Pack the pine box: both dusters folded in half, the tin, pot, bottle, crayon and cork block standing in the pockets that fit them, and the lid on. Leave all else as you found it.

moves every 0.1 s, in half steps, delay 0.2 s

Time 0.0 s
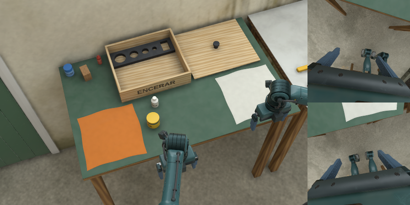C556 R587810429501600501595499532110e659767410 L502808381500600500595500533110e496761307

hold
R500496500 L500496500
R500484500e500484500 L500484500e500484500
R500466500e500466500 L500466500e500466500
R500452500e500454500 L500452500e500454500
R500446500e498452499 L500446500e502452501
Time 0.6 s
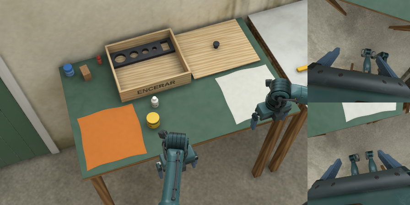C556 R587807429501600501595499532110e659766410 L502805381500600500595500533110e496760307

R500448500e498452499 L500448500e502452501
R500454500e500456500 L500454500e500456500
R500458500e500456500 L500458500e500456500
R500458500e500456500 L500456500e500456500
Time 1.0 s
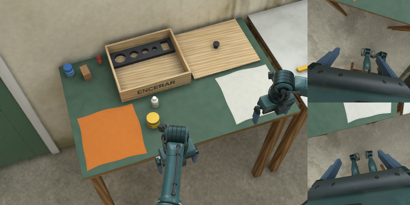C556 R587796429501600501595499532110e659756410 L502794381500600500595500533110e497749307

R500456500e500456500 L500456500e500456500
R500460500e500458500 L500460500e500458500
R500472500e502462504 L500472500e498462499
R500488500 L500488500
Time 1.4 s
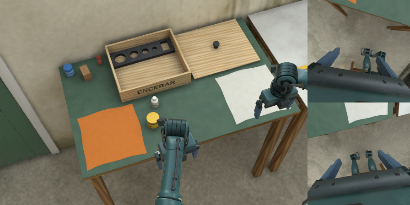C556 R587787429501600501595499532110e659747410 L502785381500600500595500533110e497740307

hold
R500500500
hold
hold
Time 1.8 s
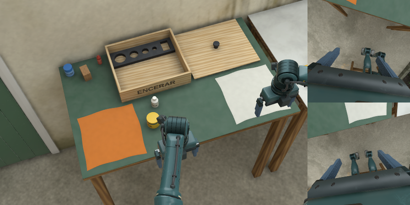C556 R587785429501600501595499532110e659742410 L502783381500600500595500533110e496735307

hold
B505502500
B515505500
B527509500
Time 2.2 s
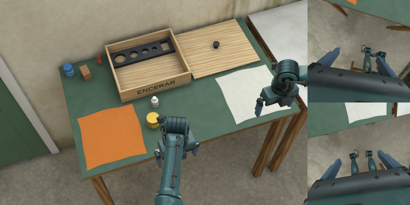C556 R587784429501600501595499532110e659742410 L502782381500600500595500533110e496735307

B539512500
B548515499
B555517499
B559519500
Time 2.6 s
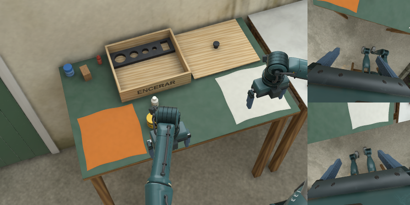C556 R579784439500600501595499532110e653742418 L494782392500600500595500532110e490735316

B562520500
B562520499
B560519499
B556518500
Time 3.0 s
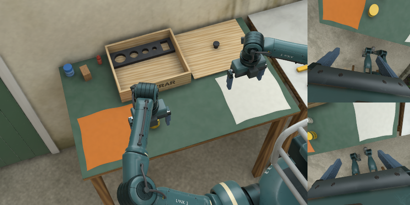C556 R563784461501600501595499532110e637742440 L478782414500600500595500532110e474735337

B550516500
B540513500
B531510500
B519506500
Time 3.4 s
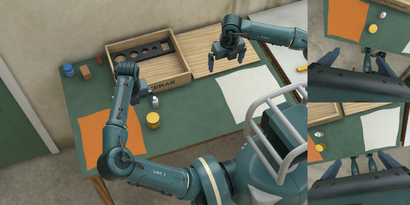C556 R549784481501600500595499532110e622742460 L464783434500600500595500532110e459735358

hold
hold
hold
hold
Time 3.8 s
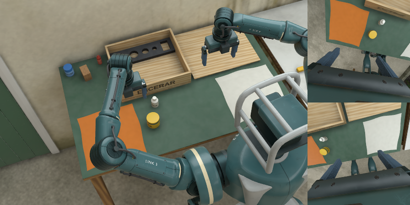C556 R545784487501600500595499532110e617742468 L459783440500600500595500532110e454735366

hold
L500500500
hold
hold
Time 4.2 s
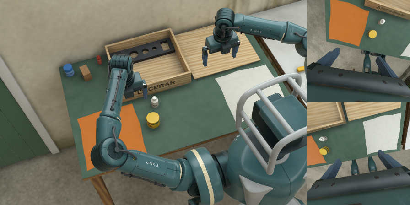C556 R545784486501600501595499532110e617742467 L460782439500600500595500532110e454735365

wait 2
L497498498
L494496494503496499500
L489494491503494499500
L486494489504492498500
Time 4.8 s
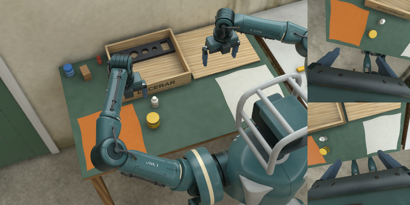C556 R545784486501600501595499532110e617742467 L459782439500600500595500532110e454735365

L482492484505490499500e497506475
L479490480508488498500e496508467
L477490477509486496500e496512465
L475490476509484493500
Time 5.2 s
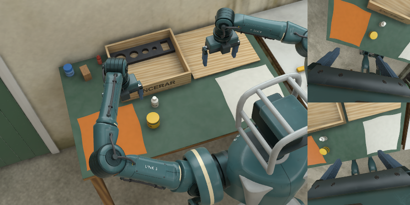C556 R545784486501600501595499532110e617742467 L456781436501600504592497539110e453737361

L473492475509482493500
L473494472510482495500e490528459
L474496470512482491500e492530455
L477498472512482488500e491538457
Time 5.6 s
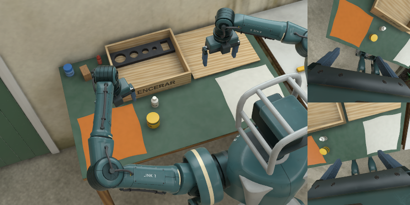C556 R545784486501600501595499532110e617742467 L451779431505599511586490549110e451741353

L480502474513482487500e488546462
L483506478513484487500e488548465
L488508481514486485500e487554471
L493510489512486484500e486558480
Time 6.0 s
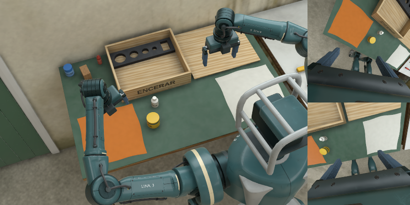C556 R545784486501600501595499532110e617742467 L446779425511597522578477558110e449749344

L500512496513488482500e486560489
L505512503513492482500e485564498
L513510510513496482500e485566505
L519510519513498482500e485564514
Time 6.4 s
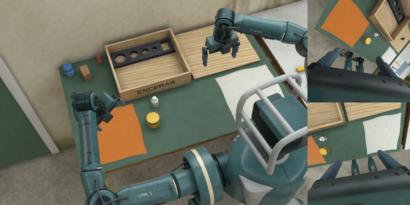C556 R545784486501600501595499532110e617742467 L445781423521592533569462562110e446762339

L527508528512500484500e486560527
L537506536509506485500e487558537
Re503496499 L544512543508512486500e487550548
L549518550506520490500e487542557
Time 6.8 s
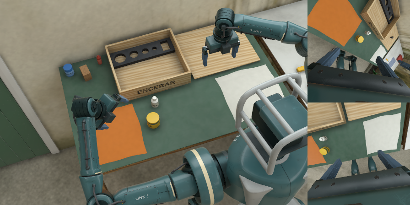C556 R545784486501600501595499532110e617742467 L450782428532585542563448558110e443775342

L560526555504530493500e489536568
L566530556504534498500e493522570
L570530554503536502500e496510565
L572526548501538505500e498498569
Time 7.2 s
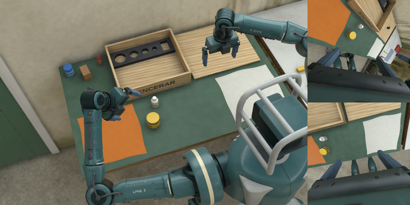C556 R545784486501600501595499532110e617742467 L461787439544581538568442545110e440785354

L575522545501538510500e501492568
L573518542500536512500e504486568
L572518536501536514500e506476567
L569516530500534516500e508470563
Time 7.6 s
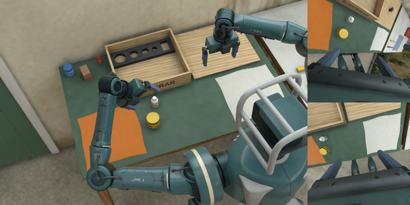C556 R545784486501600501595499532110e617742467 L477792449548584526581446524110e440786369

Re500500500 L563512524499532518500e512464558
L558512521499532521500e515460556
L548512517498528522500e516454547
L539512512498526522500e517454541
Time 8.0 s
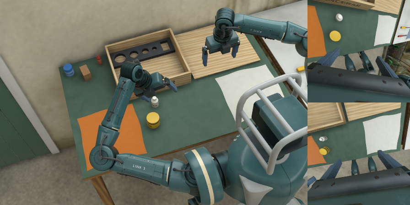C556 R545784486501600501595499532110e617742467 L491795455542590513590457503110e442779383

L530510509498524522500e519452535
L524510507498520522500e521452531
L517508506498518522500e521452527
L511508504498516522500e520456521
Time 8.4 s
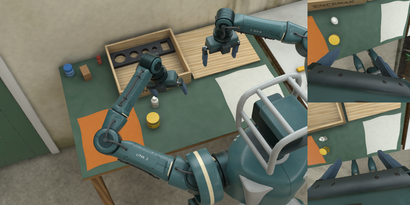C556 R545784486501600501595499532110e617742467 L499798458528596505595473485110e446769393

L507506504499514521500e520456517
L503504502499512518500e518462513
L499502502500508516500e517468510
L497502501500506516500
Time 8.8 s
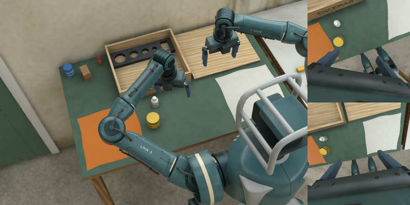C556 R545784486501600501595499532110e617742467 L501800459513599501596488475110e450760397

L497502501499506513500e514478508
L497502501499506509500
L497500501499504506500e508484502
hold
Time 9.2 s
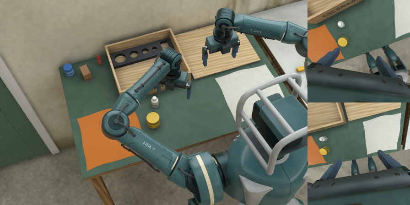C556 R545784486501600501595499532110e617742467 L500800459502600500595498470110e453754399

hold
hold
R510506503500506500500
R520514505500514500493
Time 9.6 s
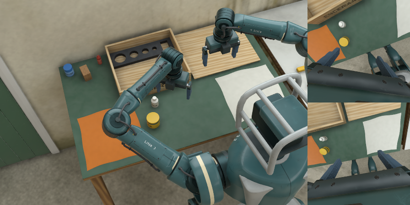C556 R545784486501600501595499532110e617742467 L500800459500600500595500469110e454752400

R534524509500524500500
R547530512500530500490
R555534514500536500500
R555534514500536500495
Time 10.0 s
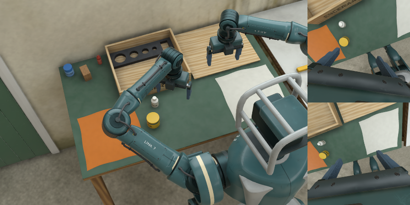C556 R550788488501600501598499519099e621743468 L500800459500600500595499469110e454752400

R555536514500538500500
R555536514498538499494 L502500501502500501496
R556538515498538499500 L515506507502506501500
R556536515500536500494 L531512514500512500492
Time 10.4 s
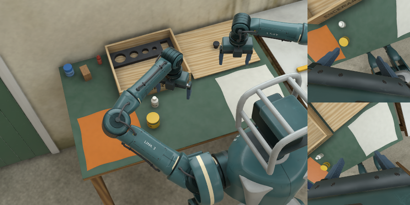C556 R562795491500600501600500492087e633745469 L500800459500600500595499469109e454752400

R557536513500538500500e552508492 L553522525500522500500
R557536513500538500495 L571530533500530500491
R556536515500538500500 L584536539500534500500e553502567
R556538515500538500494 L587538541500534500491
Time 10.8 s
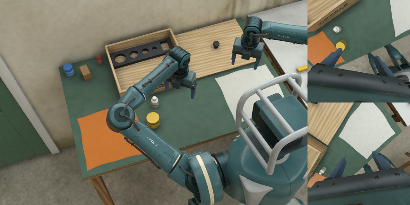C556 R574803494500600500594500465075e644748469 L508803463500600500591500458094e457752405

R556538515500538500500 L589538542500536500500
R556536515500536500494 L587538541501536498491
R556536515498538499500 L589538542501536498500
R556536515498538499495 L589538542503536499490e576520555
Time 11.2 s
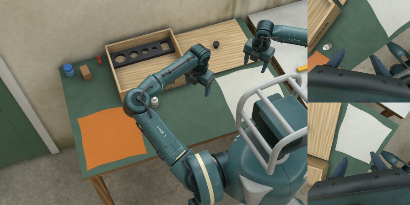C556 R586811497500600500580500440064e654752467 L526811472500600499577500436076e470754420

R555536514500536500500e537514485 L589536542502536501500e581518548
R556536512500536500494e537512485 L587536541500536500491e585526544
R556536515500538500500 L589538542501536498500e587530541
R556540515500538500495 L587540541503536499493
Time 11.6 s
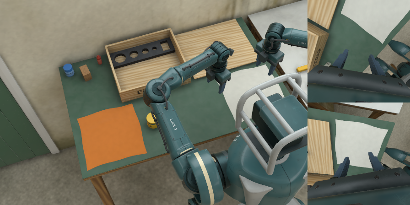C556 R598819501500600500561500420053e662756464 L545819481499600500557500418058e486759432

R555548514500536500500 L578550538503532499500
R549562511500532500500 L565564532500526500500
R533580508501522498500 L541580520500516500500
R514588504501510498500 L518584509503508499500
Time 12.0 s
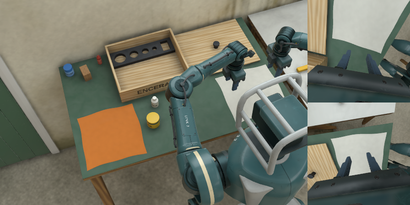C556 R610829504500600500537500407046e670760461 L563829489500600500535500406047e505767440

R502572501500504500500 L501568503503502499500e505532503
R500546500 L497546501e503518502
R500522500 L500522500
R500508500 L500508500
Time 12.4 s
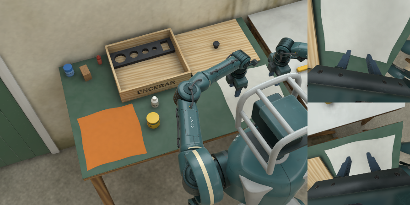C556 R613845505500600500529500404046e671767462 L567845491500600500529500404047e512777441

hold
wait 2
R498510499 L498510499
R497528498 L494528499
R498542496 L494544499
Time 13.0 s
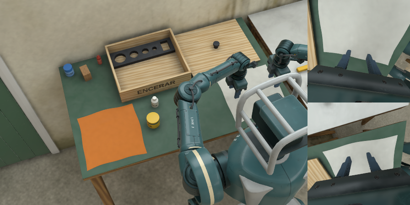C556 R613847505500600500529500404046e671768462 L567847491500600500530500404047e513778441

R499546497 L498548499
R498536499 L501536498
R500522500 L500520500
R500512500 L498512499
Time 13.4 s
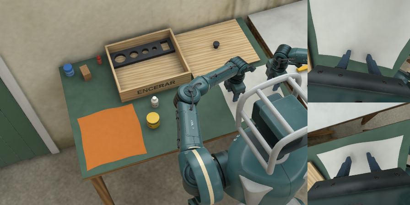C556 R613854504500600500529500404046e669770464 L566855491500600500530500405047e512783441

R500510500 L498510499500500500497
R500510500500502500490 L498510499500500500490
R500512500500502500490 L499512502500500500490
R502510501498500499490 L498510503499498502490
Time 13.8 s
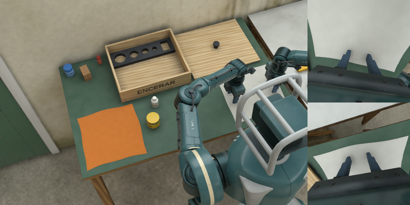C556 R612857504500600500529500404046e669771464 L566856491500600501530501404045e513784441

R502510501498500499490 L498510503499498502490
R502508501500500500490 L499508502500500500490
R501508498499500502490 L498508499500500500490
R503508499497500501490 L498508499500500500490
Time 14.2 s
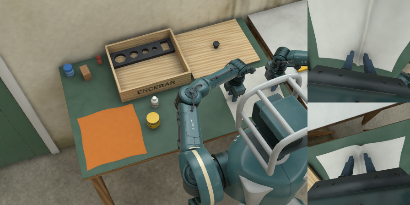C556 R612857504500600500529500404029e668771465 L566857491500600500530500405028e513784441

R502508501498500499490 L499508502500500500491
R503510499500500500492 L499508502500500500494
R501510498500500500494 L497508501500500500495
hold
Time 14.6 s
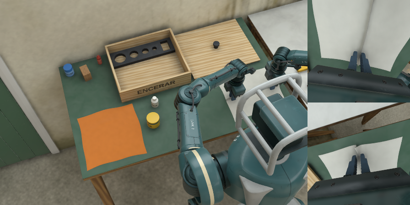C556 R612857504500600500529500404012e669772465 L566856491500600501530501405011e513784441

hold
R502492501 L498492503
R502472501 L498472503
R499446502500500500495 L499446502500500500495
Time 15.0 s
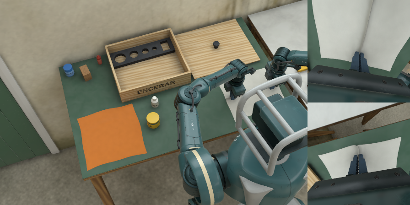C556 R612857504500600500529500404004e669772464 L566856490500600501530501405003e513784441

R500426500 L500426500
R502408501 L500408500
R501398503 L499398502e498440496
R499394502e503462488 L499394502
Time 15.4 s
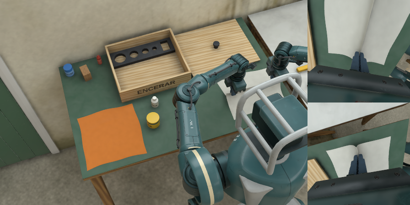C556 R612847504500600500529500404002e671768463 L566846491500600501530501405002e511779441

R497392501e500460488 L497392501
R489392498e492460493 L489394498
R476398497e481460500 L474400496
R449418492498498499500e463460511 L448420490
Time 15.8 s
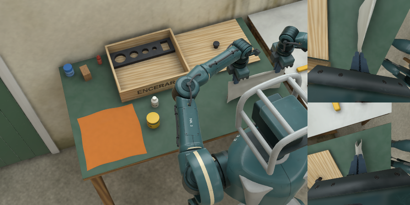C556 R612827505500600500529500404002e672761459 L566827491500600501530501405002e511766440

R422438486 L421440483497498501500
R404466482500498500500 L405466480
R395486481 L397486478
R393500480499498502500 L396498475e408496466
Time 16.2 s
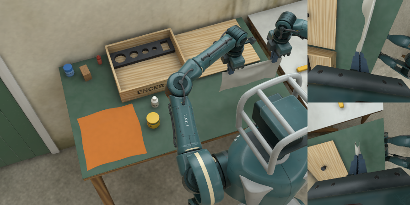C556 R602806502500600500530500404002e665753461 L556806489500600501531501405002e502757437

R391502479 L396500475499498502500e414496460
R397502480500498500500 L400500477e424500459
R408500482500498500500 L409502480e435504461
R429500485499498502500 L432500485
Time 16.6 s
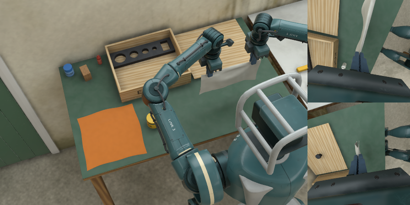C556 R579804498500600499531499405002e648748468 L534804483500600500531500405002e482756429

R452500490 L455500489
R477502496 L478500494
hold
L500500500500498500500
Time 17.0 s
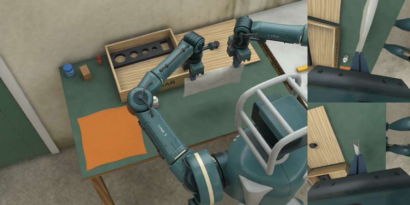C556 R564804495500600499532499405002e635747470 L519804480500600500532500405002e471757422

hold
hold
hold
hold
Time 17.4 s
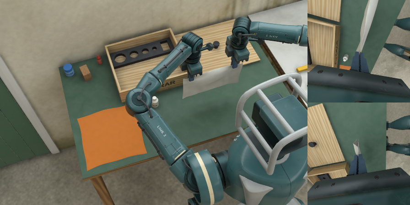C556 R563804494500600499532499405002e634747470 L518804480500600500532500405002e471757422

hold
hold
B501502500
B505506500
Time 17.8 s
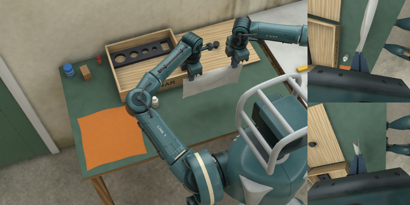C556 R563804494500600499532499405002e634747470 L518804480500600500532500405002e471757422

B510512500
L497502501498500499500 B514517500
B518522500
B522526500
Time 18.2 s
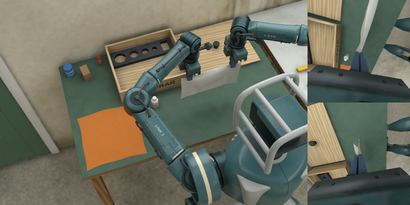C556 R560804495500600499532499405002e631747471 L515804481499600500532500405002e468757423

L499500502 B525530500
B527533500
B529535500
B530536500
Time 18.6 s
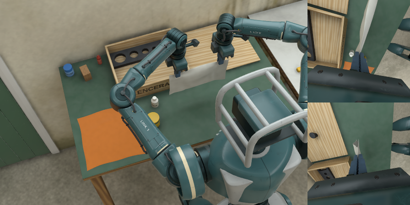C556 R547804501500600499532499405002e618747476 L502804486500600499532499405002e455757428

B530537500
B531537500
B530535500
B528534500
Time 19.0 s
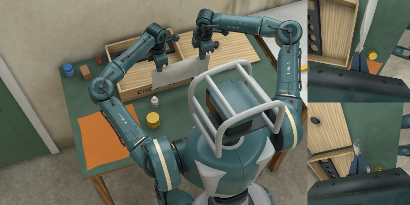C556 R530804507500600499532499405002e599747483 L486804492500600499532499405002e436757435

B526532500
B524529500
B521525500
B518521500
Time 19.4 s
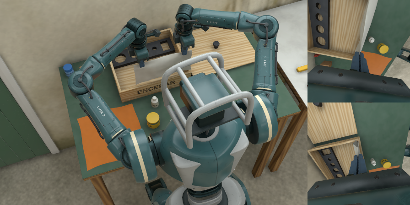C556 R510804515500600499532499405002e581747490 L465804500500600499532499405002e418757442

B514517500
B509512500
B505506500
hold
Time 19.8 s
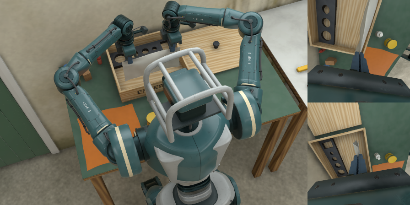C556 R498804519500600499532499405002e570747495 L453804505500600499532499405002e407757447

hold
hold
hold
hold
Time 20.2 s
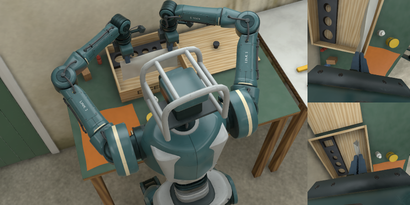C556 R497804520500600499532499405002e568747496 L452804505500600499532499405002e405757448

hold
hold
hold
hold
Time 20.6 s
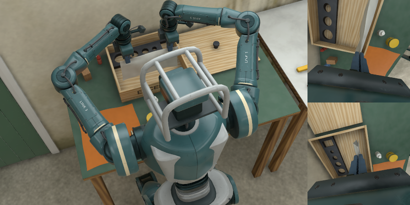C556 R497804520500600499532499405002e568747496 L452804505500600499532499405002e405757448

hold
R503516495 L503516495
R507534488 L507536488
R510552483 L510552483500502500500
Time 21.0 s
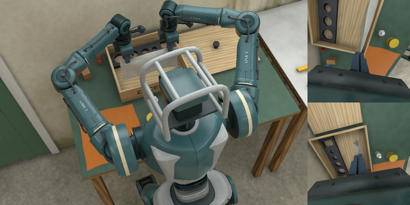C556 R497804520500600499532499405002e568747496 L452804505500600499532499405002e405757448

R510560480500502500500 L513558482
R509564485 L511562486501502498500
R508562491 L507562492e491524499
R501558503 L501560505e498520503
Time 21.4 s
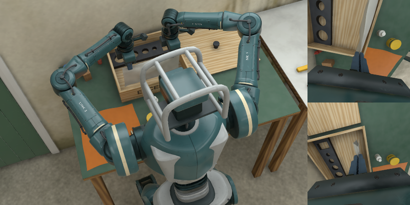C556 R498814517500600499531499405002e571751497 L454814502500600499531499405002e403762448

R495554516 L497556517
R491552530503500499500 L492552528
R490548536 L488548535
R488544539 L487544541
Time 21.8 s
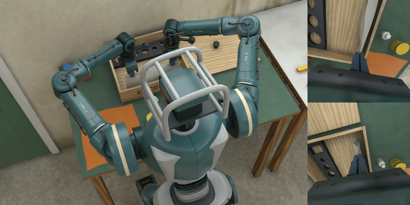C556 R499826517500600499531499405002e570756499 L454827503500600500531499405002e403767449

R486542543 L486542543502500501500
R485542545 L485542545
R486542547 L485542545
R486540547e464528506 L485540545
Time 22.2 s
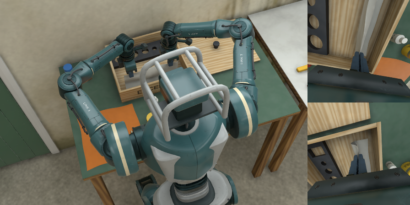C556 R496836526500600500531500405002e565762501 L451836511500600500531499405002e406773452

R487540546e462528505 L485540545
R487540546 L485542545
R488540544 L486540543
R489534538 L489534538
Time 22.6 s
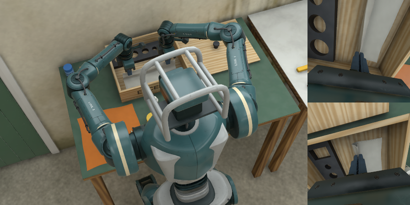C556 R493844534500600500531500405002e557769503 L449844520500600500531500405002e412779456

R490526529 L491526530
R494514517 L494516517
hold
R500500500500500500500
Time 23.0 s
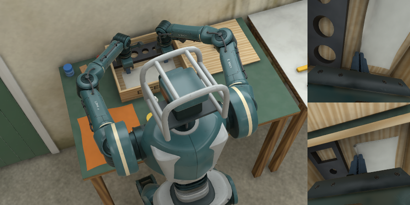C556 R490852544500600500531500405002e550776503 L446852529500600500531500405002e419785460

hold
hold
R500502500500500500528 L500500500499500502528
hold
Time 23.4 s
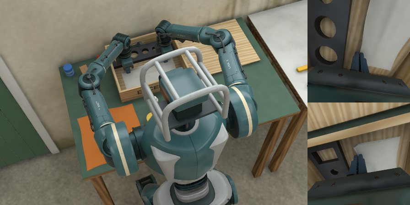C556 R490853544500600500531500405002e549777503 L445853530500600500531500405002e420785460

L500500500500500500500
hold
hold
hold
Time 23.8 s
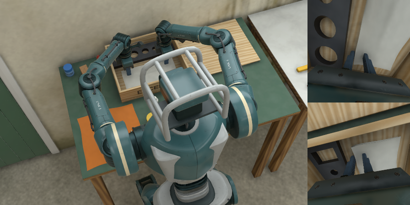C556 R490853544500600500531500405027e549777503 L445853530500600500531500405030e420785461

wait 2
R500482500 L500480500
R500460500 L500458500
R500430500 L500428500
R498412496 L500408500e495446497
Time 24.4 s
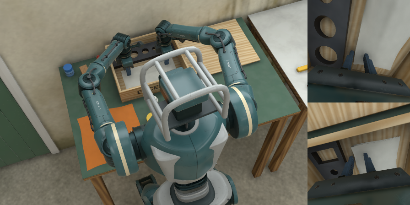C556 R490852544500600500531500405030e550776503 L445852530500600500531500405030e420785460

R491406483499500502500 L495406492500490500500e488442493
R483420462499500502503 L491424480499480502500
R470450433498500503500 L485456470497472501500
R460482411499500506500e510468495 L484484465497466501500
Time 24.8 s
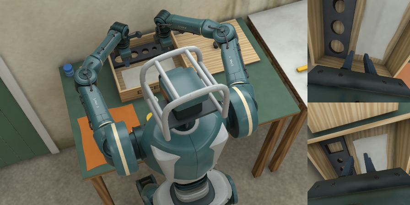C556 R490835543500600500531500405030e552767502 L445834529500600500533500406030e418775459

R458498400498502508500 L482500461497462501500
R459500398496502507503 L483500459498462503500
R457500397496500507500 L483500459498460503500
R454498398497500505500 L482500461497462501500
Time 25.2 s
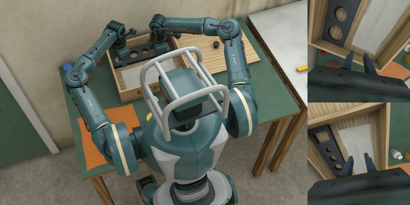C556 R482829526496600499531501405033e555760501 L442829522499600499555500416030e410771455

R456498399497502505500 L482500461497462501500e471486475
R457500397498500508504 L482500461497462501500e470486473
R459500398498500508500 L483500459497462501500
R457498397496500507500 L483500459497462501500
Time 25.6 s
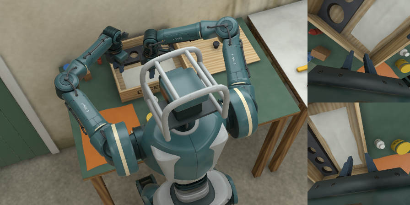C556 R473829504492600497530500405036e551757500 L438829513498600497576500436030e403769449

R456498399497500505500 L482498461497462501500
R456500399499500506504e449480481 L482498461497462501500
R456500399498502508500e446480477 L483500459496462500500
R458500400496502507500 L484500460496462500500
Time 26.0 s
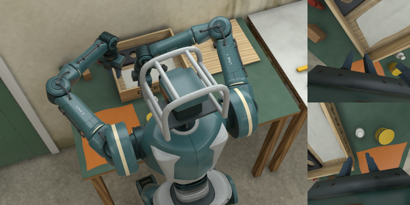C556 R464828482487599496530500405040e543754497 L434829505498600495592500460030e396768443

R459512401496500507500 L484500460497462501500
R464528413499500506500 L482500461497462501500
R477556442 L482500461496462500500e479490469
R489578472499500502500 L484500460496462500500e478492466
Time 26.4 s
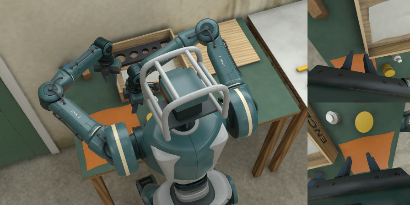C556 R455830460482598495529500404044e531751492 L431829496500600493599499487030e391767437

R498570492 L484500460497462501500
R501546498 L483500462497462501500
R502522501 L482498461497462498500
R499508502 L484500460497462498500
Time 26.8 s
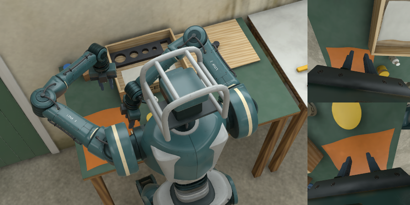C556 R452843452480598494529500404044e522757489 L427829487502600491599500516030e386766429

L484500460496462500500
L483500462496462500500
L483500462498462499500
L483500462498462499500e482498452
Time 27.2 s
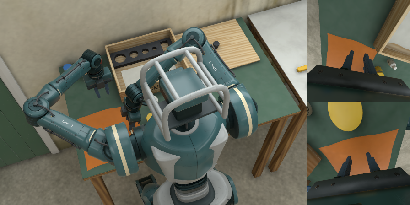C556 R452846452480598494529500404044e521758490 L424829480505599490592499540030e381767421

L483500459497462498500
L484498460497462498500
L483500462498462499500
L482500461498462499503
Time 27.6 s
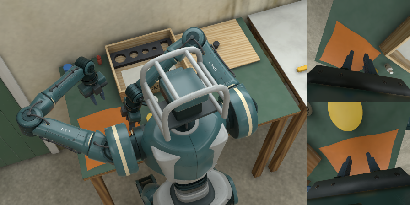C556 R452846452480598494529500404044e521758490 L420829470509599490574500567030e378767411

L483500462499462497500
L483500462499462497500
L483498462498462496500
L483498462497462498504
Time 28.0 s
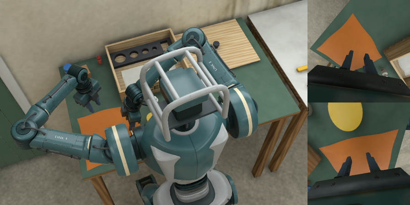C556 R452846452480598494529500404044e521758490 L416829462513599493552499585033e375770400

L483500462498462499500
L483500462499462497500
L482500464499462497500
L484500465499464497500
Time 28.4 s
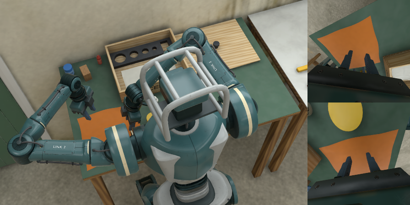C556 R452846452480598494529500404044e521758490 L413829455516599495529500596037e374774387

L490500478499478497500
L495500492500492500503
hold
hold
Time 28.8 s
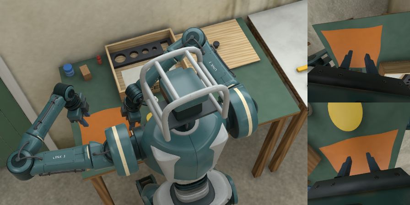C556 R452846452480598494529500404044e521758490 L410829447519598500502499600037e375777376

hold
hold
L493500484498484499500
L486500468499468497505
L482508461501462498500
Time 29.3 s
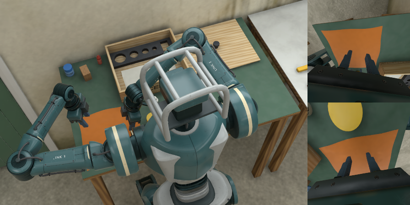C556 R452846452480598494529500404044e521758490 L410829447519598500502499600040e375777376

L482522464499464497500
L488556474499474497500
L495582485500488500500
L499574495500496500500
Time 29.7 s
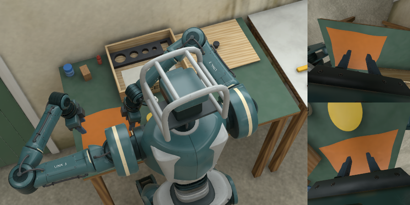C556 R452846452480598494529500404044e521758490 L407831440520598505477500597045e378782365

L498550499
L499524502
L500508500
L500500500
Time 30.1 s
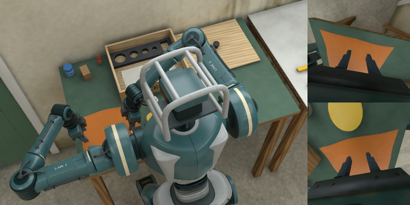C556 R452846452480598494529500404044e521758490 L406845438520598506471500596045e379783362

hold
hold
R502506501 L503506499
R504518500 L505518499
R506532501 L509530501
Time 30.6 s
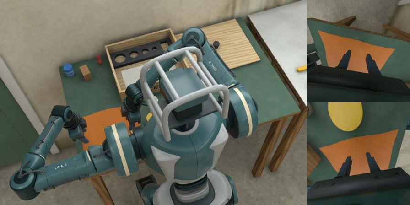C556 R452846452480598494529500404044e521758490 L406846438520598506471500596045e378783362

R504542500 L509540501
R503542502 L507540500
R502534501 L504534500
R498524499 L503524499
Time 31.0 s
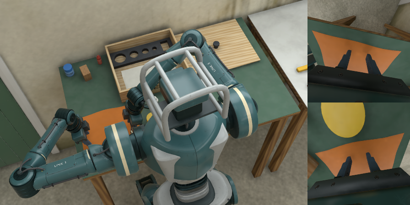C556 R453853452480598494529500404044e520761490 L408853438520598506471500596045e378782364

R498516499 L502514501
R498512499
R498510499 L500510500
R498508499498500499490 L500508500501500498490
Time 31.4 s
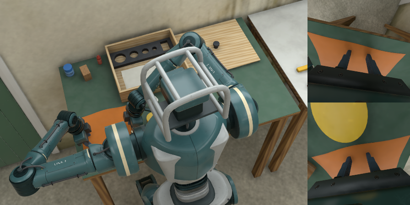C556 R453857452480598495529501404044e519764490 L408856438519598506471500596045e377782366

R498508499498500499490 L500508500501500498490
R498508499498500499490 L500508500500500500490
R502508497498500499490 L499506502500500500490
R502508497498500499490 L497506501500500500490
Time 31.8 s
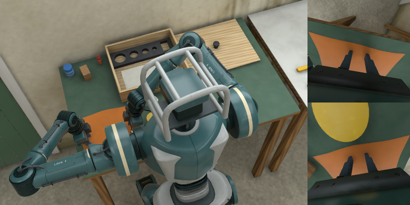C556 R453857453480598495529501404034e519764490 L408856438520598506471500596036e377782366

R502508497498500499490 L497506501501500498490
R502506497498500499490 L498506499500500500490
R502506497498500499491 L498506499500500500490
R501508498498500499492 L498506499500500500491
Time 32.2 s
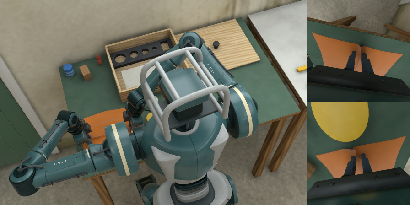C556 R453857453480598495528501404016e519764490 L408856438520598506471500596018e377782366

R501508498498500499495 L497506501500500500495
hold
L499506497
hold
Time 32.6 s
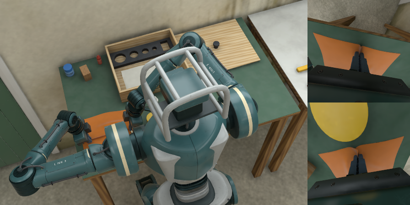C556 R453857452480598494528500404003e519764490 L408856439520598506472500596003e377782366

R503498499 L499496497
R503484499 L499482497
R500460500 L500460500
R502440501 L500440500
R502422501 L500422500
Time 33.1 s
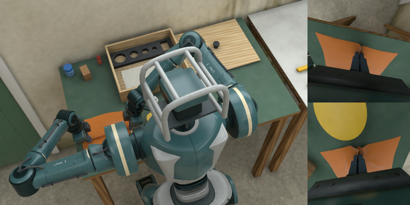C556 R453854452480598494528500404002e519764490 L408854438520598506472500596002e377782365

R500408500 L500408500
R500396500 L500398500
R500394500 L499396502
R502398504 L501398505
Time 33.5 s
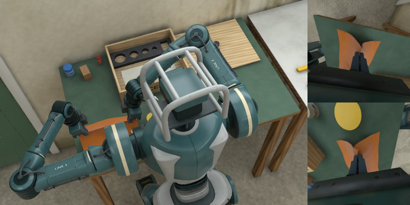C556 R453837452480598494528500404002e524756490 L408836438520598506472500596002e378782362

R506396513 L507396511
R518406527500498500500 L518406527
R534424548 L536422549499498497500
R548450568e571486517 L549448569e486454592
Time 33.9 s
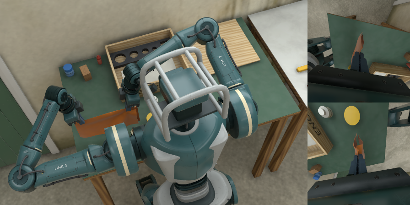C556 R454814454480598494528500404002e531746490 L409814440520598506472500596002e377780366

R556474581 L559474580e491452600
R561490585 L563490585e500454605
R562502587501498498500 L565500586e509460606
R560502587 L563502585
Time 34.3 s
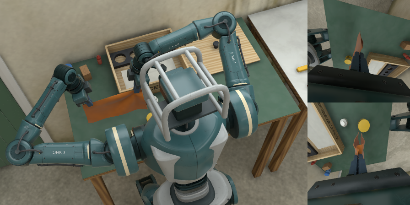C556 R464805469480598493529500404002e546743493 L420804454520598506471500596002e374771385

R561502585 L563502585501498498500
R561500585 L565502586
R561500588 L564502588
R561502588 L563502585
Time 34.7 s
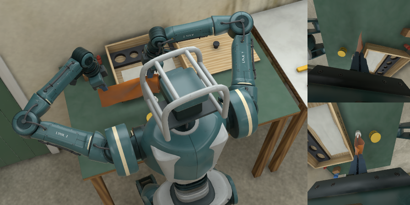C556 R477805487480598494530500405002e562748497 L433804472520598505470501595002e377764407

R561502585501498498500 L563502585
R560500583 L562502584503498499500e555484582
R556500578e535510496 L556502578
R545500565 L548502564
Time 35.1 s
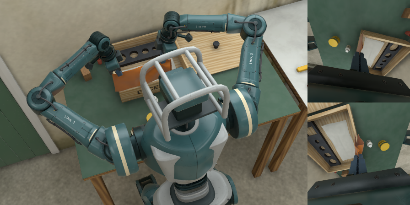C556 R490805506481598493531500405002e574754497 L446804491520598505470501595002e387760428

R530500546 L533504546500500500500
R517502526 L518502527
R508500510 L507500511
hold
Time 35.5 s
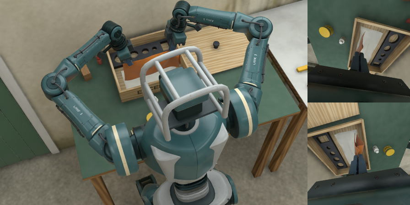C556 R499805518481598493531500405002e580756497 L455805503520598505469501595002e397758441

hold
hold
hold
hold
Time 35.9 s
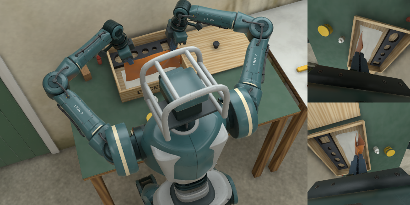C556 R499805519481598494531500405002e581756497 L456805504520598506469501595002e398758442

hold
hold
hold
hold
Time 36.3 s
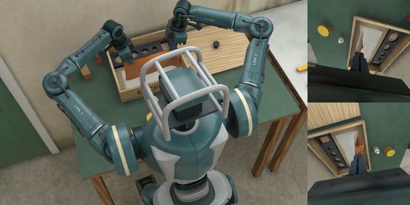C556 R499805519481598494531500405002e581756497 L456805504520598506469500595002e398758442

hold
hold
hold
hold
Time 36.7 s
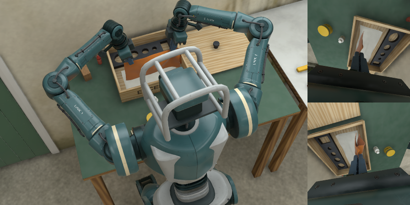C556 R499805519481598494531500405002e581756497 L456805504520598506469500595002e398758442

hold
hold
hold
R500516496 L500516496
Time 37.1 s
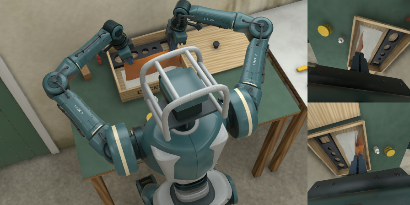C556 R499805519481598494531500405002e581756497 L456805504520598506469500595002e398758442

R502534492 L503534490
R504550489 L506550487
R504558486 L504558486
R504562489 L503562488
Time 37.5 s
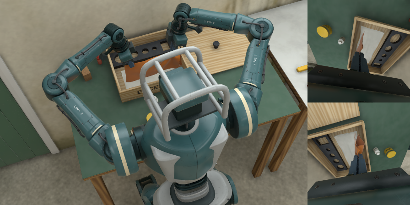C556 R500809518481598494531500405002e582758497 L456809502520598506469500595002e397760442

R503562495 L503560495
R499558506 L499558506
R494554517e489518507 L494554517e504520509
R491548527 L490548529
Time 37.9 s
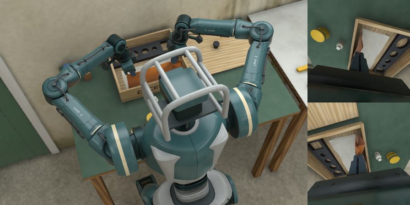C556 R500822516481598494531500405002e583763498 L457822501520598506469501595002e396765442

R490544536 L488546535
R487542541 L487542541
R488540544 L486540543
R485538545 L485538545
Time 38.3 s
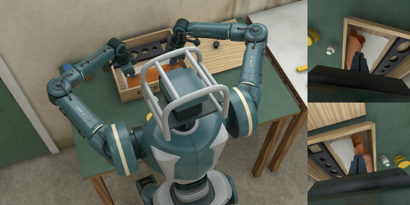C556 R498833523481598493531500405002e580768500 L455833507520598506469501595002e397770445

R486536547 L485538545
R486536547 L485538545
R485536545 L487538546
R485538545 L487538546
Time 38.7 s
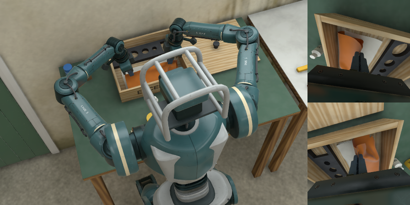C556 R495841532481598493531499405002e573773502 L451841517520598506469501595002e402776449

R487538546 L485536545
R489532538 L487530537
R492524528 L490524529
R495512516 L495514516
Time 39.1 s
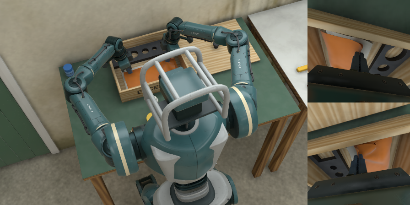C556 R492849542481598493531499405002e565779503 L448849526520598506469501595002e408782454

R499504506
hold
hold
hold
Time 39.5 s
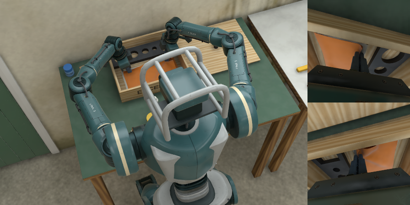C556 R491851545481598493531500405002e560782504 L448851529520598506469501595002e412785456

hold
R500500500500500500528 L500500500500498500528
hold
L500500500500500500500
hold
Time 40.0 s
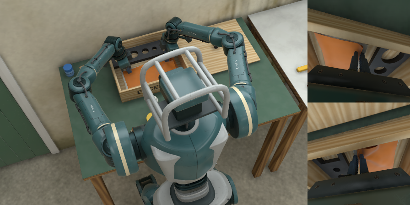C556 R491851545481598493531500405012e561782504 L447851529520598506469500595011e411785456

hold
hold
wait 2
R500482500
R500458500 L500498500
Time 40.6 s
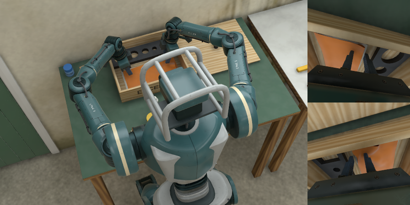C556 R491851545481598493531500405030e561782504 L447851529520598506469500595030e411785456

R499428502 L500480500e498480499
R502412497500498500504 L500458500
R516416482505488499500 L499430502
R534440462510478495508 L502414497499502502505
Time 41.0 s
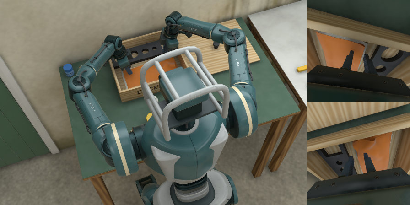C556 R491840545481598494531500405030e562778504 L447848529520598506469500595030e411783456

R546464451514472492500e561460488 L510420476501510505500
R551484447515468490505e563468484 L521442450503520511507
R553494443517468491500e564478483 L528472430504526516500
R553494443517466491505e563482480 L535492423505530519506
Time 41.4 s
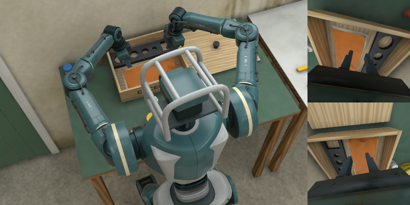C556 R499829537485599499546506412044e571768502 L449832526518598506473499596039e409775455

R553494443515466490500e560486478 L536504421504532521500
R553494443515466490506e558488477 L535504418504532521507e495472490
R553494443515468490500e558490474 L535502418502532520500e498470492
R550494444514468492504e554492472 L537502419503532518507e503472495
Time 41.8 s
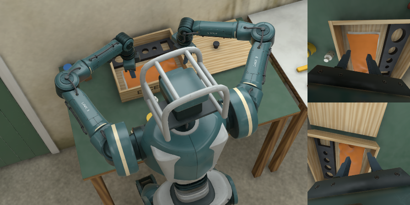C556 R510827524491599509567513427054e585764497 L456831509504600507496493600052e404768450

R548496447514468492500 L537502419503532518500
R546494451514470492500 L537502419504532521506
R534494462511478493500 L536502421504532521500
R523498474508486495500 L536502421502532520507
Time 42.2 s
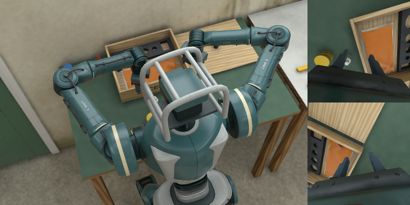C556 R521826513493598519583516447060e597763491 L464831492492599511521491597066e404762449

R510500487 L537504419503532518500e541474518
R503500495500498500503 L538502422505532519506
R500500500 L537502419505532519500
L536504421502530520505
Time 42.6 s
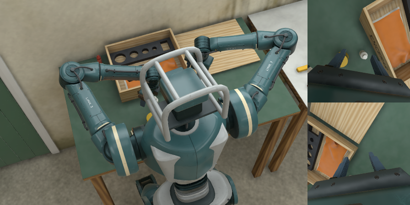C556 R525826508494597523588516456060e603763488 L471832475480596517545493589079e411757452

L533514429501528517500
L525524443502524515500
L511532469502514508500
R500500500 L501536491
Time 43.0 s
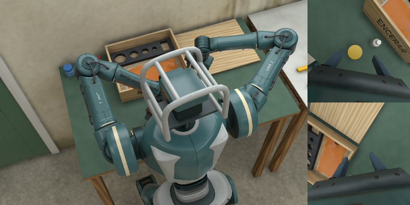C556 R525826508494597523588516456063e603763488 L478834459471592525563498577086e424753457

L497524501
hold
hold
hold
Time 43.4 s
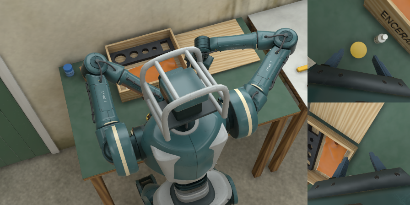C556 R525826508494597523588516456063e603763488 L479839457470592527567500575086e430756460

hold
L489508507500500500495
L478516513500500500488
L478534513e488512500
L488546509
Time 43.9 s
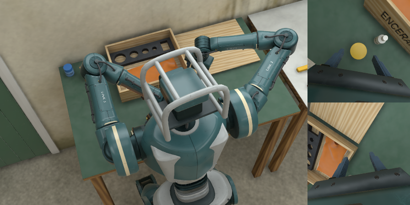C556 R525826508494597523588516456063e603763488 L477840458470592527566500575081e429757460

L493546508
L494534506
L496520502
hold
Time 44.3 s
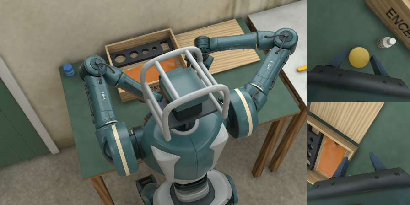C556 R525826508494597523588516456063e603763488 L474849460470592527566500575074e428761461

hold
L500500500500500500467
L500500500
hold
hold
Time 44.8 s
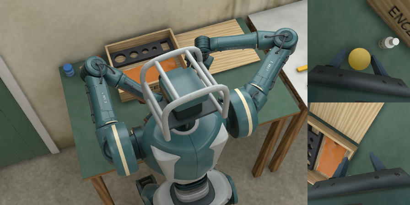C556 R525826508494597523588516456063e603763488 L474851460470592527566500575072e428763462

hold
hold
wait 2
L500482500
L500462500
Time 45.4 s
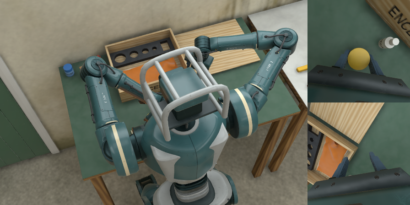C556 R525826508494597523588516456063e603763488 L474851460470592527566500575055e428763462

L499436502
L498414503
L496402507499502502500
L490404517499504502500e468442460
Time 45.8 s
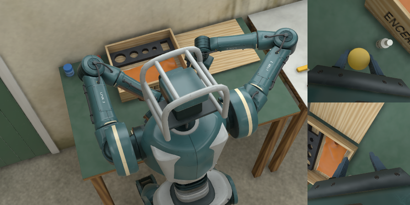C556 R525826508494597523588516456063e603763488 L474843460470592527567500575055e426758460

L478428548502508501500e455462459
L465460574502512501500e448490466
L456486593500516500500e448510474
L455500599500516500500
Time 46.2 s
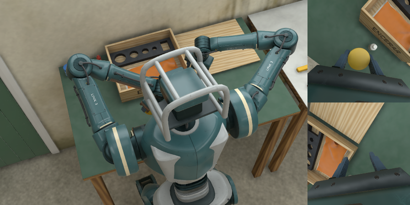C556 R525826508494597523588516456063e603763488 L472824465471592528569500572055e418747452

L454506596502516501500
L454508596502518501500
L456508597502518501500e478520494
L455508599502518501500e485520498
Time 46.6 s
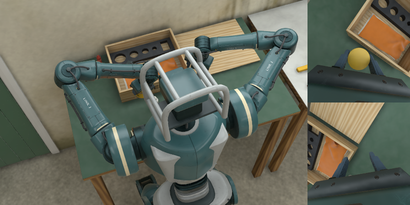C556 R525826508494597523588516456063e603763488 L463823485474592530577500564055e408751447

L455508599502518501500e490520501
L453508598503518499500e494524506
L454508596503516499500e498524508
L455508599502516501500
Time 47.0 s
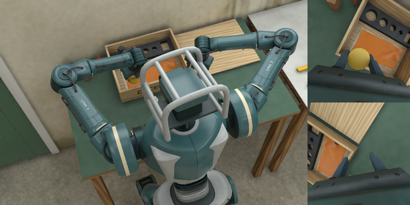C556 R525826508494597523588516456063e603763488 L453825505479592533585500553055e405755447

L457508598502518501500
L457508595502518501500
L461508588502516501500
L465506582502514501500e530528527
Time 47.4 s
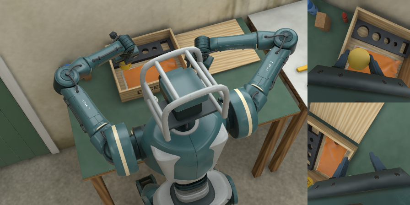C556 R525826508494597523588516456063e603763488 L443826526483592536591500542055e406761449

L472506565502512501500e529518522
L484504542502508501500
L493502519
L500500507
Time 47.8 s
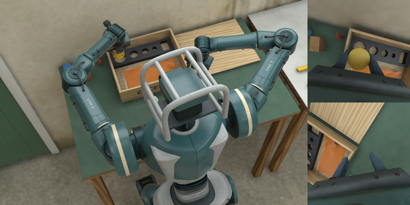C556 R525826508494597523588516456063e603763488 L435827543487592538594500533055e411767455

hold
hold
hold
hold
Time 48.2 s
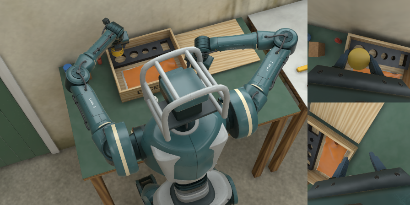C556 R525826508494597523588516456063e603763488 L434827546487591538595500531055e412768456

hold
L500512512
L502526524
L503546525
L503554518
L499556509
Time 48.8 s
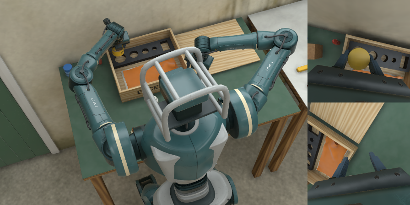C556 R525826508494597523588516456063e603763488 L434831549487592538595500531055e415771458

L499552502
L500542500
L500530500
L501524498
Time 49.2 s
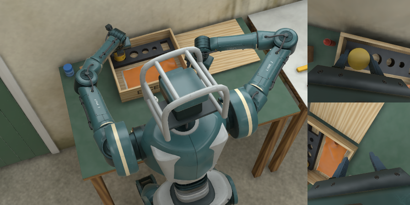C556 R525826508494597523588516456063e603763488 L434843551487591538595500531055e418778460

L501518498
L500510500
hold
L500502500
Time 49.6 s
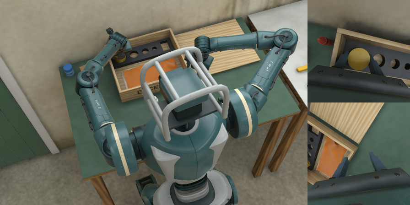C556 R525826508494597523588516456063e603763488 L434847551487591538595500531055e418781460

hold
L500502500500500500510
L500502500500500500507
hold
hold
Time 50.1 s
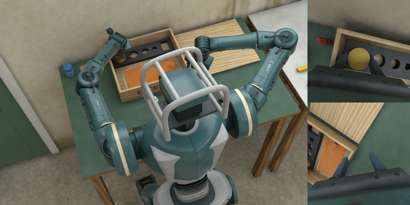C556 R525826508494597523588516456063e603763488 L434848551487591538595500531061e419781460

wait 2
R490502494502494497500 L500482500e497486501
R476504486505488496500 L500462500e497474498
R458506472510480495500 L497434501e495462497
R444508464513474494500 L492420498e487458490
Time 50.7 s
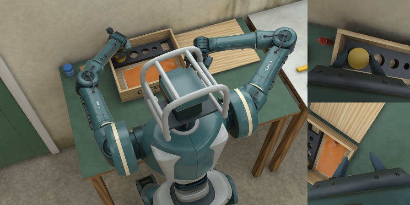C556 R524826508494597524590515459063e602762488 L435845551487591539595500531062e418781460

R436508459516468493500 L467424489503496499500e469458481
R432510457517466491500 L436448478504492500503e450466470
R431510456517466491500 L411476470505488503500e437480457
R431510456517468491500 L401496466505488503500e437494457
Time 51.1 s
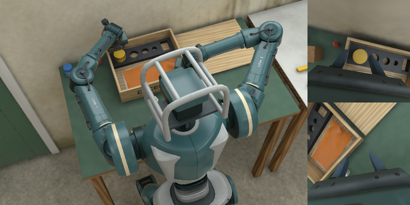C556 R512828500493594532597514479063e590759494 L430831549486591539594500533062e415772458

R431510456516468493500 L397506466505488503500e441498455
R430510458516468493500 L397506466505488503504e446496454
R431510459516468493500 L398506464507488504500
R431512459517468491500 L396506463507486504500
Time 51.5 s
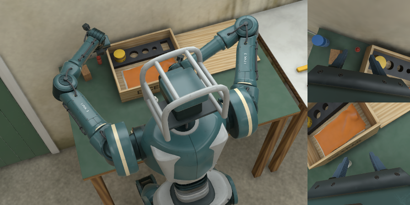C556 R497830490490590542600509504063e569756499 L409829542481589542591500541069e402769449

R437520465514470492500 L396506463506486501500
R447530472513474494500 L400508465505488503503
R467536489507484497500 L410518471505490503500e473508467
R488536504 L429528483503492502500
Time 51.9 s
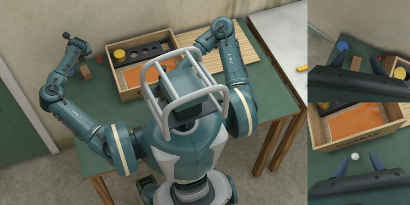C556 R483834482485586549596501527063e547756499 L386831534475586544587500550072e391770438

R499522506 L456534495503494502500
R501508503 L485534502
L495520504
hold
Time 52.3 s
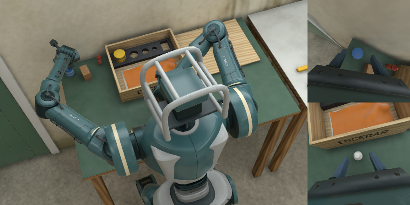C556 R480839482484585550595499532063e541760498 L374837531472585545584499554072e387773433

L502500501
hold
hold
L498512503500500500489
L498526508500500500488
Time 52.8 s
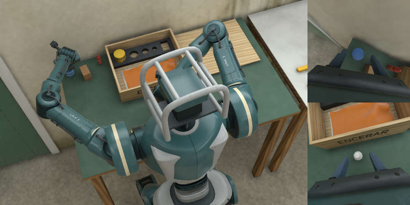C556 R480840482484585550595499532063e541760499 L374839531471585545584500554072e388775434

L497542510
L494546510
L493540508
L498530508
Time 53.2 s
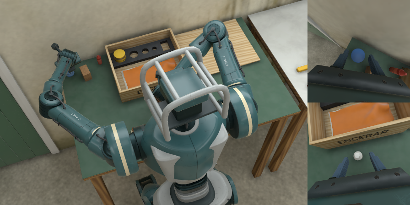C556 R480839482484585550595500531063e541760499 L373845533471585545584500554060e389778436

L498516503
hold
hold
L500500500500500500467
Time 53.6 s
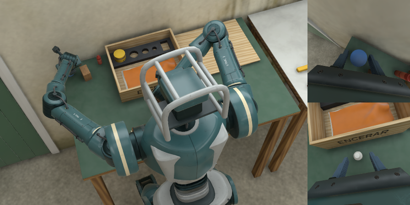C556 R480839482484585550595500531063e541760499 L372850534471585545584500554060e390782438

hold
hold
hold
hold
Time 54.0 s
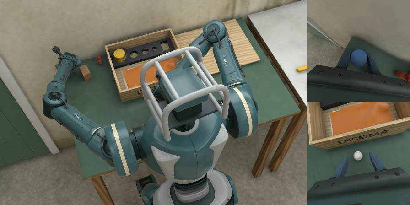C556 R480839482484585550595500531063e541760499 L372850534471585545584500554042e390782438

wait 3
L500484500
Re498500499 L500462500e498476496
L499432502e496462495
L500414500e495456490
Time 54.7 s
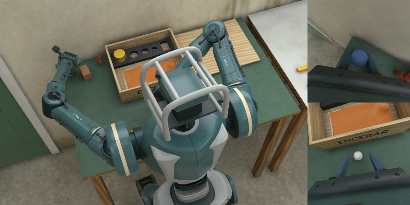C556 R480840482484585550595499531063e541760499 L372848534471585545584500554041e390781438

L504402500
L517402503500502500500
L549430508498504499500
L580458515498508499500
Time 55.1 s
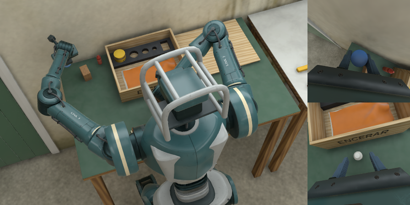C556 R480839482484585550595499531063e541760499 L373830534471585545584499554041e389773436

L600484520500510500500e522480522
L605500519500510500500e526484527
L608506518500510500500e527492528
L608508518500510500500e532496533
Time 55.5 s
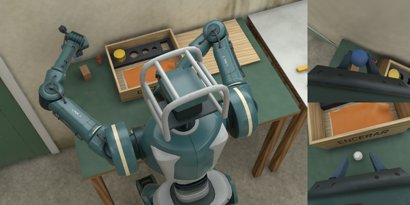C556 R480840482484585550595499531063e541760499 L390822537474585546587500549041e392767438

L605508519501510498500e535496535
L606508517501510498500e538496534
L605506516500510500500e543498537
L606506517500510500500e547500538
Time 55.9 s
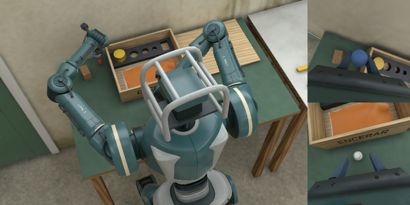C556 R480840482484585550595499531063e541760499 L413824541478585548590499543041e399766445

L608506518500510500500e552502538
L605506519500510500500e554506537
L597506517501510498500e554504535
L590506514501508498500
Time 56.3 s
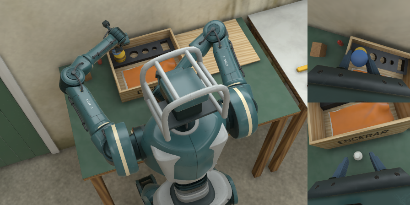C556 R480839482484585550595499531063e541760499 L435825545481585549593500536041e409765453

L568504511500506500500
L545504506500504500500
L521502503
hold
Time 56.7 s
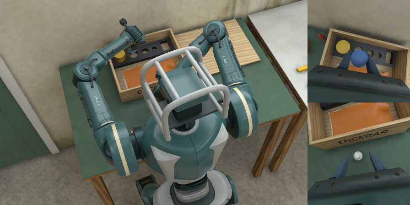C556 R480839482484585550595500531063e541760499 L452826548484585550595500531041e419767459

L500498500
hold
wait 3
L494508513
L490518524
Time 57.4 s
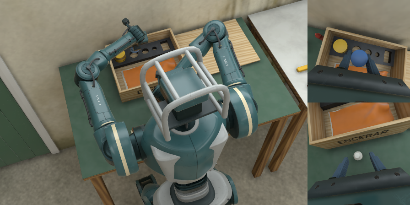C556 R480839482484585550595500531063e541760499 L454826548484585551595499531041e421767460

L488530532
L487536534
L489546526
L494554513
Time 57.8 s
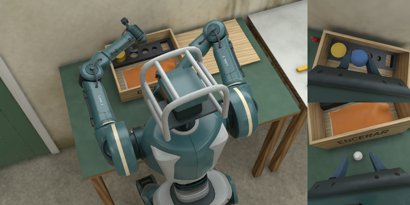C556 R480839482484585550595500531063e541760499 L452830553484585550595500531041e424771462

L498550503e508520502
L500542500
L500530500
L500526500
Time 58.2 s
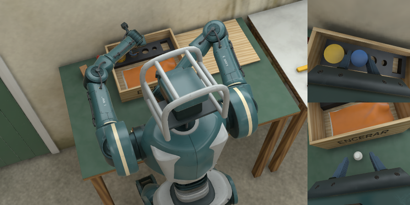C556 R480839482484585550595499531063e541760499 L451841557484585551595499531041e427778463

L500522500
L501518498
L501510498
hold
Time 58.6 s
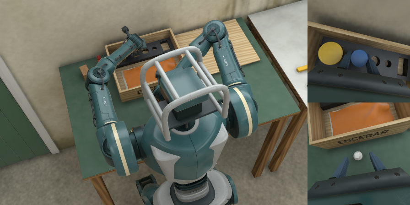C556 R480839482484585550595500531063e541760499 L451847557484585551595499531041e428781464

hold
L500502500500500500510
L500502500500500500507
hold
hold
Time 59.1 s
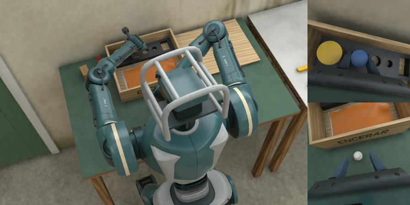C556 R480839482484585550595500531063e541760499 L451848557484585551595499531042e428781464

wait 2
R496510507500500500489 L500482500
R490522513500500500487 L500462500
R492536514 L499438502
R493544515 L493424500500502500500
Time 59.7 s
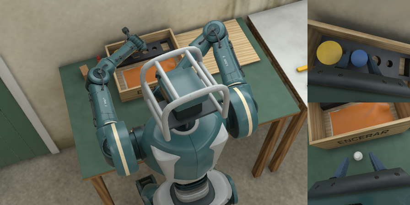C556 R480840483484585550595500531057e541760499 L451847556484585551595500531048e428781464

R496540511 L474424493500508500500e468456488
R498530508500500500467 L452438487500516500500e446460474
R500516504 L428470480500524500500
R499504502 L411496477500532500500
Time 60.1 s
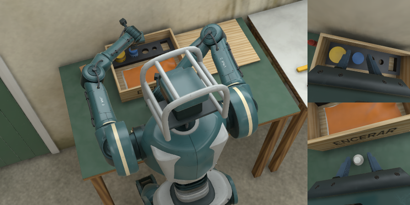C556 R478848486484585550595500531050e539766499 L449832556485585551596500528048e423773462

L403508474500534500500
R500500500 L406508474500532500503
L407510472500532500500e437518450
L408512475500532500500e450516456
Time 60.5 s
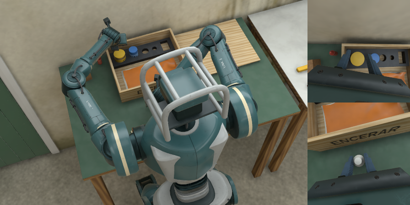C556 R478850486484585550595499531031e539767500 L431829551496585553600500507048e406773452

Re497494498 L419522479499528502500e466526468
L439532489499522502500e481534481
L468538499500512500500e497528498
L490534505500504500500
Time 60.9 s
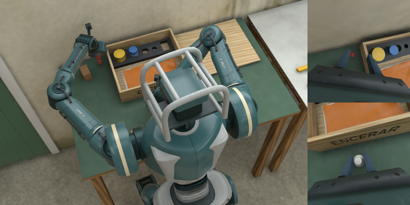C556 R478850486484585550595499531031e539767499 L412832546509585553599499485051e395777443

L501520505
hold
hold
hold
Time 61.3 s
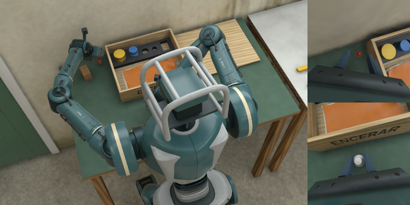C556 R478850486484585550595499531031e539766499 L408838546512585552598499479051e395782444

R500484500
R500464500
R500438500
R499418502
R497406505
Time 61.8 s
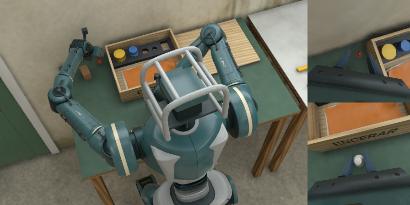C556 R478847486484585550595500531031e540764499 L408838546511585552598500479051e395782444

R496404514
R493428543
R490456575502500501500
R487482595
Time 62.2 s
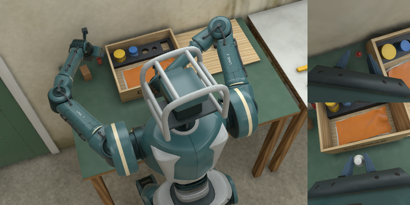C556 R478828487484585550595499532031e546753497 L408838546511585552598500479051e395782444

R487500599
R485508603
R485510603
R486510601
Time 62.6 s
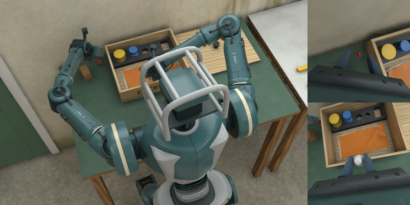C556 R475822505484585550595500531031e553753498 L408838546511585552598500479051e395782444

R485510603
R485510603
R484510600
R485508594
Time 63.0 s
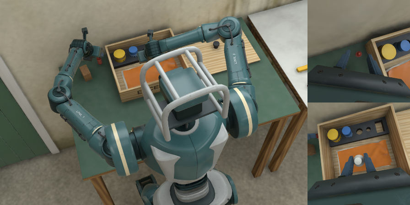C556 R472824527484585550595499531031e554758500 L408838546511585552598500479051e395782444

R487508583
R490506564
R493504543
R495500520
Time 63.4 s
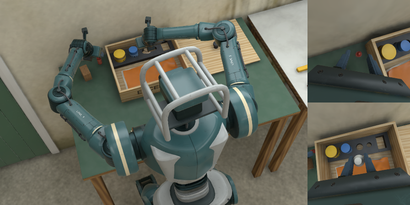C556 R469826547484585550595499531031e549764501 L408838546511585552598500479051e395782444

hold
R498500499
hold
hold
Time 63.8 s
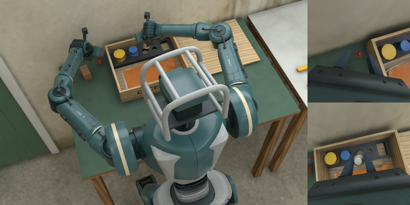C556 R468826553484585550595500532031e547766501 L408838546511585552598500479051e395782444

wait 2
R496508511
R490518524
R488528532
R488536535
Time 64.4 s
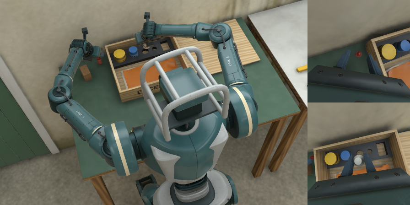C556 R467827554484585550595500532031e546767501 L408838546511585552598500479051e395782444

R492546525
R496554511
R500550504
R500540500
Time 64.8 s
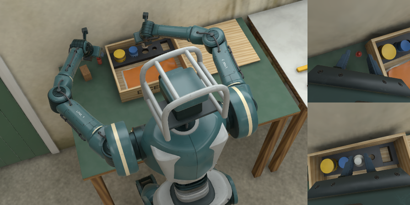C556 R465835561484585550595500532031e541773501 L408838546511585552598500479051e395782444

R500532500
R500526500
R500520500
R501518498
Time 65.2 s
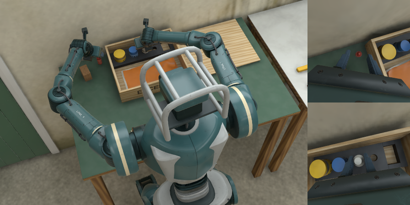C556 R465844561483585550595500532031e539779501 L408838546511585552598500479051e395782444

hold
hold
R500502500500500500510
R500502500500502500507
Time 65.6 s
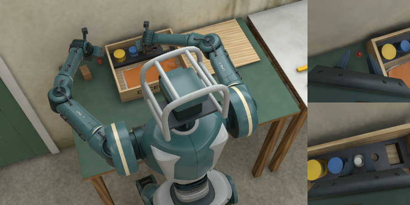C556 R465847561483585550595500532031e539780501 L408838546511585552598500479051e395782444

hold
hold
hold
hold
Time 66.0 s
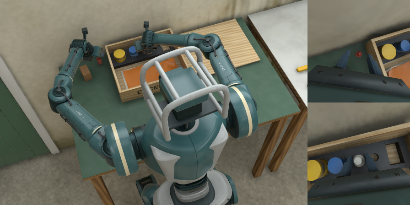C556 R465848561484585551595500531038e539780501 L408838546511585552598500479051e395782444

R500482500 L505512503500500500490
R499462502 L508526507500500500488
R499436502 L507540511
R505422499498498499504 L506546513
R531428495 L503540511
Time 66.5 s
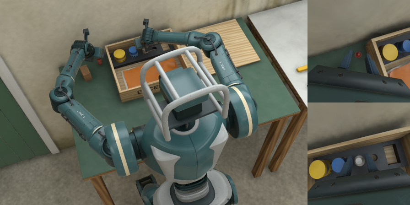C556 R465842561484585551595500531038e539778501 L409842547512585552598499479039e396783444

R562450493497500498508e564452506 L502530508500500500469
R585476491494500499500e582466507 L502516504
R598498489492500498505 L502504501
R604510486492500498500
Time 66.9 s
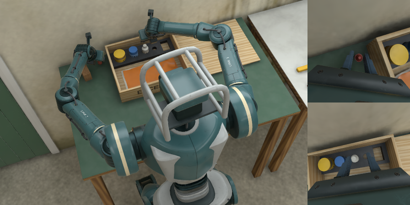C556 R474829560484586549595499532046e548769502 L410850549512585551598499479026e400788447

R607512485492500498505
R604510486492500498500
R603512487490500497504
R599512487490500497500
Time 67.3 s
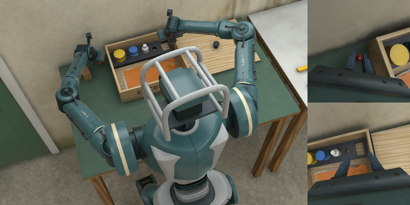C556 R493830558485588545595500532056e568766502 L410850549512585552598499479019e400789447

R589510488
R568506492497500498500
R544504496497500498500
R520502498
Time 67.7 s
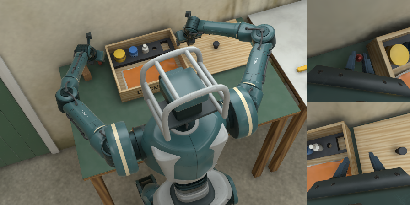C556 R516832555487591540595500532060e587767498 L410850549512585552598499479019e400789447

R505502499498500499500
R500500500
R500500500
L500498500
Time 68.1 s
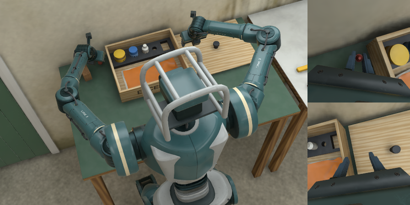C556 R520833554487591539595500532060e591767496 L410850549512585552598499479019e400789447

L500482500
L499462502
L499434502
L500412500e490450497
Re498492499 L500402500
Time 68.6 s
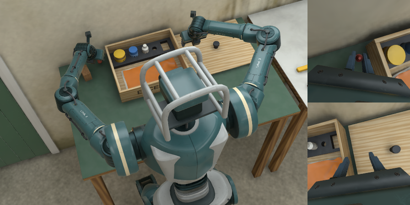C556 R520833554487591539595499532060e591767496 L410846549512585552598499479019e399787447

L500408500
L500430500
L499454502
L499478502
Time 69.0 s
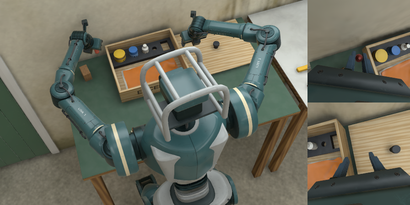C556 R520833554487591539595500532060e591766496 L410827549511585552598500479019e398777446

L500492500
hold
hold
hold
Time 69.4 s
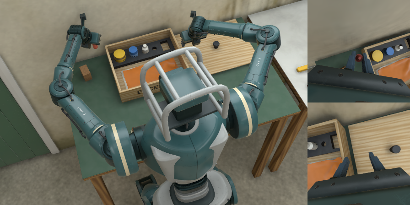C556 R520833554487591539595500532060e591766496 L410820549512585552598499479019e398774446

B500496500
B499490500
B499483500
B499477500
L502500501 B499472500
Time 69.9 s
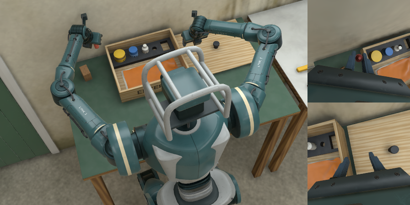C556 R522833555488591539595499532060e592766496 L412820550512585552598499479019e400774447

B498468500
B498466500
B498465500
B498467500
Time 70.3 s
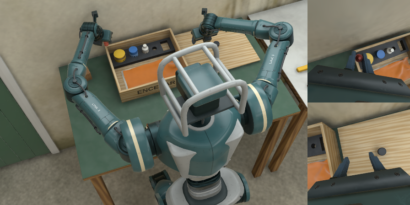C556 R534833558488591539595499532060e603766499 L424820553512585552598499479019e411774450

B498469500
B499473500
B499477500
B499483500
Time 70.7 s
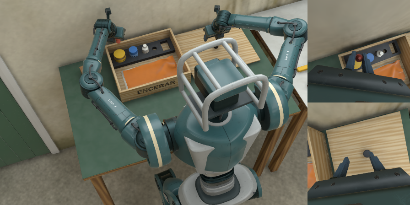C556 R548833562487591539595500532060e617766503 L438820557512585552598499479019e425774453

B499490500
hold
hold
R499512502500502500500 L510502499500496500500 B500500500
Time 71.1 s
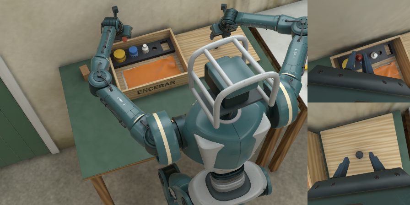C556 R554833564487591539595500532060e625766505 L444820559511585552598500479019e432774456

R499526502 L526504499500490500500
R500534504 L547506500500482500500
R499534506 L560508497500476500500
R500520504 L570508496500470500500
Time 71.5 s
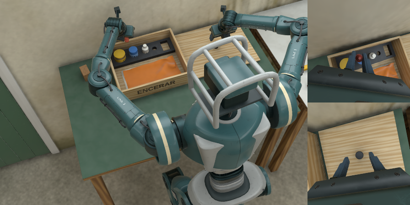C556 R554836564488591539595500531060e624768505 L448821559509585552599500484019e433774456

R500508500 L578508495500468500500
L578510495500468500500e539476528
L578512495500468500500e547476531
L570510496500470500500
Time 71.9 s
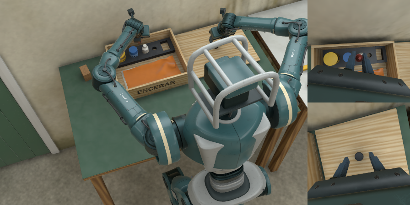C556 R554840565488591539595500531060e623770506 L463823558497585553600500506019e437770458

L563508496500474500500
L547508496501480498500
L532506498501486498500
L515502498
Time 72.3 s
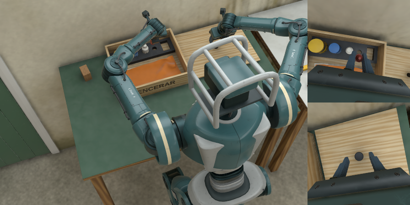C556 R554840565488591539595500531060e623770506 L477825557486585551596500527019e446767465

hold
hold
hold
hold
hold
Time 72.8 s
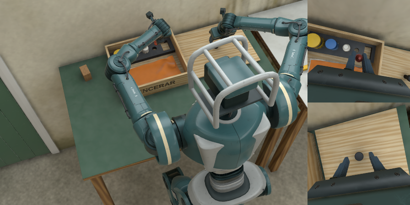C556 R554840565488591539595500531060e623770506 L480826557484585551595500531019e449766466

hold
L494510513
L489520526
L487532534
L484536535
L490546524500500500500
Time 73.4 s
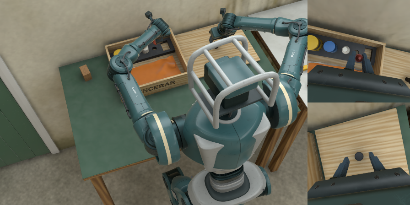C556 R554840565488591539595500531060e623770506 L478828560484585551595500531019e451769467

L494554513e517526510
L500554504
L499542502
L498534499
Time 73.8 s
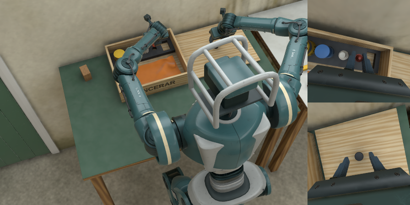C556 R554840565488591539595500531060e623770506 L476839565484585551595500531019e455775470

L501526498
L501522498
L500518500
L500510500
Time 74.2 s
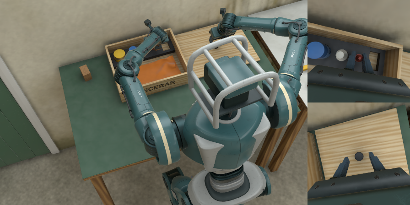C556 R554840565488591539595500531060e623770506 L476846565484585551595500531019e456780471

L500504500
hold
hold
L500504500498500499510
L500504500498500499507
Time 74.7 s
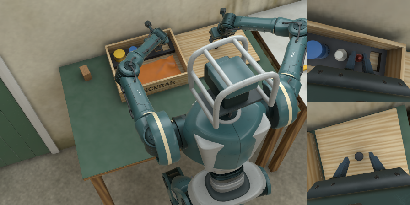C556 R554840565488591539595500531060e623770506 L476847565484584551595500531019e456781471

hold
hold
hold
hold
L498482499
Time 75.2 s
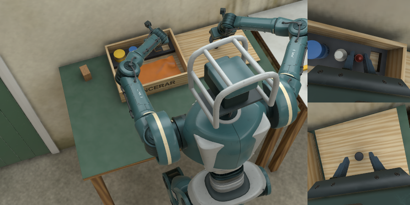C556 R554840565488591539595500531060e623770506 L476848565484585550595500531026e456781471

L498458499
L499428502
L494414499500498500505e489450491
L465426484
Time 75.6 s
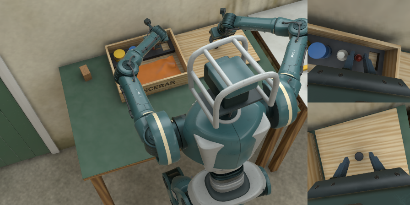C556 R554840565488591539595500531060e623770506 L476842565484585550595500531026e455779471

L434448467499496502505
L412478456500494500500
L402494453500494500505e425488450
L401504452500494500500e432490450
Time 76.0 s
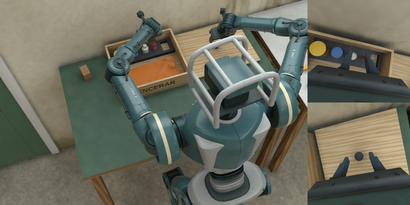C556 R554840565488591539595500531060e623770506 L467828560483585550594500533036e448770466

L399504451500492500505e435494445
L399506451500492500500e441496443
L397506450500494500505
L399504451499494502500
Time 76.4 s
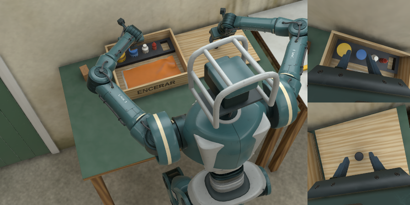C556 R554840565488591539595500531060e623770506 L446828550480585549593500538046e433768455

L399504451499494502506
L400504449500494500500
L398504448500492500505e464504443
L399504451500492500500e471502447
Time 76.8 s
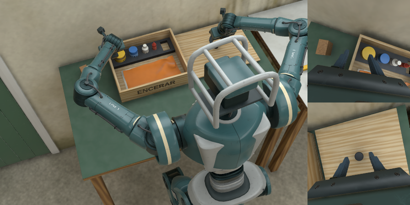C556 R554840565488591539595500531060e623770506 L424830539478585548591500542057e422769442

L402506453500494500503e474508450
L411518458498494499500e480516460
L425528469500494500500e487518478
L456534488e496514495
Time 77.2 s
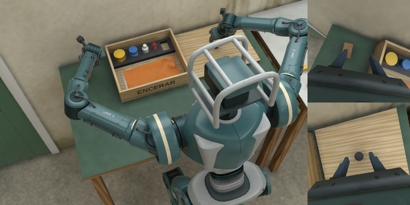C556 R554840565488591539595500531060e623770506 L403831528476585547589500546065e415770430

L478536501
L496522507
hold
hold
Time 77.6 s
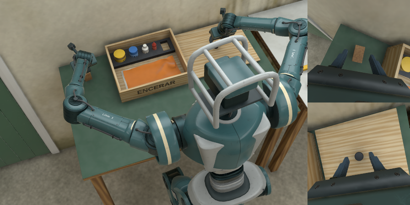C556 R554840565488591539595500531060e623770506 L394838526475585547588499548065e413774427

L501500498
hold
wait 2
L500514504500502500491
L499528509500504500488
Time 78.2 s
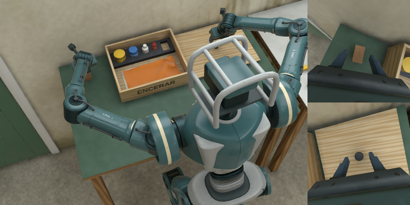C556 R554840565488591539595500531060e623770506 L395838526475585547588500548065e413774428

L498542511500504500500
L496546511
L494542510
L498532508
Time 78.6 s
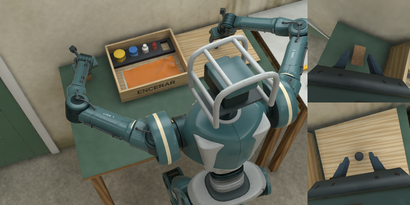C556 R554840565488591539595500531060e623770506 L394845528476585547589500546053e414777430

L500518504
hold
hold
L500500500500500500467
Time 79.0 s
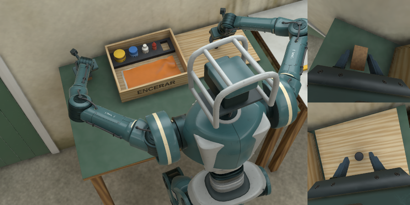C556 R554840565488591539595500531060e623770506 L393850529476585548589500546053e415780433

hold
hold
hold
hold
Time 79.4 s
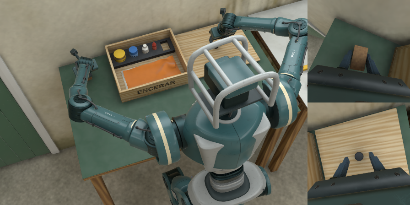C556 R554840565488591539595500531060e623770506 L393850529476585548589500546036e415780433

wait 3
L500480500
L500458500
L500428500e496466491
L500406500
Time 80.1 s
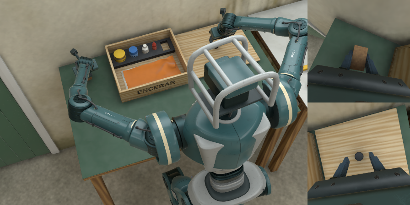C556 R554840565488591539595500531060e623770506 L394849529476585548589500546035e415780432

L511394504
L529402510498502499500
L562434521499504502500
L592472530499504502500e517476526
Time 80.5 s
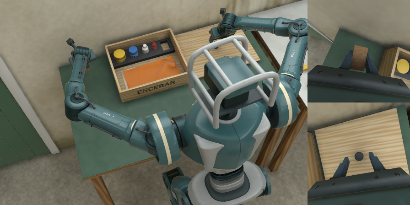C556 R554840565488591539595500531060e623770506 L394831529476585548589499546035e414772430

L605496535500504500500e522480537
L609504535501506498500e525486541
L612508535501506498500e529490545
L612506535500506500500e534490548
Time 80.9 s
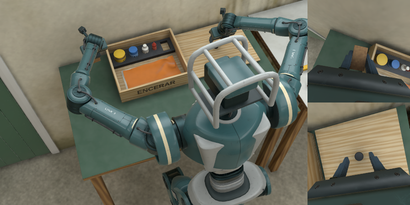C556 R554840565488591539595500531060e623770506 L411822535477585548590500543035e418767435

L610506534500506500500e537494550
L610508534498506499500e542496551
L609508533501504498500e547498554
L610506534501504498500e553498555
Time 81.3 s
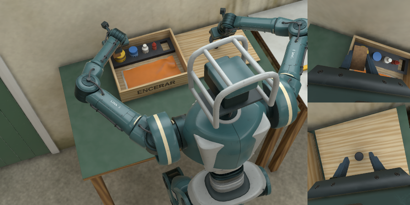C556 R554840565488591539595500531060e623770506 L435823542479585549592500539035e425765445

L610506534500506500500e559498554
L609506533500506500500
L610508534500506500500
L609506533500506500500
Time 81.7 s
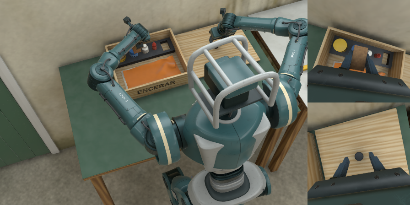C556 R554840565488591539595500531060e623770506 L458825550481585549593500536035e436764457

L604506532e576508544
L596504530501504498500e575506538
L575504522
L550502514500504500500
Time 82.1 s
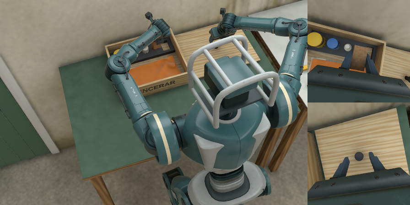C556 R554840565488591539595500531060e623770506 L481826557482585550594500533035e451766467

L524502507
hold
hold
hold
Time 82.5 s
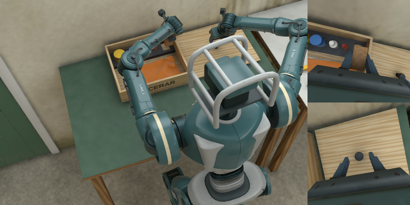C556 R554840565488591539595500531060e623770506 L493827561484585550595500531035e461768472

hold
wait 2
L494506513500498500500
L490516524
L487526534500498500500
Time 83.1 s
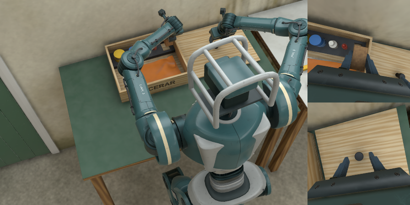C556 R554840565488591539595500531060e623770506 L493827561484585550595500531035e461768472

L485534537502496501500
L489542526
L494548513
L497544505
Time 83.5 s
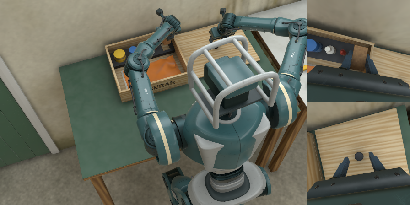C556 R554840565488591539595500531060e623770506 L490833568482585550594500533035e466774474

L499536502
L500520500
hold
hold
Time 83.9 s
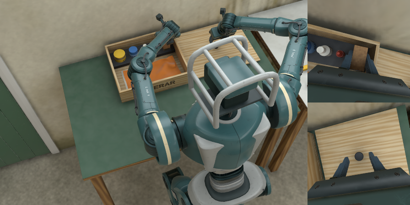C556 R554840565488591539595500531060e623770506 L489842569482585550594500533035e468780475

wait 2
L500504500
L501508498
L503512499
L500512500
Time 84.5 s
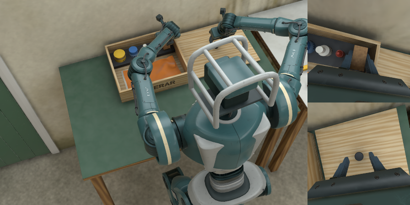C556 R554840565488591539595500531060e623770506 L489842569482585550594500533035e468781475

L500514500
L500516500e504504500
L500518500e506504501
L500514500
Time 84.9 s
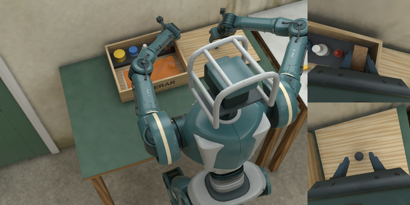C556 R554840565488591539595500531060e623770506 L490845569482585550594500533035e469782475

L500510500
L500502500
hold
hold
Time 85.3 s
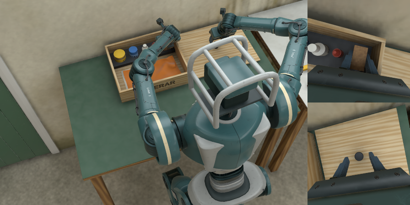C556 R554840565488591539595500531060e623770506 L490848569482584550594500533035e470783475

L500500500498502499510
L500500500498502499507
L500500500500500500500
hold
L500500500
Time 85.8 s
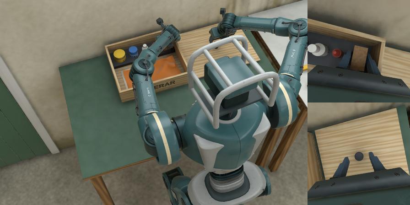C556 R554840565488591539595500531060e623770506 L490848569483585550595500532044e470783475

hold
hold
R498514503500500500492 L500482500
R497528505500500500490 L500458500
R496540507 L500428500
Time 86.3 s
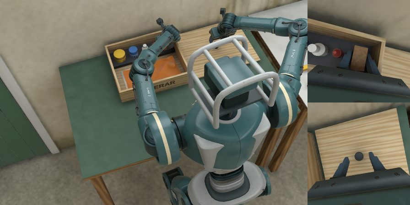C556 R554840565488591539595500531060e623770506 L490847569483585550595500532042e470783475

R497544510 L496414495
R498542508 L482414473e454436484
R499532506500500500467 L466432444e424432468
R498516503 L450454423e404444454
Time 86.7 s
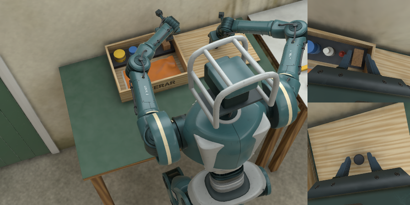C556 R553849567488591539595500531050e621773508 L489832568483585550595500532042e467776474

L444472410e400456445
L442482407e405464436
L442484407e413470431
L440482406e419476425
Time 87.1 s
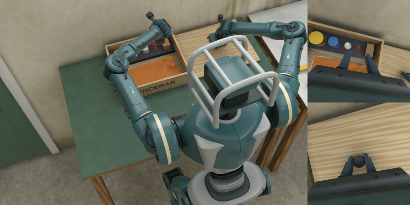C556 R553852567488591538595500531031e620775508 L479823551483584551595500532042e448764465

L442482407e425478420
L441482404
L440482406
L440482406
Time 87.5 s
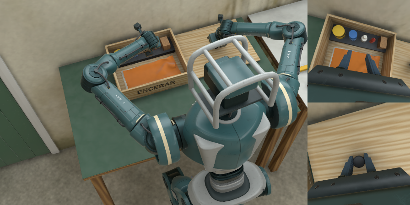C556 R553852567488591538595500531031e620775508 L466819531483584551595500532042e431758449

L440484406
L442484407e452508394
L440482406e459514389
L440482406e465526383
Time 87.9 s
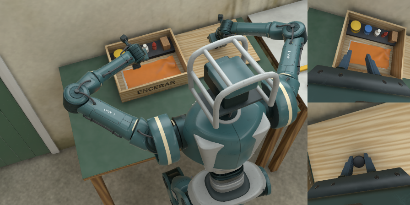C556 R553852567487591538595500531031e620775508 L454815510483585550595500532042e417758429

L440482406
L444484410499498502500
L447484417
L459488436
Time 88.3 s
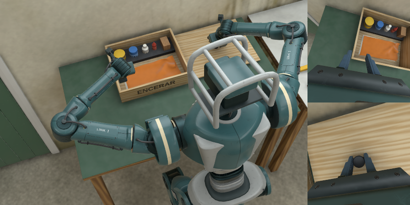C556 R553852567487591538595500531031e620775508 L442810491483585551595499532042e410763404

L472494457
L486498480
hold
L498500499
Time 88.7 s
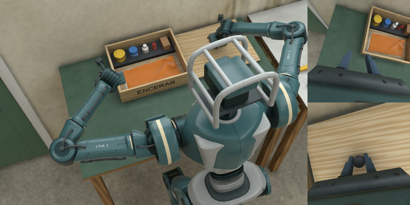C556 R553852567487591538595500531031e620775508 L435808479483585550595500533042e409773386

hold
R502496501
R500482500
R500460500
R497430501
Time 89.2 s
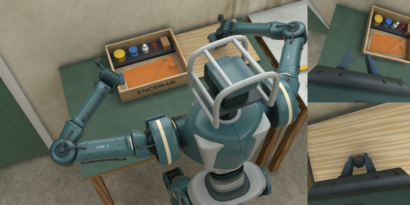C556 R553852567487591538595500531031e620775508 L434808478483585550594500533042e409774385

R498408499
R494392499e505454491
R484396495e498452492
R455422485e473462502
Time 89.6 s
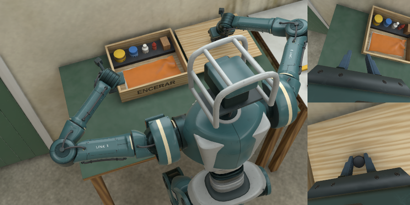C556 R553839567488592538595500531031e622770507 L434808478483585550594500533042e409774385

R426450476e452474511
R405480468e434484516
R400496465e425488516
R400504465
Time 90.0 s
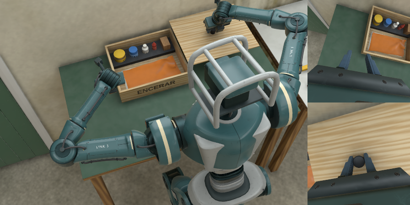C556 R544823564488592538595500531031e617762507 L434808478483585550594500533042e409774385

R400504465
R398504464
R400504465
R401506466
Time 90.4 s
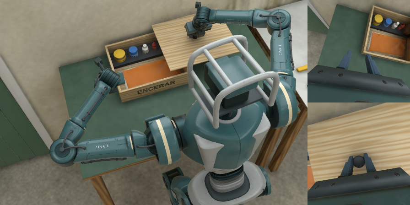C556 R522824557488592538595499531031e599761510 L434808478483585550594500533042e409774385

R400504465
R400504465
R400504465
R398504464
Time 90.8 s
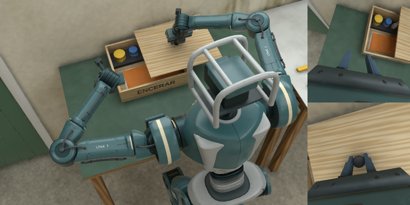C556 R501825549488591539595499531031e580763510 L434808478483585550594500533042e409774385

R400504465
R407504468
R414502469
R435500477
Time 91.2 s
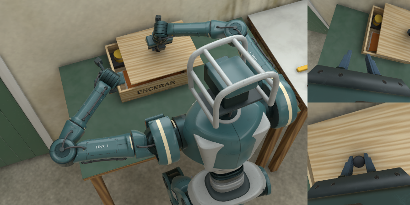C556 R479827542488592539595499531031e559767503 L434808478483585550594500533042e409774385

R459500487
R481498496
hold
hold
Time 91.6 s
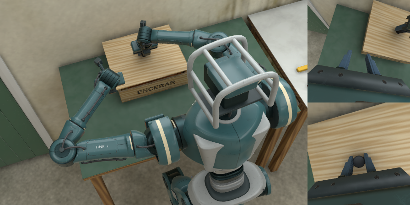C556 R465828537488591539595500531031e544772494 L434808478483585550594500533042e409774385

hold
hold
R511500502
R521504503
R523506504
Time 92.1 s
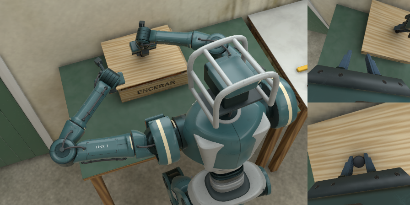C556 R464828537488591539595500531031e543772493 L434808478483585550594500533042e409774385

R515506502500498500500
R507508500
R503510499
R499510497
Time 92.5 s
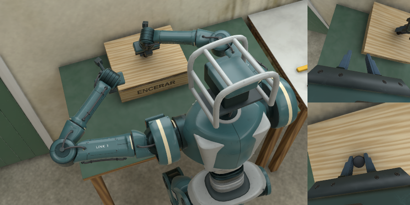C556 R468830537487591539595500532031e547771497 L434808478483585550594500533042e409774385

R498510499
R500510500
R501510498
hold
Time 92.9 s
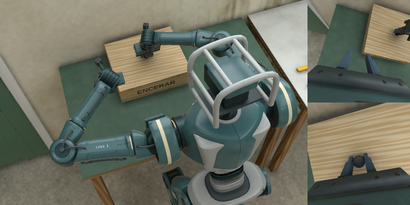C556 R468833537487591539595500532031e547773497 L434808478483585550594500533042e409774385

R500506500
hold
hold
R500498500500500500500
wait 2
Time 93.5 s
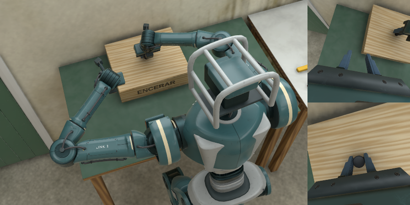C556 R468833537487591539595500532031e547773497 L434808478483585550594500533042e409774385

hold
R501496498
hold
hold
hold
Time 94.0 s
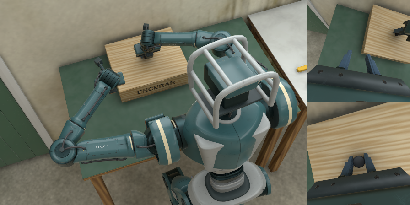C556 R468833537487591539595500532031e548773497 L434808478483585550594500533042e409774385

R500500500500500500524
hold
hold
hold
hold
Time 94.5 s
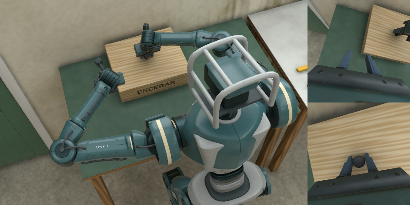C556 R468833537487591539595500532041e548773497 L434808478483585550594500533042e409774385

R500500500
R500498500
R500490500
R500474500
R503450499
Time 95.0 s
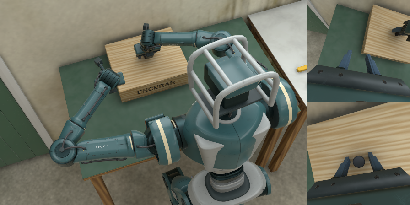C556 R468833537487591539595500532055e548773497 L434808478483585550594500533042e409774385

R510432492
R529428475
R547436461
R560450450498500499500
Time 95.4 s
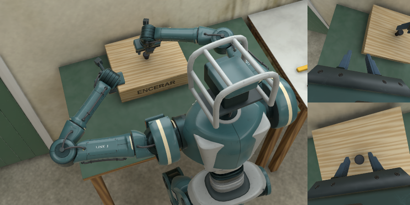C556 R469823537487591539595500532055e549767498 L434808478483585550594500533042e409774385

R565458443
R561466446
R555470451
R539478465
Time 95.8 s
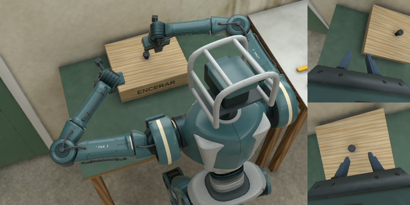C556 R481812527487591539595500532055e563756502 L434808478483585550594500533042e409774385

R527486479
R513496489
hold
hold
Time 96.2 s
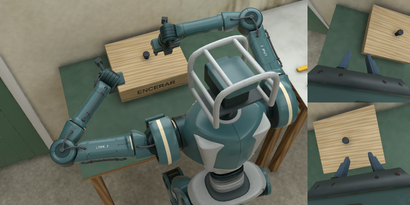C556 R490807519487591539595500532055e572750503 L434808478483585550594500533042e409774385

hold
R500500500
hold
hold
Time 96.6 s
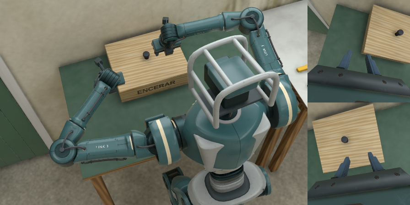C556 R490807519487591539595500532055e572750504 L434808478483585550594500533042e409774385

hold
hold
hold
hold
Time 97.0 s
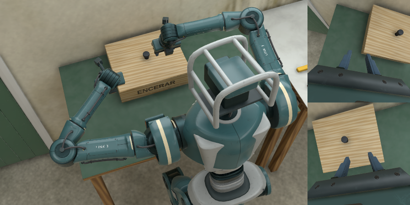C556 R490807519488591538595500532055e572750504 L434808478483585550594500533042e409774385

done
